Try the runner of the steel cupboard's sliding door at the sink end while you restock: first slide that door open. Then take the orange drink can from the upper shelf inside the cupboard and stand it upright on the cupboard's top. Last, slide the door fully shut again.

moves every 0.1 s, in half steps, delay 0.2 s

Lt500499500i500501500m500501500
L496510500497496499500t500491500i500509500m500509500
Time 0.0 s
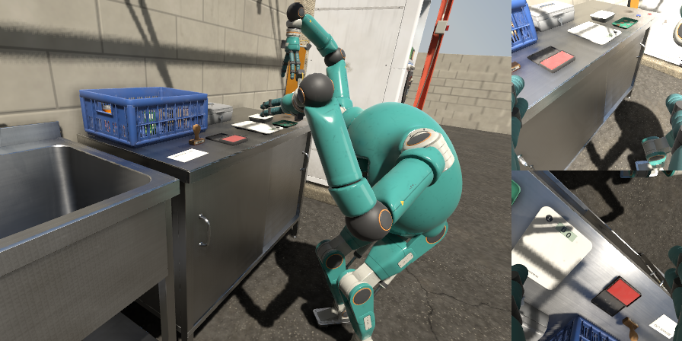C521 R540509562500600500524500403126t500425646i512574647m488574647e595487596 L530531449490536593599503510126t500575645i512426647m488426647e569574378

L487528499493492499500t500488500i500512500m500512500
L475552498489484496500t500489500i500511500m500511500
L464574496484476494500t500492500i500511500m500511500
L456588495482472493500t500493500i500511500m500511500
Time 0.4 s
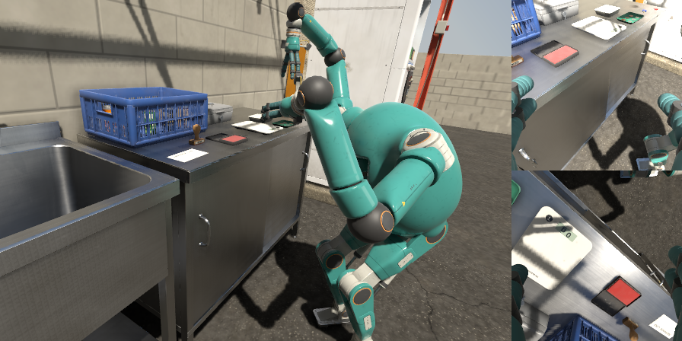C521 R540509562500600500524500403126t500425646i512574647m488574647e595487596 L527537449484540590599502516109t500564646i512438647m488438647e571576376

L453594496482470493500t500494500i500511500m500511500
L453598496483468492500t500494500i500511500m500511500
L455596495483468492500t500494500i500511500m500511500
L455598497485466491500t500493500i500511500m500511500
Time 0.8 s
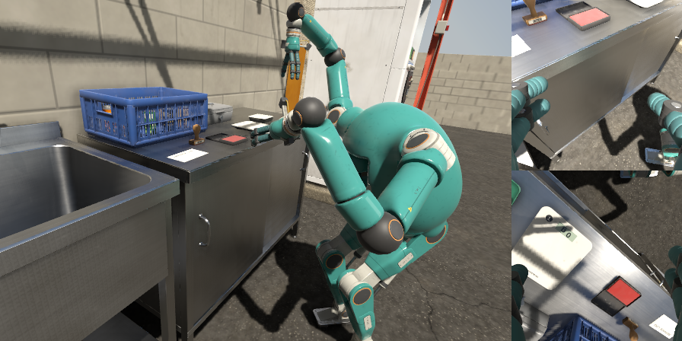C521 R540509562500600500524500403126t500425646i512574647m488574647e595487596 L516557448469552579593500537089t500556646i512450647m488450647e577581374

L455598497488466492500t500492500i500511500m500511500e516532506
L456598499491466493500t500491500i500512500m500512500e514538513
L458600498491466493500t500491500i500505500m500505500e515540515
L459600500494464496500t500491500i500505500m500505500
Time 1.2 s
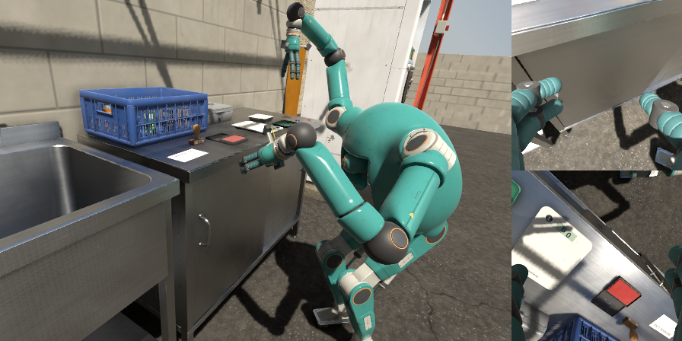C521 R540509562500600500524500403126t500425646i512574647m488574647e595487596 L505581447453562563579499561063t500546646i512465647m488465647e581588375

L459600500495462498500t500491500i500504500m500504500
L460600502497464499500t500500499i500502499m500502499
L459600505498468501500t500492498i500509498m500509498
L459592507498474501500t500495500i500501500m500501500e510550544
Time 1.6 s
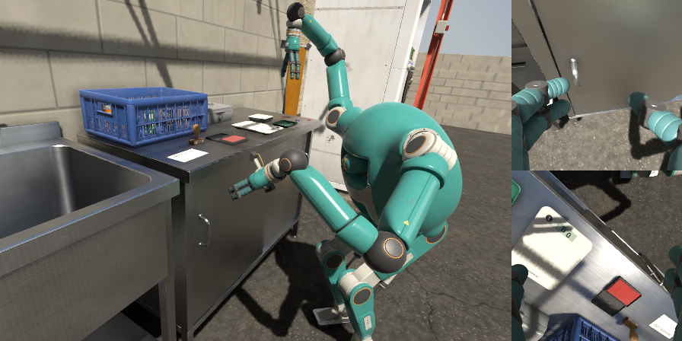C521 R540509562500600500524500403126t500425646i512574647m488574647e595487596 L497600447441565549563499578052t500538646i512468647m488468647e584597380

L463580509498478501500t500495500
L468566512498486501500t500497500i500501500m500501500
L474548511498492501500t500498500i500499500m500499500
L483530507t500499500i500499500m500499500
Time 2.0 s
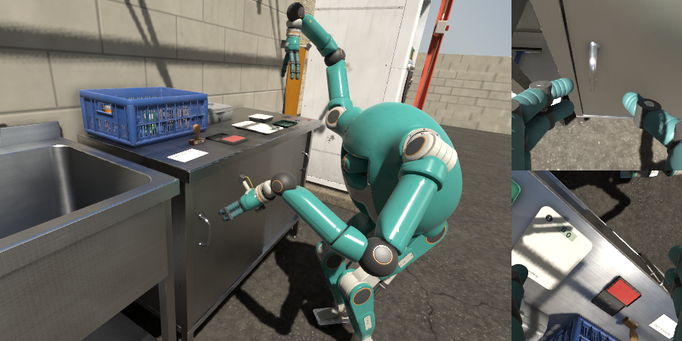C521 R540509562500600500524500403126t500425646i512574647m488574647e595487596 L489618448434565538550500587045t500533645i512471647m488471647e585606388

L493512503
hold
hold
L500502500i500501500m500501500
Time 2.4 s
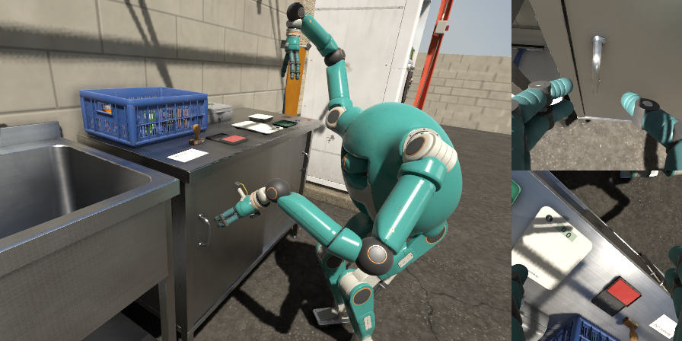C521 R540509562500600500524500403126t500425646i512574647m488574647e595487596 L486622449433565537548500587045t500532645i512470646m488470646e585607390

L493512505t500495500i500505500m500505500
L484526509
L476538515i500505500m500505500
L473546518501498502500t500496500i500505500m500505500
L469550520t500496500i500505500m500505500
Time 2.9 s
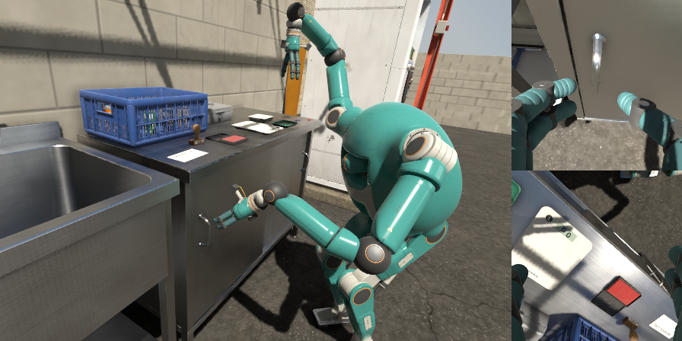C521 R540509562500600500524500403126t500425646i512574647m488574647e595487596 L483627451433565537548500588036t500527645i512475646m488475646e584608393

L467548519t500496500i500505500m500505500
L467544520t500496500i500505500m500505500
L470538517t500496500i500505500m500505500
L474530515t500496500i500505500m500505500
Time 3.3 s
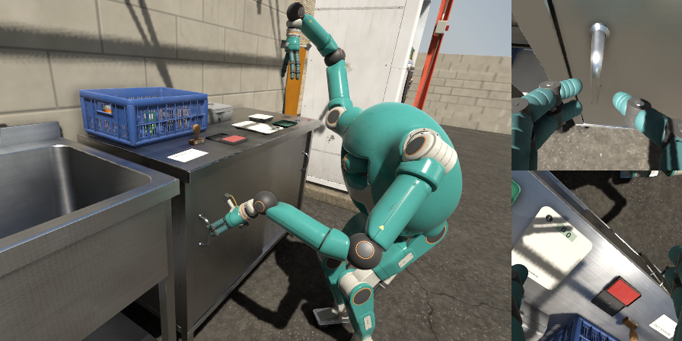C521 R540509562500600500524500403126t500425646i512574647m488574647e595487596 L476637455433564537548500588025t500523645i512480646m488480646e581609399

L479522511t500496500i500505500m500505500
L490512507t500496500i500505500m500505500
L498504505t500496500i500505500m500505500
L509500516500502500500t500496500i500505500m500499500
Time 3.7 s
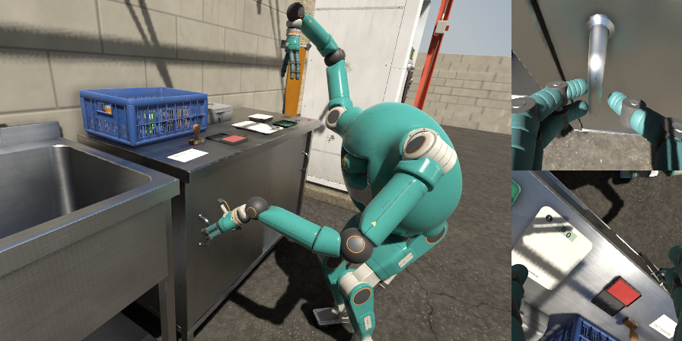C521 R540509562500600500524500403126t500425646i512574647m488574647e595487596 L472642457433564536548500588015t500518645i512486646m488485647e578609403

L520500531500506500500t500496500i500505500m500500499
L531500552500512500500t500496500i500505500m500502499e511516515
L545500574502516499500t500496500i500501499m500505498e513520520
L556500591503518501500t500496500m500506498
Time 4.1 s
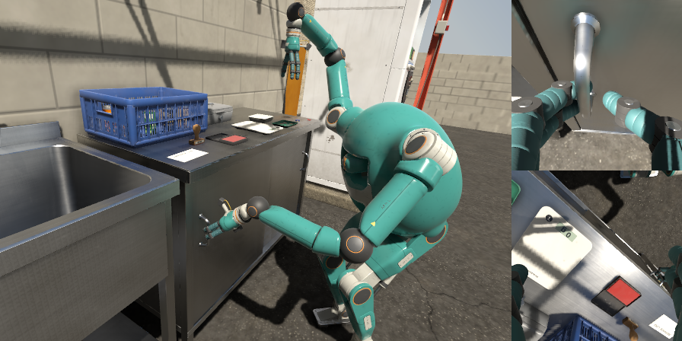C521 R540509562500600500524500403126t500425646i512574647m488574647e595487596 L475642462434564538551501586015t500513645i512486648m488475649e579610405

L561500598503520501500t500496500
L563500601502520499500t500496501m500506498
L563498601502520499500t500496500i500504499m500506498
L565498601503520501500t500498499i500506498m500510497
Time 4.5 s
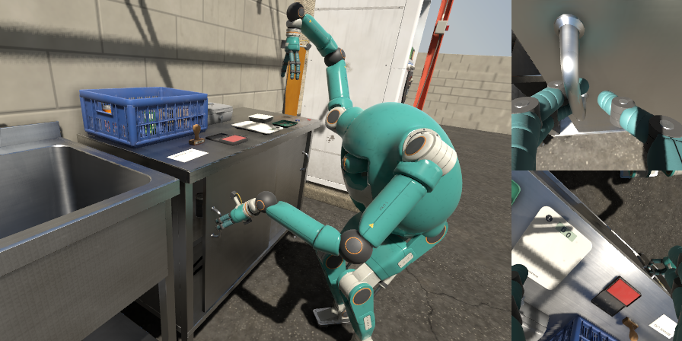C521 R540509562500600500524500403126t500425646i512574647m488574647e595487596 L486642480439563547562501579013t500509645i512484648m488471649e581614409

L565498601503520501500t500491494i500513495m500518495
L565498601502520499500t500482489i500521491m500525492
L566498602502520499500t500479486i500524489m500529489
L566498602500520500500t500486490e506512550
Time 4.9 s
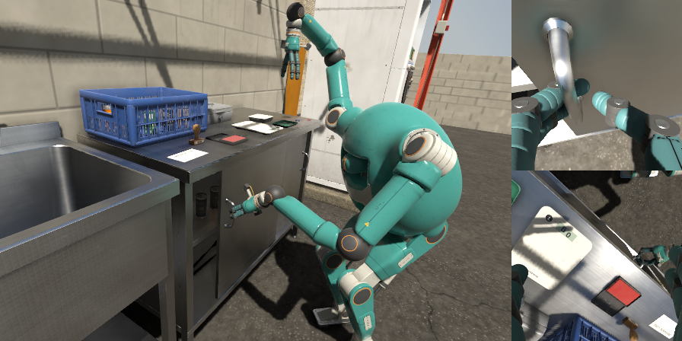C521 R540509562500600500524500403126t500425646i512574647m488574647e595487596 L497642500446563556572500570000t500499641i512490645m488476648e581616416

L566496598501520502500t500488492i500517492m500524490
L570496596502520499500t500490494m500521492
L570496598502520499500i500517492
L570498598502518499500t500490494m500520492
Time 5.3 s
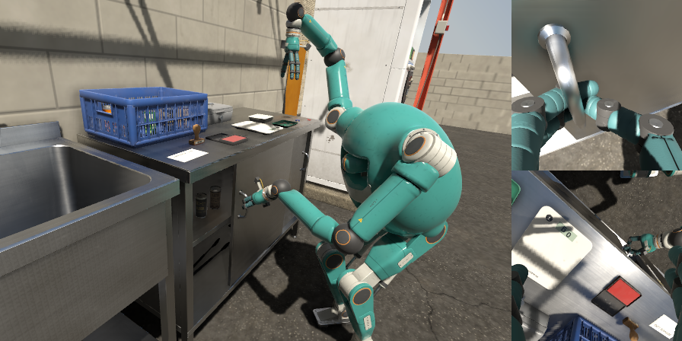C521 R540509562500600500524500403126t500425646i512574647m488574647e595487596 L510642523455562564582500557000t500493638i512494644m488482646e581618426

L570498596500518500500m500521491
L568498593500516500500t500490493i500518492m500520492
L566498587502516499500e511500556
L557496573502514499500t500490493m500519492
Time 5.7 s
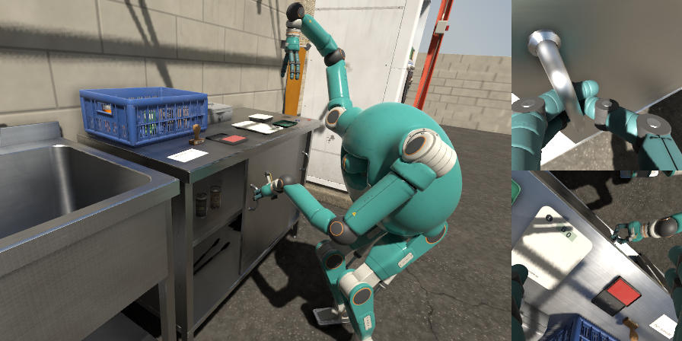C521 R540509562500600500524500403126t500425646i512574647m488574647e595487596 L521642540461561569588501548000t500492638i512493644m488485645e581617437

L547498560502510499500i500519491
L539498544500508500500
L532498534499506498500t500489493m500518492
L525496522t500494497i500515494m500513495
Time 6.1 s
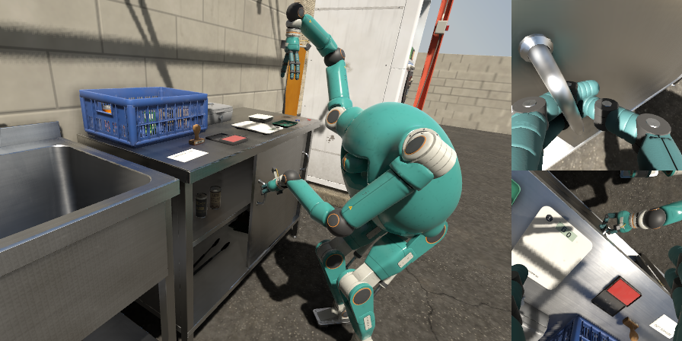C521 R540509562500600500524500403126t500425646i512574647m488574647e595487596 L529642553467561573591501541000t500492638i512494645m488487645e582616445

Lt500499500i500510497m500508497
L514498503500500500500t500505502i500505499m500504499
Lt500511505i500500501m500499501
hold
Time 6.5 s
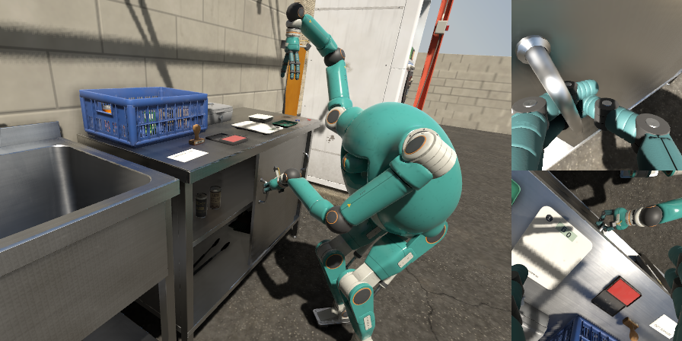C521 R540509562500600500524500403126t500425646i512574647m488574647e595487596 L530642555469561573592500539000t500494639i512493646m488486646e582615447

Li500501500
Lt500501500i500506498m500505498
L500500500t500488493i500515493m500514494
Lt500479487i500523489m500521491
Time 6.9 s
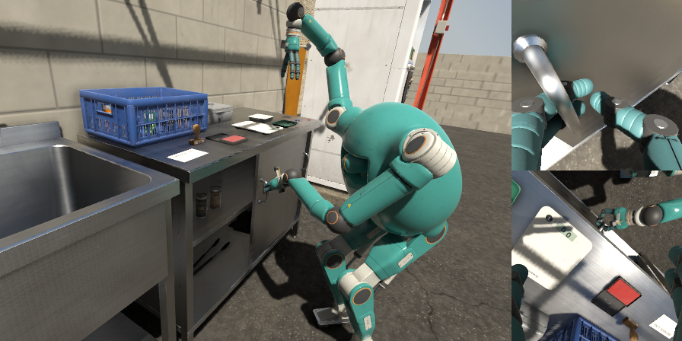C521 R540509562500600500524500403126t500425646i512574647m488574647e595487596 L531642556469561573592500539001t500503643i512489648m488482647e582616447

Lt500480488i500522489m500520491
Lt500486491i500518491
Lt500488491i500518491
R500502500t500503500i500497500m500497500 Lt500489491i500517491m500516493
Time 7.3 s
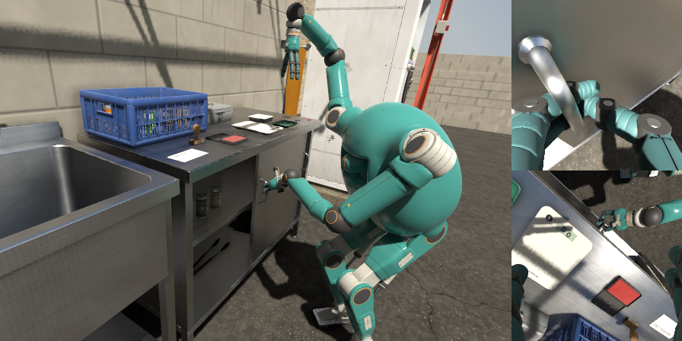C521 R540509562500600500524500403126t500425646i512574647m488574647e595487596 L530642555469561573592500539000t500493639i512495645m488488645e581615447

R490514498493506503500t500512500i500489500m500489500e488516518 L507498495t500499496i500509495m500509496
R476528495483512507500i500488500m500488500e478536540 L505496487t500520504i500490501m500494500
R461546495474518511500t500510499i500489499m500489499e476552556 L503498481t500531506i500477503m500483502
R449558492468524516500t500507499i500490499m500490499e479566563 L501498476t500535506i500476503m500482501
R444562487461526517500t500506500i500496500m500496500e486574563 L497498477t500525503i500479502m500485501
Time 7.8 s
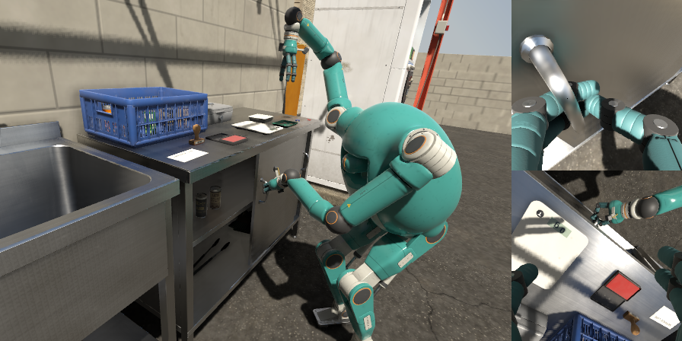C521 R535515561495599490517491402107t500437646i512561647m488561647e591494603 L530642554469561573592500539007t500509642i512487646m488481646e581615446

R444560485457528516500t500506500i500495500m500495500e500568552 L495498483t500513501i500490500m500492500
R444556485456528514500t500503500i500499500m500499500 Lt500504501m500498500
R447548483456528514500t500502501i500492500m500492500 L500500496m500501500
R450540484457528512500t500499500i500497500m500497500 L506490489m500502500
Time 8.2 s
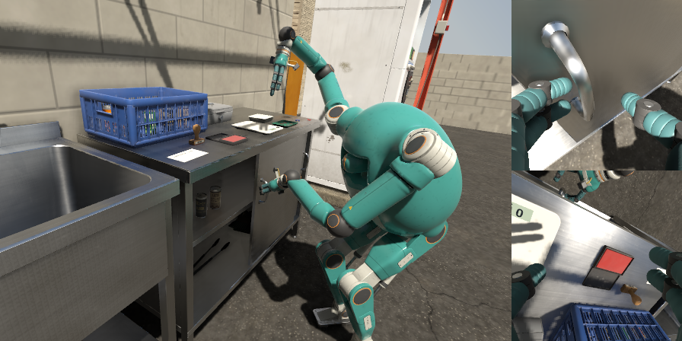C521 R522527557479590463500462407093t500444646i512555647m488555647e591507614 L529642550469561573592500539047t500533645i512469647m488467647e581616443

R452536484455530513500t500502500i500497500m500497500 L509480476
R451532482455530511500t500514500i500490500m500490500 L513470464t500499500i500501499
R453526481456530510500t500501500i500499500m500499500 L517464454
R454520483456530508500t500499500i500503500m500503500 L517464434
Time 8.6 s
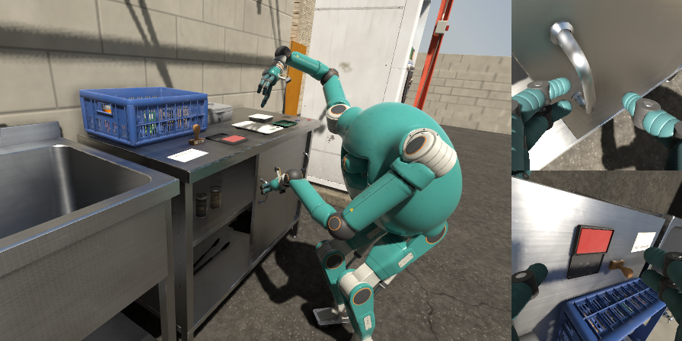C521 R511535552462572442486433427084t500448646i512549647m488549647e599511617 L531638546469561573592500539046t500532645i512469647m488469647e582617438

R455516482455530506500 L514468416499498498500
R455514482455530506500 L501484402497496499500e519508422
R455510482456532504500 L490502395497494499500
R455508482457532501500 L483514394497492499500
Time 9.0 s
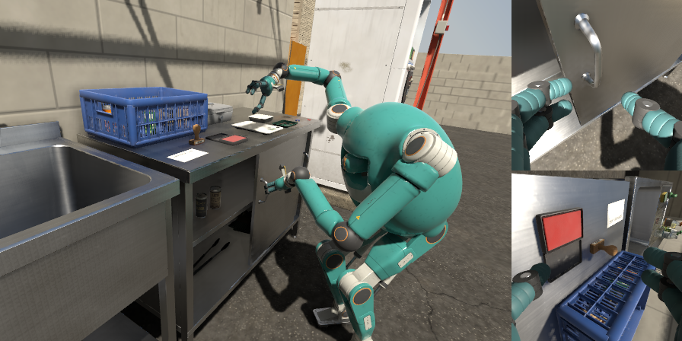C521 R501538547446548431477413457087t500447646i512551647m488551647e601513618 L534631529468561572591501541045t500532645i512469646m488469647e584619424

R456508484457532501500 L480518393497492499500
R456506484456532499500 L478520392496492500500
R458506483457532497500 L479520394496492500500
R460506482458534494500 L480520393497492499500
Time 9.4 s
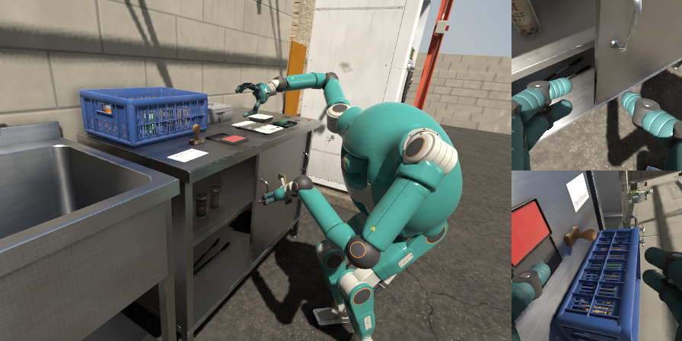C521 R492539544430526434470405493088t500447646i512552647m488552647e597516619 L530635505464563568589501546045t500532645i512469646m488469647e589618405

R461504480458534494500 L479520394497492499500e535482429
R460504473459534491500 L479522394496492500500
R459504465459532489500 L479522394496492500500
R460500452459532485500 L478522392497492499500
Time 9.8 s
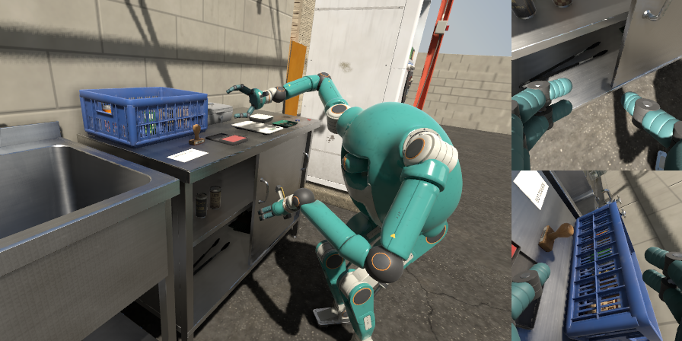C521 R483540539416512447468410530088t500447646i512552647m488552647e586516618 L526639482460565564586502551045t500532645i512469646m488469647e596614389

R463492440458530483500 L479522394497492499500
R470486426457526481500 L478522398496492500500
R476478413455522480500 L481522404496492500500
R481474406455520476500 L485516424497492499500
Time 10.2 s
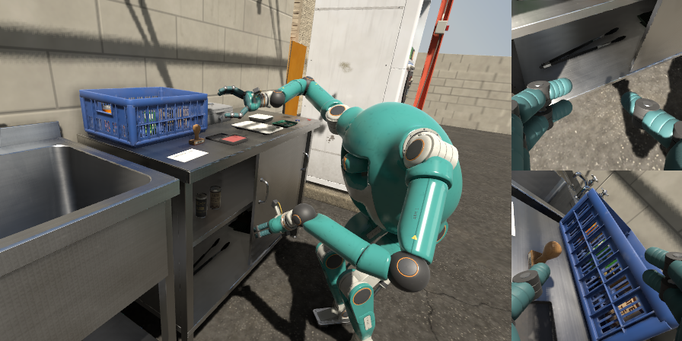C521 R475538527408509462467429563088t500447646i512552647m488552647e563526615 L521643460457567560583504556045t500532645i512469646m488469647e603606376

R489472403457516471500 L490512446
R492472401463514464500 L495506472
R495474402469510459500 L498502490
R499476400477502456500
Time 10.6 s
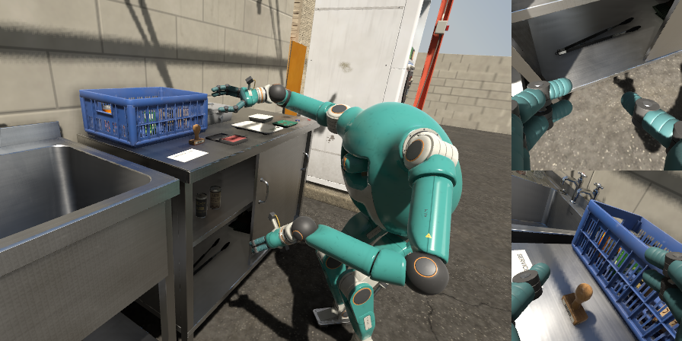C521 R472532507407519469464460584088t500447646i512552647m488552647e536539597 L519646448455568558581504558045t500532645i512469646m488469647e606602371

R499480400484494452500
R500482398492484451500e455474400
R501484395498474455500e469470407 Le500500500
R503488394503464462500e477476412 L500500500e500500500
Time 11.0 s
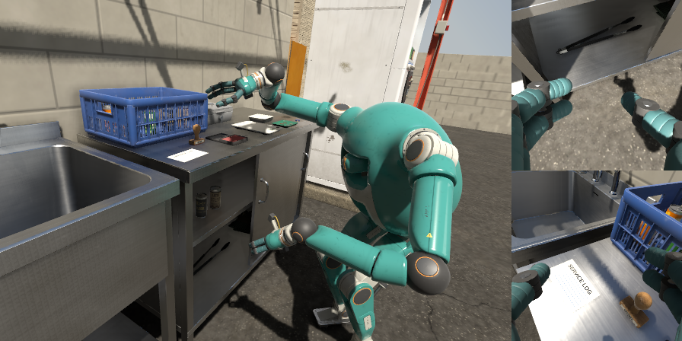C521 R472528485420546463452485586088t500447646i512552647m488552647e522537573 L519646447455568558581504558045t500532645i512469646m488469647e606602371

R505494394506458467500e482482412 Le502504504
R506500393506454473500
R511506393506452478500
R519518396504454483500
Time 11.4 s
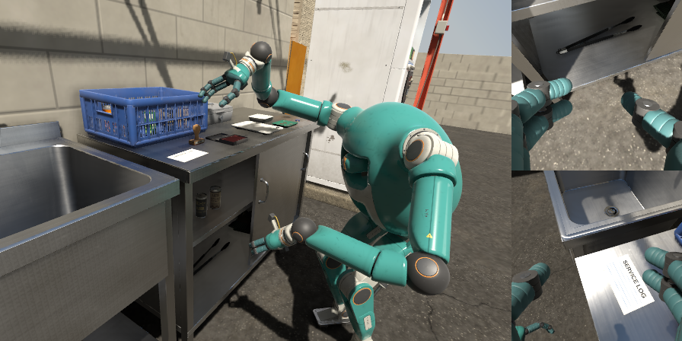C521 R474527462448566445426497568088t500447646i512552647m488552647e518532553 L519646448455568558581504558045t500532645i512469646m488469647e606602371

R526528402502454488500
R530536407499456494500
R534542407498456494500
R537548408494460496500
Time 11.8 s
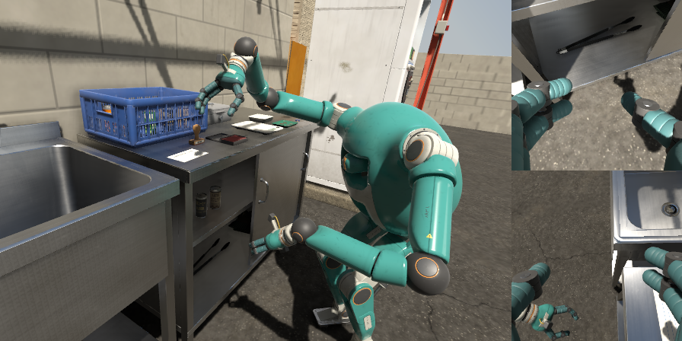C521 R480532440475571434408504539088t500447646i512552647m488552647e518534536 L519646447455568558581504558045t500532645i512469646m488469647e606602371

R538552412492462497500e509530440
R542556415488464498500e509536446
R543558417485466500500e511542450
R542560419481468502500
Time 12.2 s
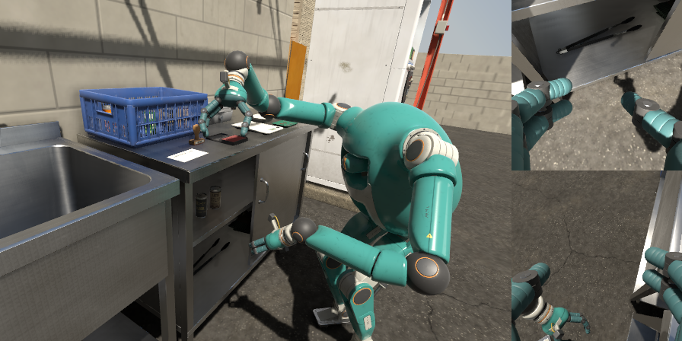C521 R489543420498568426401508510088t500447646i512552647m488552647e520540522 L519646447455568558581504558045t500532645i512469646m488469647e606602371

R542562419479472502500
R542566421476476504500
R541568424472480505500
R540572426466486506500
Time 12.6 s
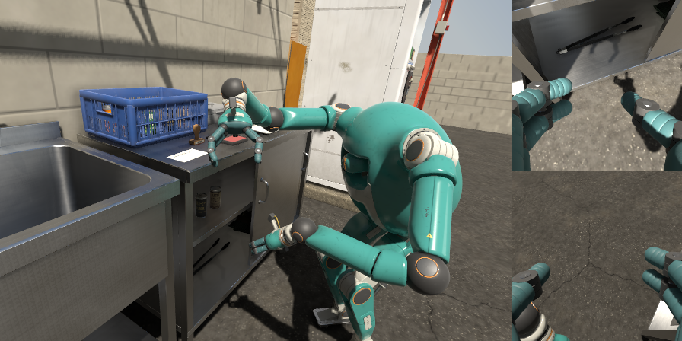C521 R498556403513556418401506488088t500447646i512552647m488552647e523552512 L519646447455568558581504558045t500532645i512469646m488469647e606602371

R539576429462490508500
R535582435459498507500
R531580445457506507500
R524564464466510506500
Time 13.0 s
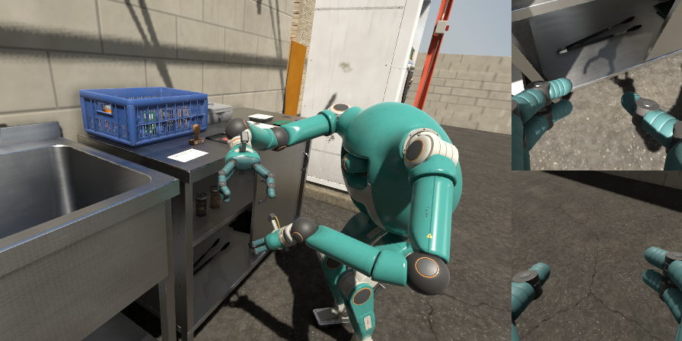C521 R506572387518533407402497480088t500447646i512552647m488552647e530571505 L519646447455568558581504558045t500532645i512469646m488469647e606602371

R515544478476512504500
R507522491486508502500
hold
hold
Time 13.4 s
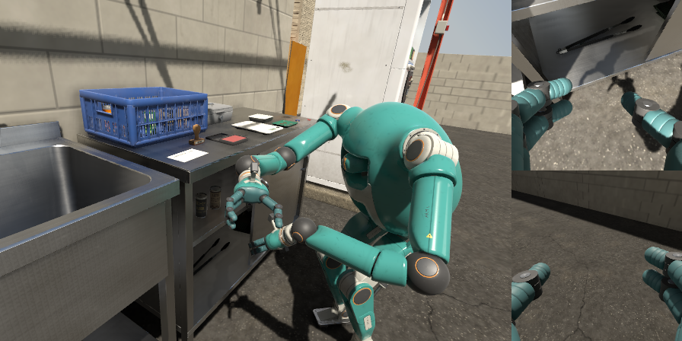C521 R509582382510515402401491488088t500447646i512552647m488552647e538586505 L519646447455568558581504558045t500532645i512469646m488469647e606602371

hold
R500504500 L500504500
R500518500e506524493 L503518501e496512495
R502538499e514552487 L503536501499500498500e495526493
R502552499501500497500e520564485 L502550499e495536493
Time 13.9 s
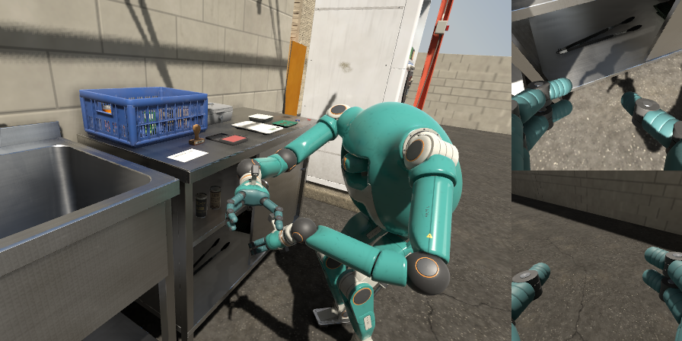C521 R509582382510515402401490488088t500447646i512552647m488552647e539588504 L519647447455568558581504558045t500532645i512469646m488469647e606603371

R499550498e518558486 L498548501e496536495
R498546501500500500500e512554488 L500546500e496538495
R500540500e509552490 L497540499e496538495
R502536499e509552490 L497536499e495536493
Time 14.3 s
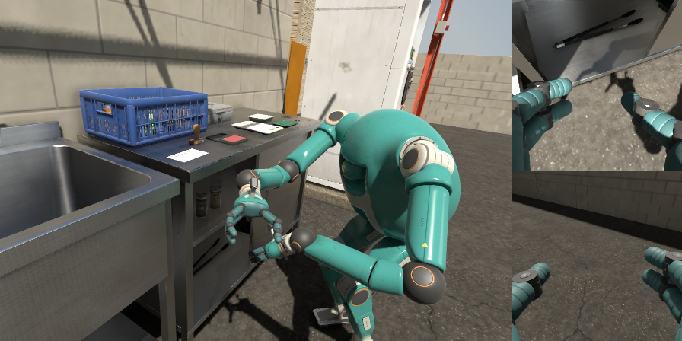C521 R509593382510515402401492488088t500447646i512552647m488552647e542601501 L519657448456569558581503558045t500532645i512469646m488469647e605611370

R502524499e506548489 L497524499e494532492
Re505528491 L498508501501500502500e497516493
hold
L500498500
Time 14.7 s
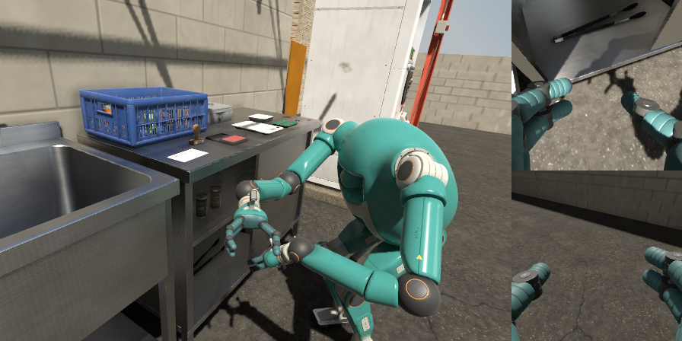C521 R509600382510515402401491488088t500447646i512552647m488552647e544611500 L519664447455568558581503558045t500532645i512469646m488469647e604618369

hold
hold
E513500
hold
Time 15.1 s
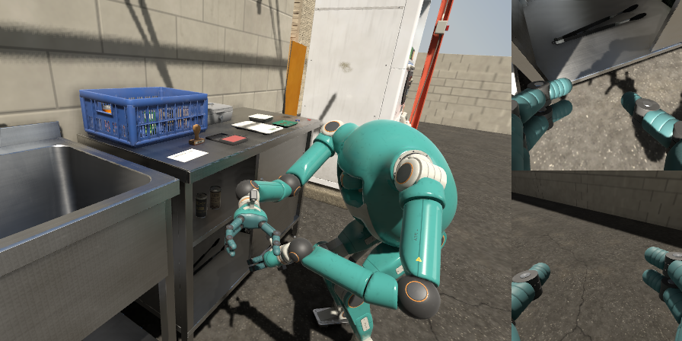C521 R509599382510515402401491488088t500447646i512552647m488552647e544610499 L519663447455568558581504558045t500532645i512469646m488469647e604617369

hold
hold
hold
hold
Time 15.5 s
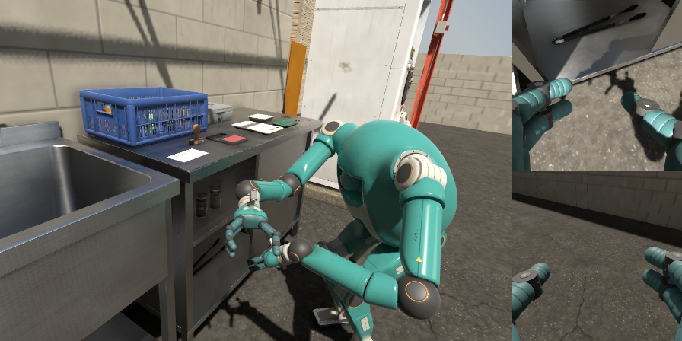C521 R509599382510515402401491488088t500447646i512552647m488552647e544610499 L519663447455568558581504558045t500532645i512469646m488469647e604617369

R496506518498504501500
R491512540494510502500
R484522566492516501500
R480526582489520500500
R475530593489524500500
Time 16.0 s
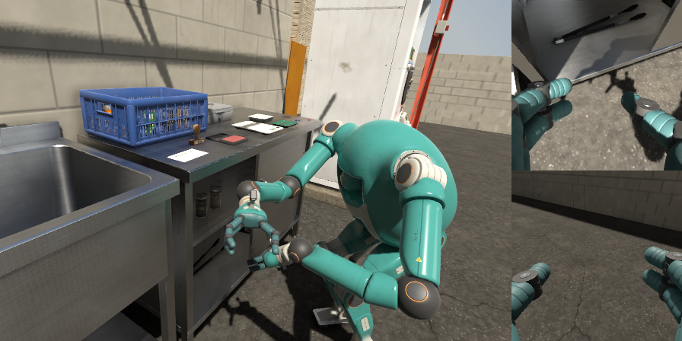C521 R508601387505512401401490493088t500447646i512552647m488552647e546618506 L519663448455568558581504558045t500532645i512469646m488469647e604617369

R472530596487526500500
R473530598488526502500
R471530599488526502500
R468530597490528502500
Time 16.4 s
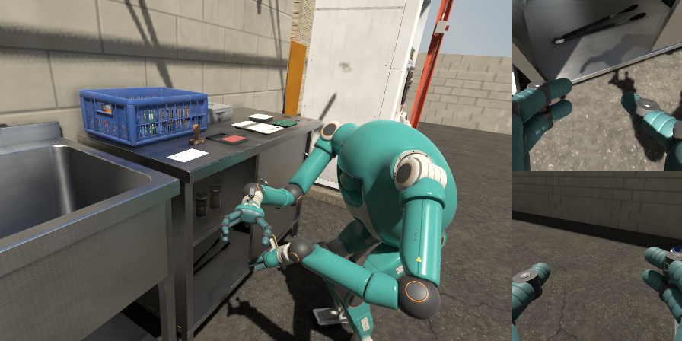C521 R502607408487504401401490513088t500447646i512552647m488552647e556634521 L519663447455568558581504558045t500532645i512469646m488469647e604617369

R466530596491528504500
R465528594491528505500
R463528595489528504500
R462526593491530504500
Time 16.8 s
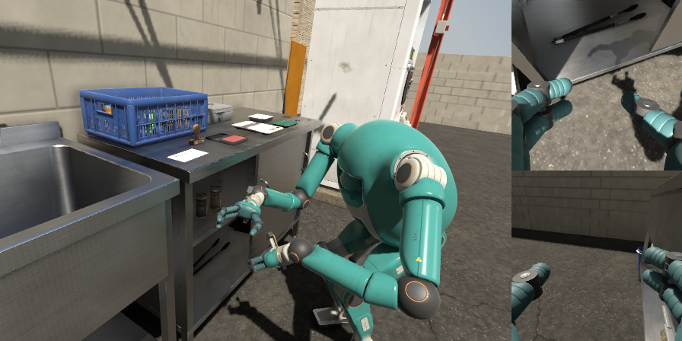C521 R494613429467496406406490533088t500447646i512552647m488552647e567642534 L519663447455568558581504558045t500532645i512469646m488469647e604617369

R457526595493530505500
R455524592494530507500
R450524589494532507500
R445522587495534504500
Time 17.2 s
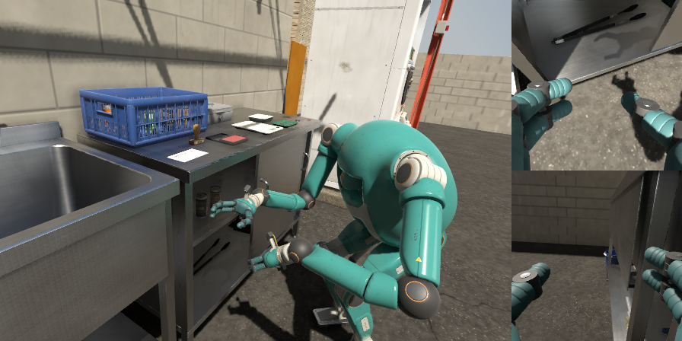C521 R485618450448489415416489553088t500447646i512552647m488552647e575646543 L519663447455568558581504558045t500532645i512469646m488469647e604617369

R442520584497534503500e516504509
R438518579498534505500e509502496
R430516575500536504500e504500482
R423510567503536501500
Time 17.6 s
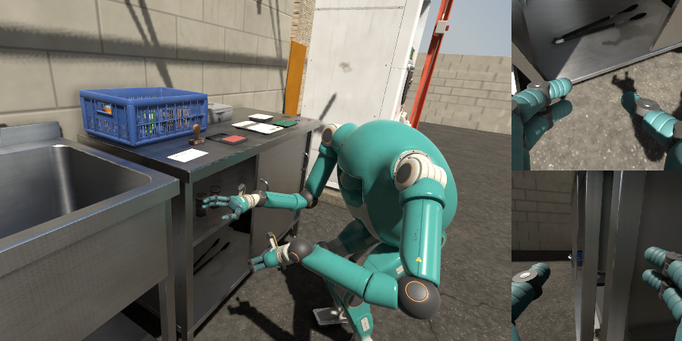C521 R473622468429485431432489572088t500447646i512552647m488552647e578647546 L519663447455568558581504558045t500532645i512469646m488469647e604617369

R418506561504536499500
R412504556505536496500
R412502555506536493500
R414502556507534489500
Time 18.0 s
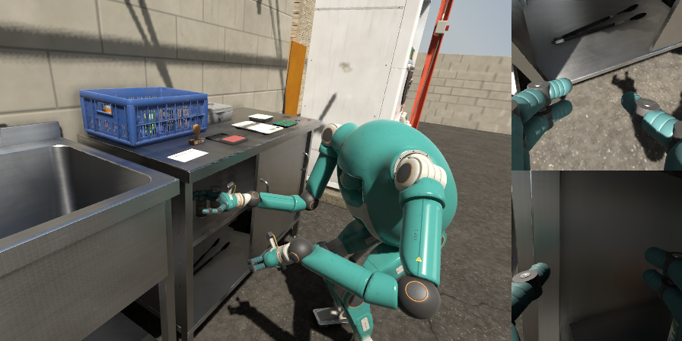C521 R456624484414485452453487587088t500447646i512552647m488552647e575645535 L519663447455568558581504558045t500532645i512469646m488469647e604617369

R415502559507532485500
R418504565507528478500
R423504569505526473500
R437506566504520471500
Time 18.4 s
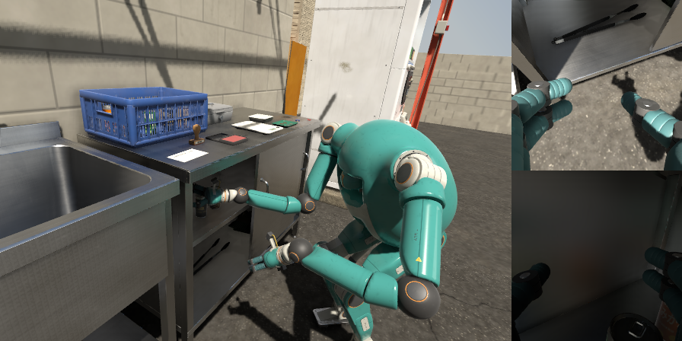C521 R437625497404495473474485595088t500447646i512552647m488552647e566637516 L519663448455568558581504558045t500532645i512469646m488469647e604617369

R449504564503514469500
R462504563503510467500
R470502558501508470500
R478502544501504474500
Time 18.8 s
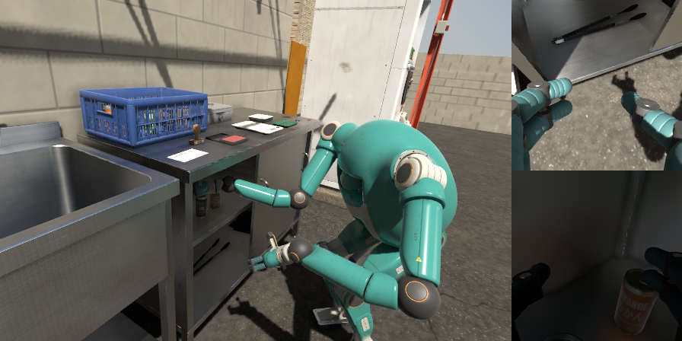C521 R424627512402516485483487598088t500447646i512552647m488552647e553625508 L519663448455568558581504558045t500532645i512469646m488469647e604617369

R486502531502502482500
R494500517501500491500
hold
hold
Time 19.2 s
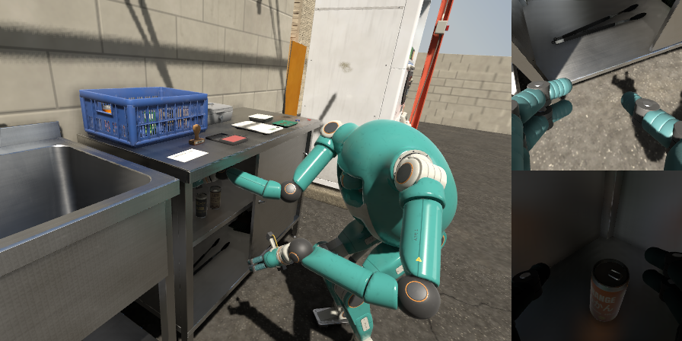C521 R420628520406532488484489598088t500447646i512552647m488552647e547620508 L519663447455568558581504558045t500532645i512469646m488469647e604617369

hold
R495506504499498496500t500506500i500495500m500495500
R489514511496494491500
R482528515496490484500i500495500m500495500
R478540515496486482500i500495500m500495500
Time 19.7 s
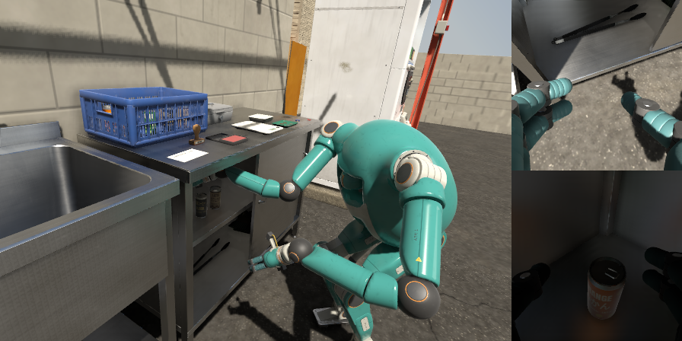C521 R419629521407534486482490598083t500449646i512550647m488550647e544619510 L519663447455568558581504558045t500532645i512469646m488469647e604617369

R474548512496486482500i500495500m500495500
R476548509496488484500t500501499i500495500m500495500
R480542503498492488500t500502499i500495500m500495500
R485536501497494493500t500503500i500495500m500495500
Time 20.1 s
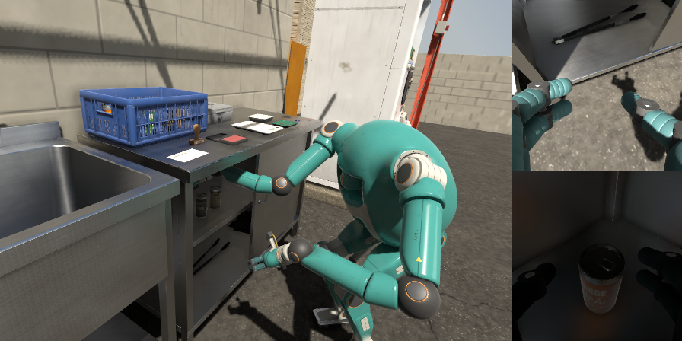C521 R414638523413544477472496596075t500452646i512544647m488544647e536617520 L519663448455568558581504558045t500532645i512469646m488469647e604617369

R489530498498496494500t500504500i500495500m500495500
R489526500500496496500t500505500i500495500m500495500
R493514498t500505500i500495500m500495500
Rt500505500i500495500m500495500
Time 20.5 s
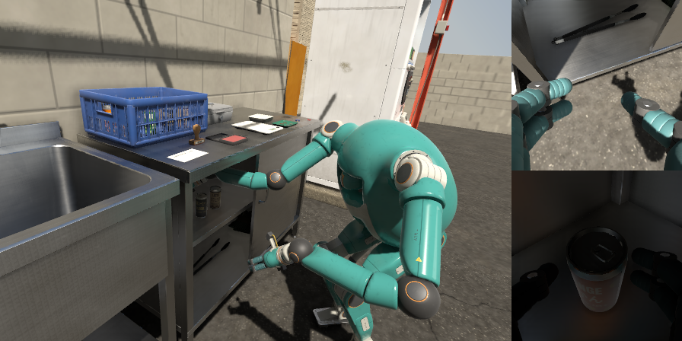C521 R411645523417549472468499595065t500456645i512539647m488539647e533614525 L519663448455568558581504558045t500532645i512469646m488469647e604617369

R500500500t500505500i500495500m500495500
Rt500505500i500495500m500495500
Rt500505500i500500499m500495500
Rt500505500i500501500m500495500
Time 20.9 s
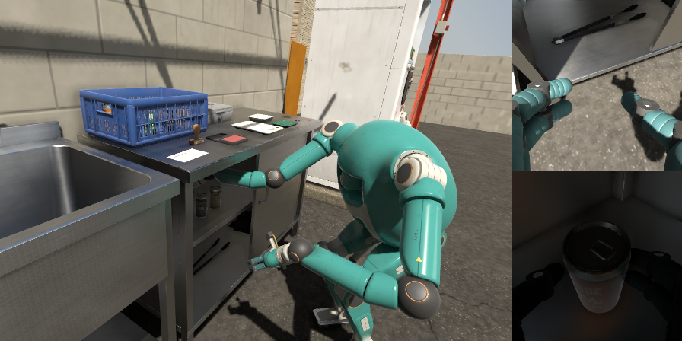C521 R410647523418549472467499595054t500462645i512534647m488533647e532614526 L519663448455568558581504558045t500532645i512469646m488469647e604617369

Rt500501500m500499500
Rt500506499i500494500m500495499
Rt500513497i500489498m500490497
Rt500518496i500485497m500486497
R500496500i500487497
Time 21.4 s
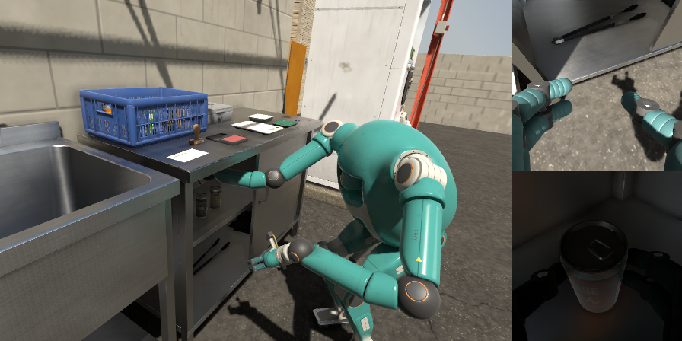C521 R411647523418549472467499594049t500465645i512532647m488531647e532614526 L519663448455568558581504558045t500532645i512469646m488469647e604617369

R501482497498502501500t500518496i500486497m500486497
R500464494499504503500
R500446483500508506500e508494459
R503438469500514511500e519494442
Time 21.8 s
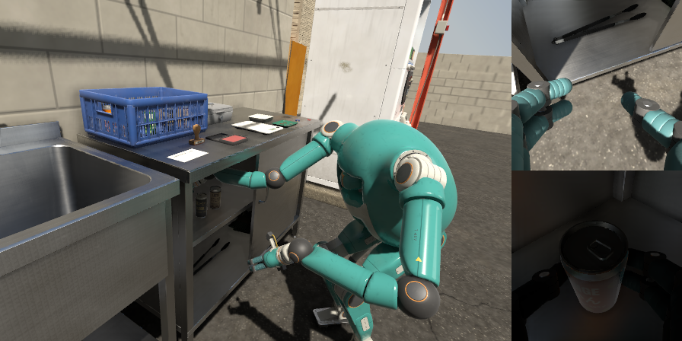C521 R411643523417549473469500595046t500467645i512531646m488530646e533614524 L519663448455568558581504558045t500532645i512469646m488469647e604617369

R508438452500520517500e533498428
R510438441500524523500
R522450432500518530500
R533460430501508536500
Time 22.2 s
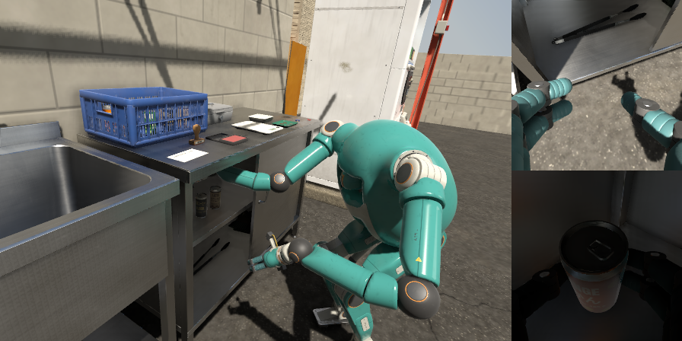C521 R412630514409539484482497598046t500467645i512531646m488530646e539613509 L519663448455568558581504558045t500532645i512469646m488469647e604617369

R549478437500494534500
R561488441500482530500
R575494444502474523500
R588496444501468515500
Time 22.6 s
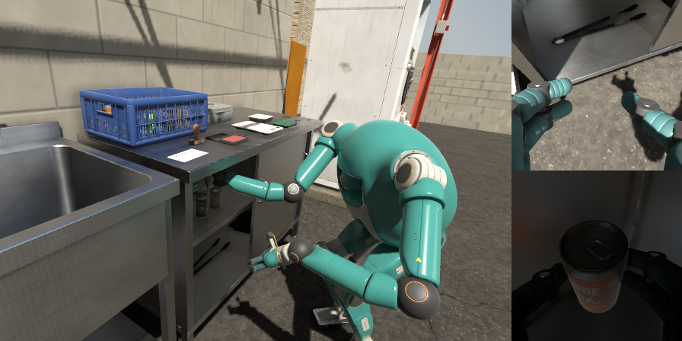C521 R422624500403516483481492598046t500467645i512531646m488530646e553622504 L519663447455568558581504558045t500532645i512469646m488469647e604617369

R596494447504464509500
R596496449505462507500
R595496452503462503500e552548553
R596498453504462500500e547544557
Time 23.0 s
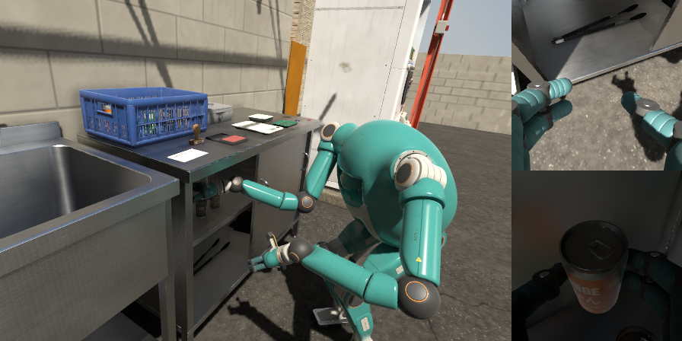C521 R441622488409509460459487590046t500467645i512531646m488530646e568634509 L519663447455568558581504558045t500532645i512469646m488469647e604617369

R596498455506460500500e543534546
R598494455507460502500
R596490455507462502500
R595484456506464500500
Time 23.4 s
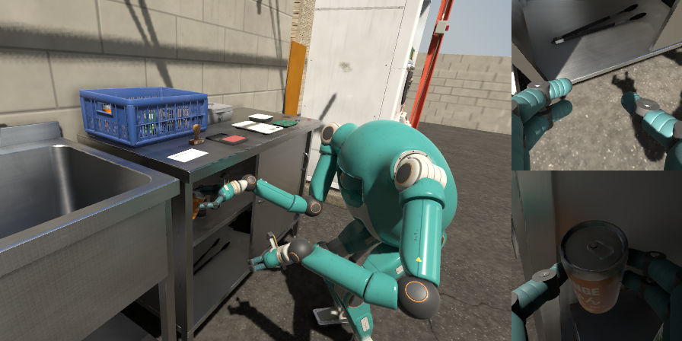C521 R463621478423510437436483575046t500467645i512531646m488530646e578642519 L519663448455568558581504558045t500532645i512469646m488469647e604617369

R591474457506464500500
R588464456507466502500
R581452459509470501500
R575438461509474501500
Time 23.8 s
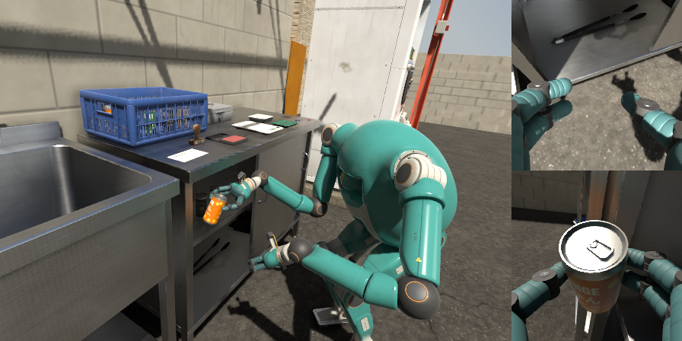C521 R483616468441513420420480556046t500467645i512531646m488530646e583644522 L519663448455568558581504558045t500532645i512469646m488469647e604617369

R562422466507482502500
R550410468507488502500e466480466
R538400475506494500500
R525396482
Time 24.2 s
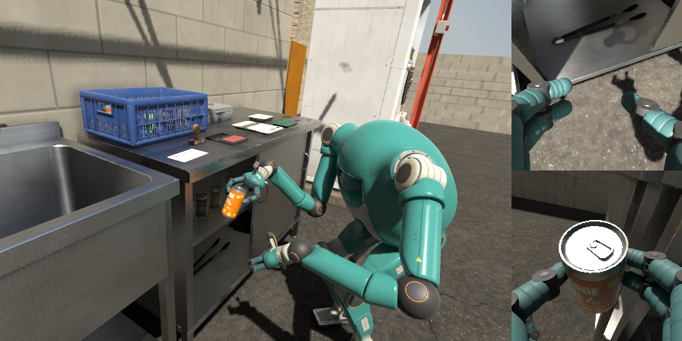C521 R497600460453517414413476543046t500467645i512531646m488530646e579642518 L519663448455568558581504558045t500532645i512469646m488469647e604617369

R513394489504506499500e423460471
R504392494504512499500e411452480
R494390502500520500500
R485394510496526500500
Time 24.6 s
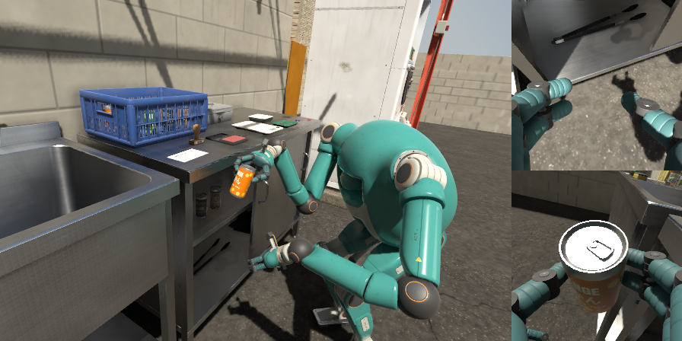C521 R501578457450521416414476545046t500467645i512531646m488530646e563633512 L519663447455568558581504558045t500532645i512469646m488469647e604617369

R475410518494532500500
R467426525491536499500
R464444530489536500500
R463456531488536502500
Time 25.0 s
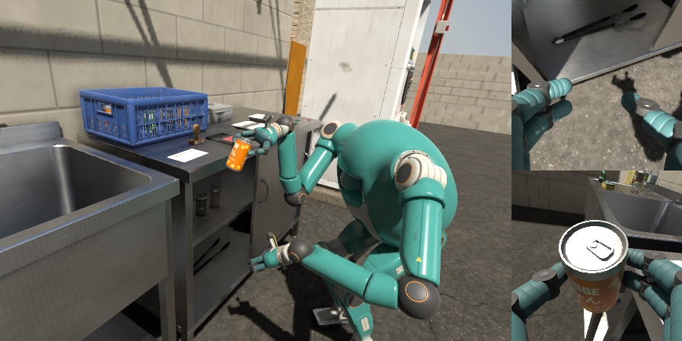C521 R496558461432518428426479564046t500467645i512531646m488530646e552621504 L519663448455568558581504558045t500532645i512469646m488469647e604617369

R459466533489536504500
R457472533489536504500
R458476535490536502500
R460482536490536502500
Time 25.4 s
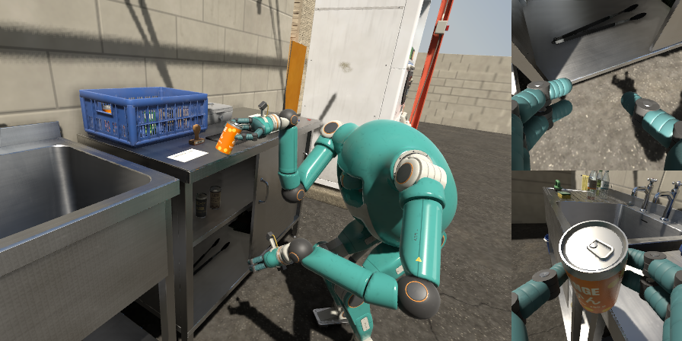C521 R487550469416511447446484583046t500467645i512531646m488530646e549618502 L519663448455568558581504558045t500532645i512469646m488469647e604617369

R463486537492538501500
R463488539493538498500
R467490538495536493500e485478493
R472494540496536489500
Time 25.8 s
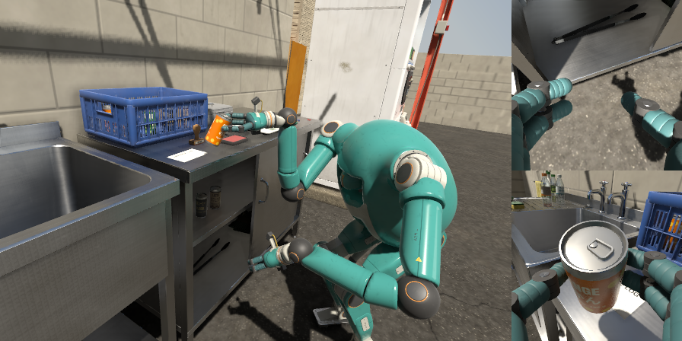C521 R478547477405509472471490595046t500467645i512531646m488530646e548615500 L519663448455568558581504558045t500532645i512469646m488469647e604617369

R477498541495536487500
R481502539494534485500
R484504538496532482500
R490506536496530478500e493464475
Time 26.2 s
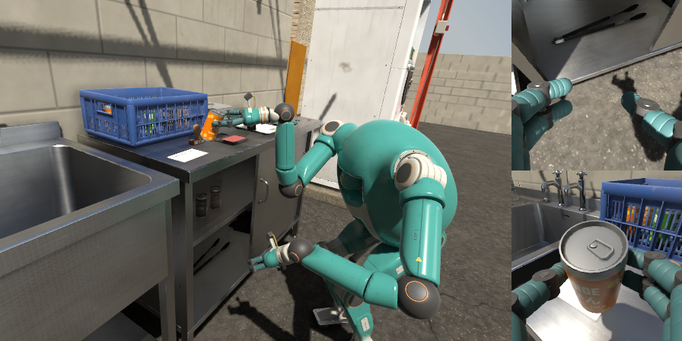C521 R473547486402518496496496600046t500467645i512531646m488530646e545609497 L519663447455568558581504558045t500532645i512469646m488469647e604617369

R494508534495530476500
R496512534493528475500
R497512533493524477500
R500512530493522477500
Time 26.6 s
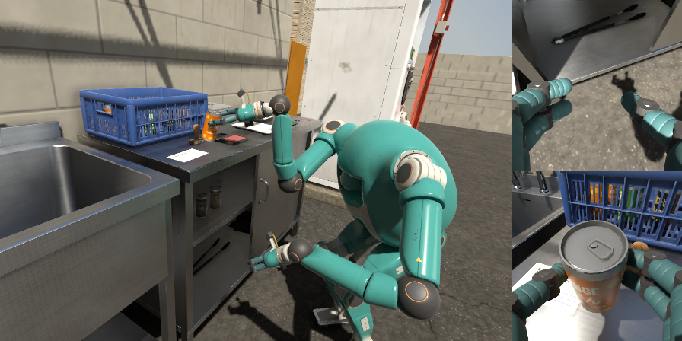C521 R471549494408535516517499599046t500467645i512531646m488530646e543601493 L519663447455568558581504558045t500532645i512469646m488469647e604617369

R502510523493518481500
R502508516495512487500e500480487
Re505488490
hold
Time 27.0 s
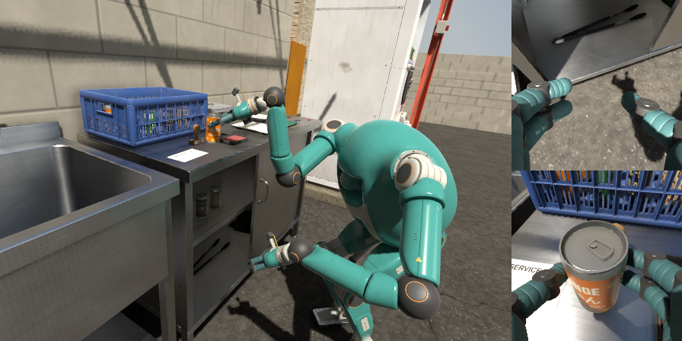C521 R471552500416548526529500596046t500467645i512531646m488530646e541596491 L519664448455568558581504558045t500532645i512469646m488469647e604617369

R502498499500500500500
hold
R500500500
R500506500
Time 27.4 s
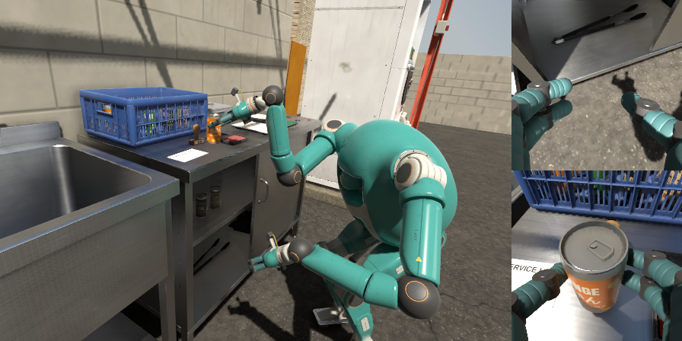C521 R471552500417549526530500595046t500467645i512531646m488530646e542595490 L519663447455568558581504558045t500532645i512469646m488469647e604617369

R500514500
R500518500
R500518500
R500518500
R500516500
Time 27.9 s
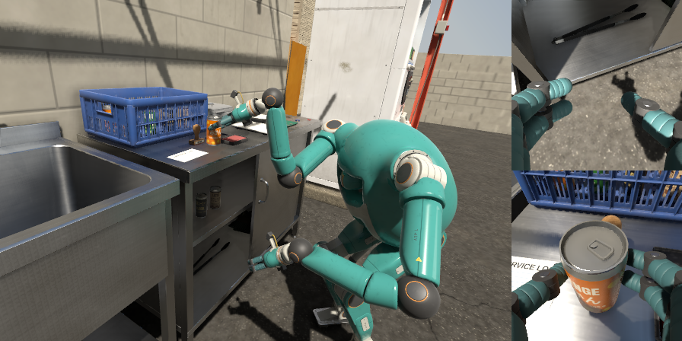C521 R471556500417549526530500595046t500467645i512531646m488530646e543598491 L519663447455568558581504558045t500532645i512469646m488469647e604617369

hold
R502502499
hold
hold
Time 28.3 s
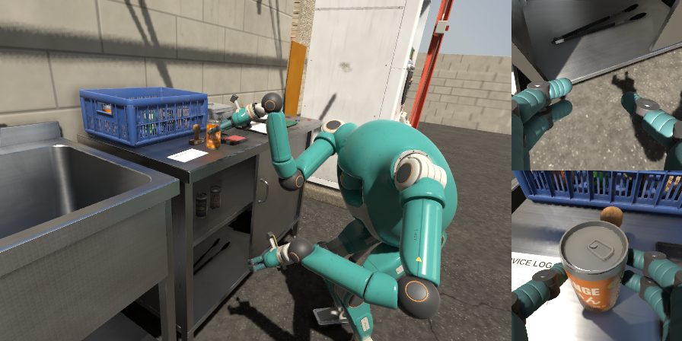C521 R471558500417549526530500595046t500467645i512531646m488530646e544600491 L519663448455568558581504558045t500532645i512469646m488469647e604617369

R500502500
R500504500
R500506500
R500504500
hold
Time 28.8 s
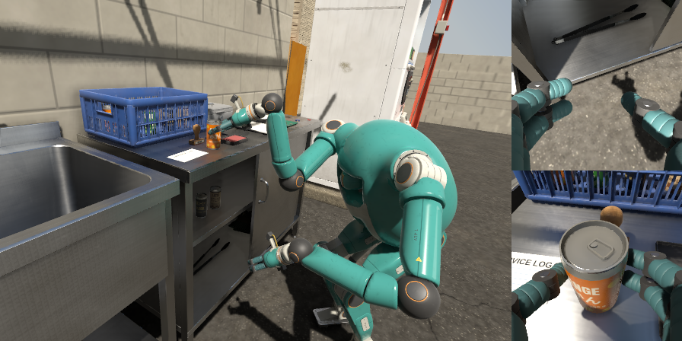C521 R471558500417549526530500595046t500467645i512531646m488530646e545601491 L519663448455568558581504558045t500532645i512469646m488469647e604617369

hold
R500502500t500513497i500490498m500489498
R500500500t500505499i500496499m500496499
Rt500499500i500501500m500501500
R502498499t500498500i500502500m500502500
R511490496t500497500i500503500m500503500
R521480494501500502500t500496500i500504500m500504500 L501498502
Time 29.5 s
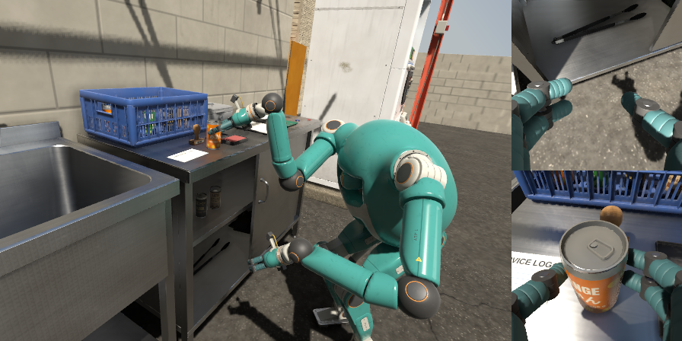C521 R471558500417549526530500595049t500465645i512532646m488531647e544600491 L519663448455568558581504558045t500532645i512469646m488469647e604617369

R525470493501502504500t500489500i500512500m500513500 L505488513
R521462494503502507500t500488500i500514500m500515500 L509474529499502498500
R513444500507502512500 L512456549501504497500
R504428505510504520500 L516442565503504497500
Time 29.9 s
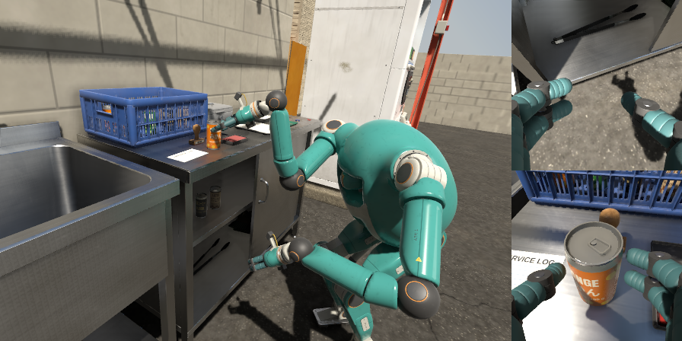C521 R475553499416547527531500595064t500458645i512540647m488539647e545597489 L520662449455568558581504558045t500532645i512469646m488469647e603617369

R490416512511506528500 L519434574501506497500
R475410518511506530500e463472520 L523432579501506497500
R464408524510504526500 L522432581501506497500
R463406527508502521500 L522434581503506497500
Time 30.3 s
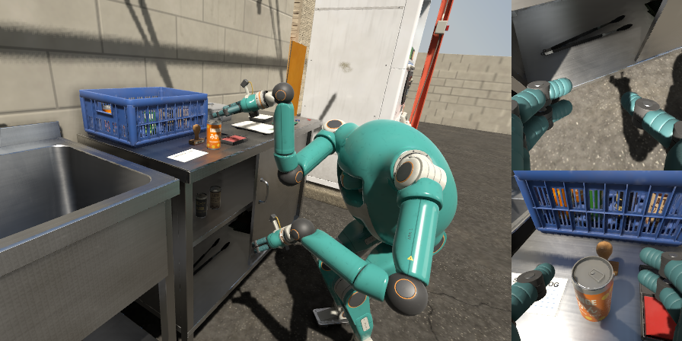C521 R474535501410529533534498594079t500451645i512548646m488547647e539592491 L524648466459568561584501555045t500532645i512469646m488469647e595619375

R469406531504500509500 L522434581503506497500
R472404534500498500500 L525436583501506497500
R474404538495496491500 L523438583501504497500
R477404541490494485500 L523438585501504497500
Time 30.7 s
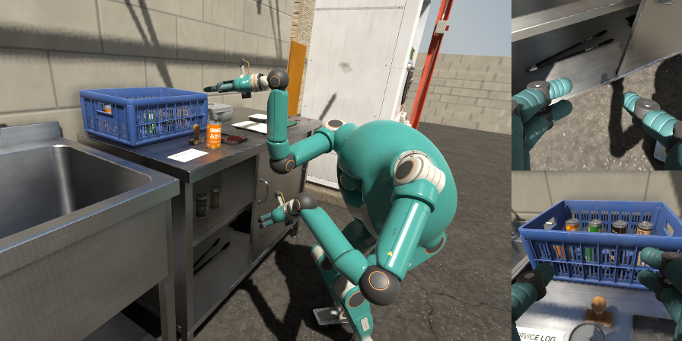C521 R468517507409520535536498593079t500451645i512548646m488548646e531576494 L528635481463568563585499552045t500532645i512469646m488469647e582621385

R481410541488494479500 L524442587499504498500
R484418538489494476500 L523444590
R489440528490494480500e511388517 L522452592
R494460517493496486500e516426509 L523462596498500501500
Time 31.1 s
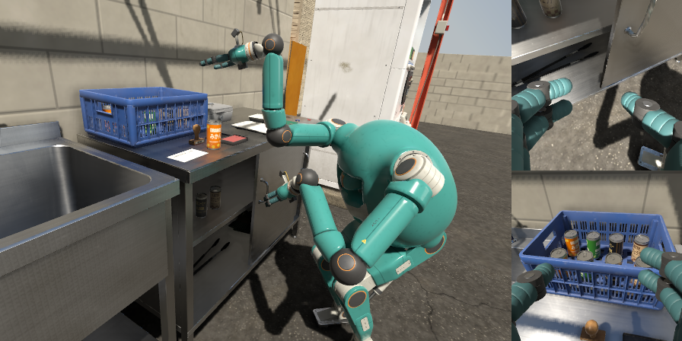C521 R463497515411534530532501595079t500451645i512548646m488548646e529548498 L533623499465569564587497550045t500532645i512469646m488469647e567619403

R498480507e508466505 L520474599499498503500
R499494503499498498500 L516486601499496503500
L510504590499496503500
L504516578499498503500
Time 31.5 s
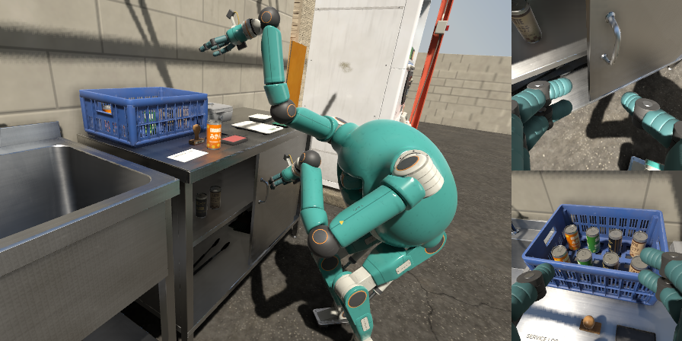C521 R462490518414543526530502595079t500451645i512548646m488548646e531538500 L537615520464569563586498551045t500532645i512469646m488469647e559616425

L497526555499498503500
L494526534
L495518515
L497506503
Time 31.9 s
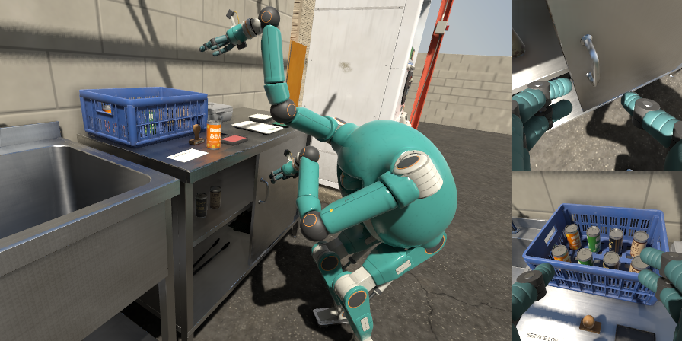C521 R462490518414543526529502596079t500451645i512548646m488548646e531537500 L538619535462569561585500552045t500532645i512469646m488469647e558615435

hold
hold
L496514508499500498500t500495500i500504500m500505500
L492528518497498499500
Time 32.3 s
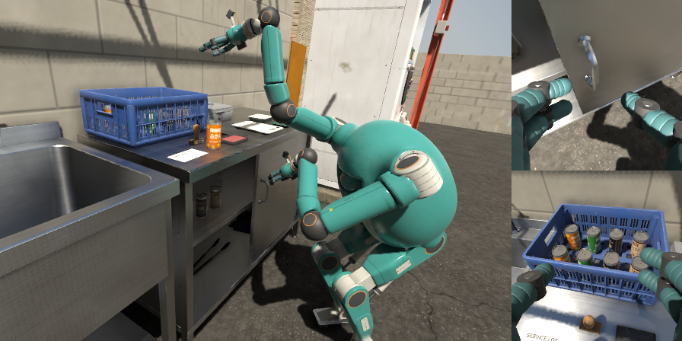C521 R462490518414543526529502596079t500451645i512548646m488548646e531538500 L537621536462569561585500552045t500532645i512469646m488469647e559615435

L486540526497496497500t500495500i500504500m500505500e512510521
L483546530497496497500t500495500i500504500m500505500e514510525
L482550530495496498500t500495500i500504500m500505500e512508526
L482548532t500495500i500504500m500505500
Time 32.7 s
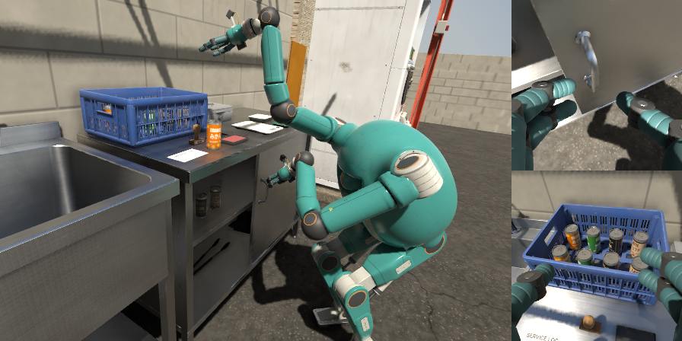C521 R462490518414543526529502596079t500451645i512548646m488548646e531537500 L534630542462572559584500555033t500525645i512474646m488476647e561617439

L482544530497498499500t500495500i500504500m500505500
L483542530t500496500i500504500m500505500
L486534525500498500500t500496500i500504500m500505500
L487524518t500496500i500504500m500505500
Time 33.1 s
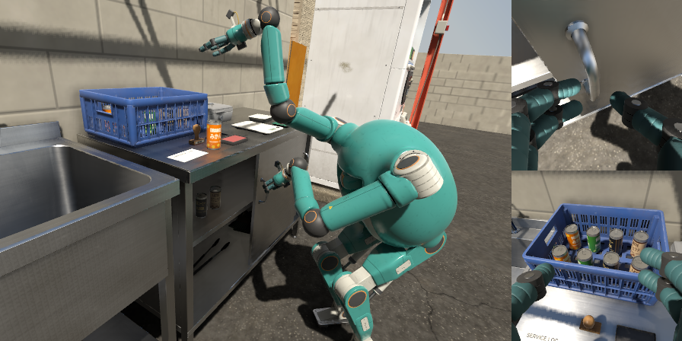C521 R462490518414543526529502596079t500451645i512548646m488548646e531538500 L530638548462573557583500556023t500520645i512478646m488481647e562618445

L493514509t500496500i500504500m500505500
L496506501t500496500i500504500m500505500
L493500488500498500500t500496500i500504500m500505500
L482500470500496500500t500496500i500504500m500505500
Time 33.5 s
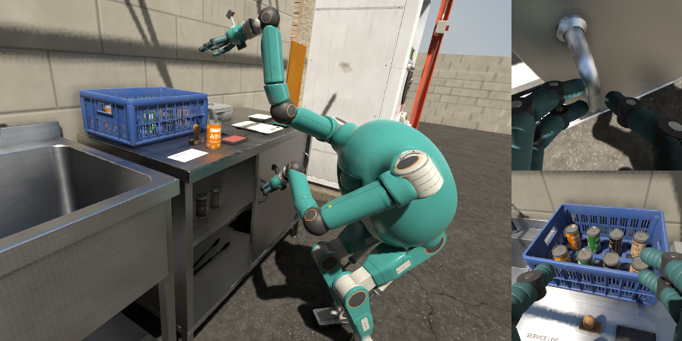C521 R462490518414543526529502596079t500451645i512548646m488548646e531538500 L528642550462573557583500556014t500515645i512483646m488486647e563618446

L468500450501494502500t500499500i500504500m500505500
L454502428501492502500t500497499i500504501m500505500
L440504409501488502500i500504501m500505500
L433504401501486502500t500491497i500505500m500504500e500508425
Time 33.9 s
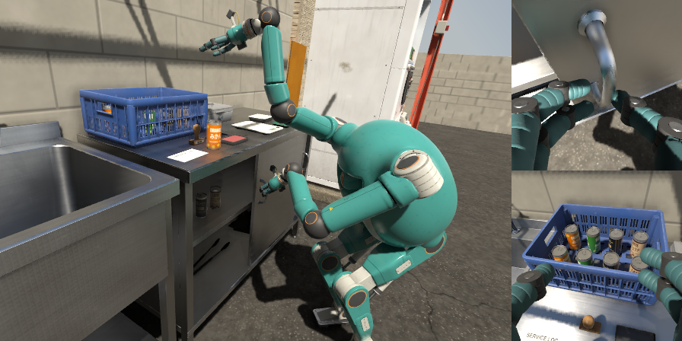C521 R462490518414543525529502596079t500451645i512548646m488548646e531538500 L524641542460572557581500559017t500524648i512487646m488492647e562619439

L432504399501488502500t500491497i500506500e504506424
L432504399501488502500i500506499
L430504400501486502500t500484495i500504498m500505498
L430504398501486504500t500474490i500510494m500512494
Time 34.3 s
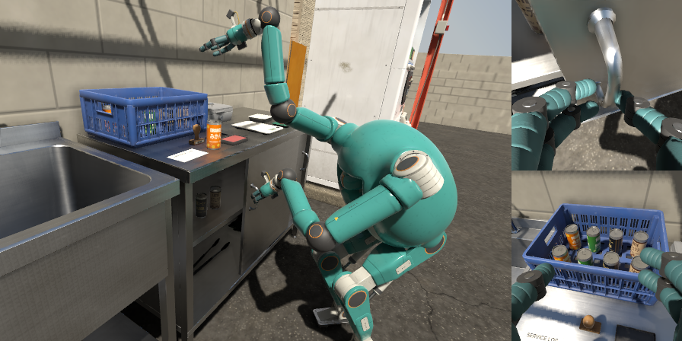C521 R462490518414543525529502596079t500451645i512548646m488548646e531537500 L512642522455571555577499564014t500526648i512493647m488495647e562620423

R498502501 L430504398501486504500t500465484i500515491m500518490
L428502399500486504500t500465483i500515491m500516490
L429500403501486504500m500516491
L428502399501486504500t500469484m500516490
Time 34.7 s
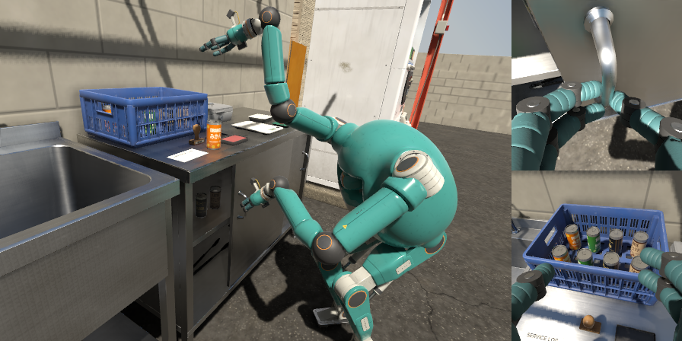C521 R462490518413543525529502596079t500451645i512548646m488548646e531538500 L501642502450569552571499570003t500520646i512498644m488501644e564618409

L425502398501486504500t500469485
L426502400501486504500
L427500403501488504500
L428500405501488504500
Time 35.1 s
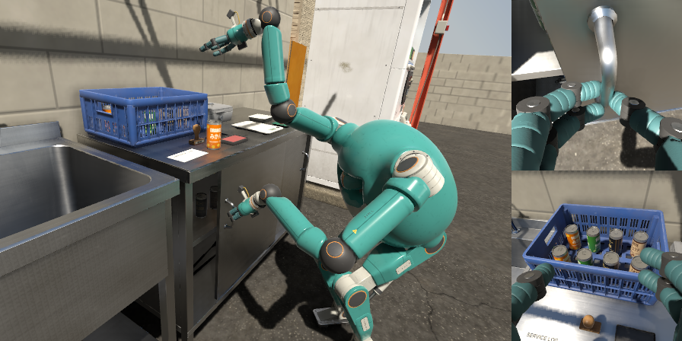C521 R462490518413543525529502596079t500451645i512548646m488548646e531538500 L489642482445568549566499575003t500519645i512498644m488500644e566615397

L434500416501488504500
L444500429501488504500
L454500447
L460500457500492504500
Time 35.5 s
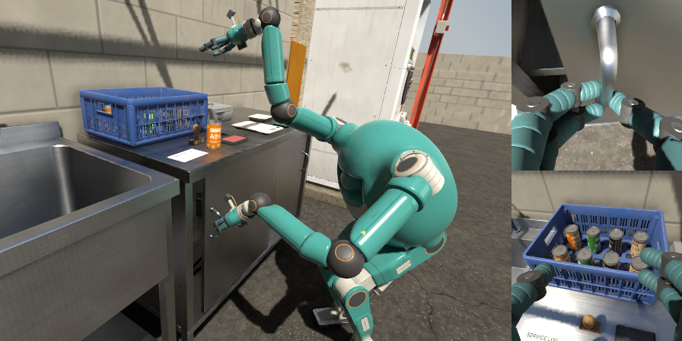C521 R462490518413543526529502596079t500451645i512548646m488548646e531538500 L478642465441567546561499579003t500519645i512498644m488500644e568611390

L465500464
L467500468501494504500
L467500470501494504500
L471500473e500502504
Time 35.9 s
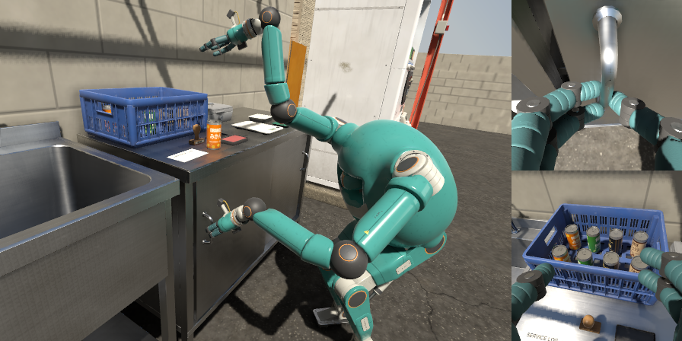C521 R462490518413543526529502596079t500451645i512548646m488548646e531538500 L474642457439566544559500581003t500519645i512498644m488500644e568609388

L477500483501496502500e498502505
L482500492
Lt500469485m500516491
L482500492
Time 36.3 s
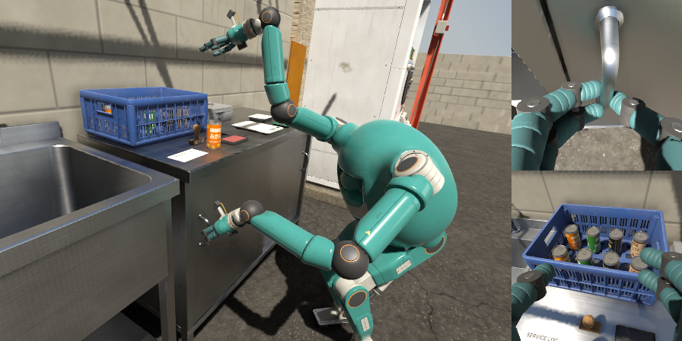C521 R462490518413543526529502596079t500451645i512548646m488548646e531538500 L472642454439566544558499582003t500519645i512498644m488500644e569609388

Lt500476490i500510495m500512494
L484500497t500492497i500504498m500504498
L487500500t500501500i500499500m500499500
L491500505t500502500i500498500m500497500
L495500510t500502499i500496500m500495501
L500500513t500502499i500495500m500495500
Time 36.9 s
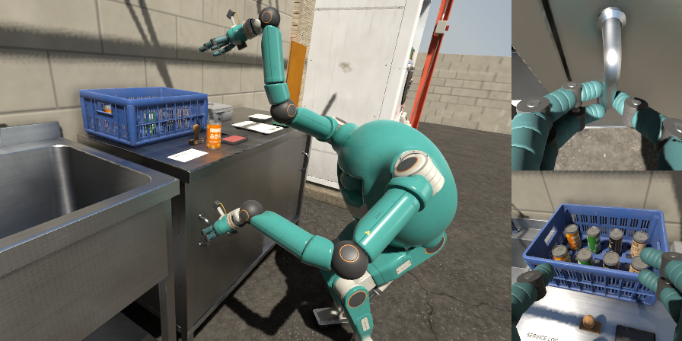C521 R462490518414543526529502596079t500451645i512548646m488548646e531538500 L471642455438566543557500582007t500523646i512498643m488499644e568609388

L505500513t500511500i500481502m500478501
L505500509t500513500i500476503m500475501
L503498503t500509500m500471500
L510490492t500501500i500488501m500486501
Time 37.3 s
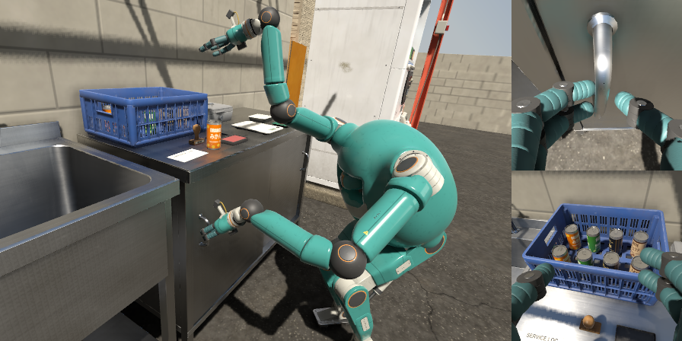C521 R462490518414543526529502596079t500451645i512548646m488548646e531538500 L472642457438565543557500582032t500531646i512482645m488481645e568610389

L520480484i500494501m500496501
L528470479m500502501
L537462473m500503500
L545452466t500499500i500499500m500502500
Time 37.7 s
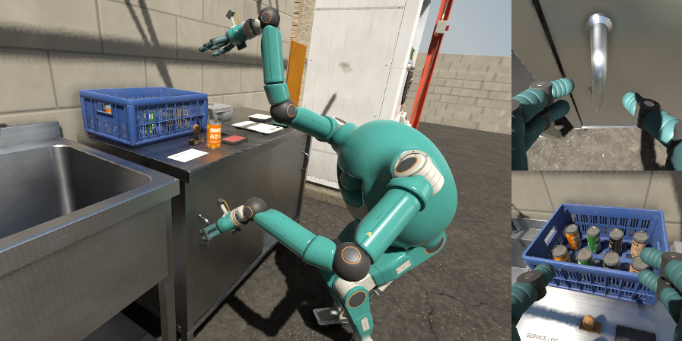C521 R462490518414543526529502596079t500451645i512548646m488548646e531538500 L475638454437565543556500583046t500532646i512470647m488468647e571609385

L550446462
L542454469
L531468480
L515486490
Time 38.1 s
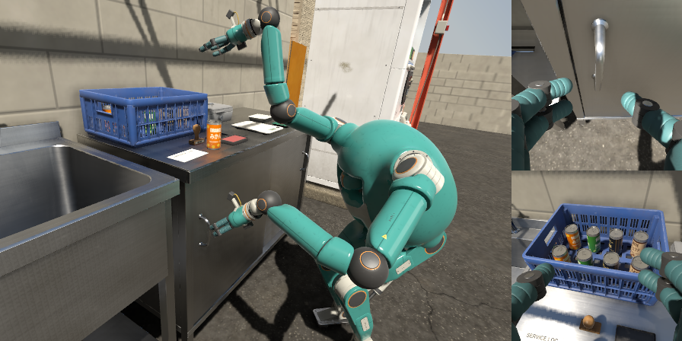C521 R462490518414543526529502596079t500451645i512548646m488548646e531538500 L485627447437565543557500582045t500532646i512470647m488470646e577605375

hold
hold
hold
hold
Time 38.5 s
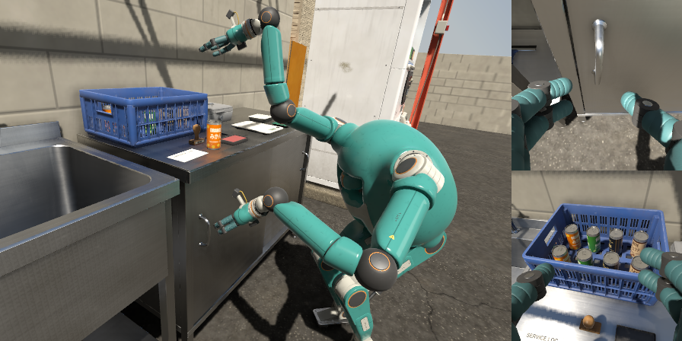C521 R462490518414543526529502596079t500451645i512548646m488548646e531538500 L487626446438565543557500582045t500532646i512470647m488470646e578604373

hold
hold
hold
hold
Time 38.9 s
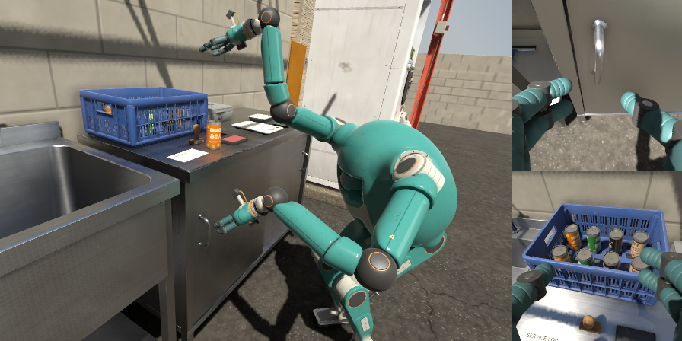C521 R462490518414543526529502596079t500451645i512548646m488548646e531538500 L487626446438565543557500582045t500532646i512470647m488470646e578604373

hold
hold
hold
hold
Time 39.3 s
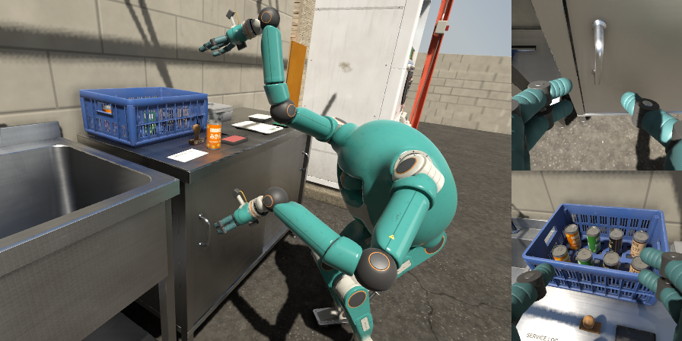C521 R462490518414543526529502596079t500451645i512548646m488548646e531538500 L487626446438565543557500582045t500532646i512470647m488470646e578604373

done
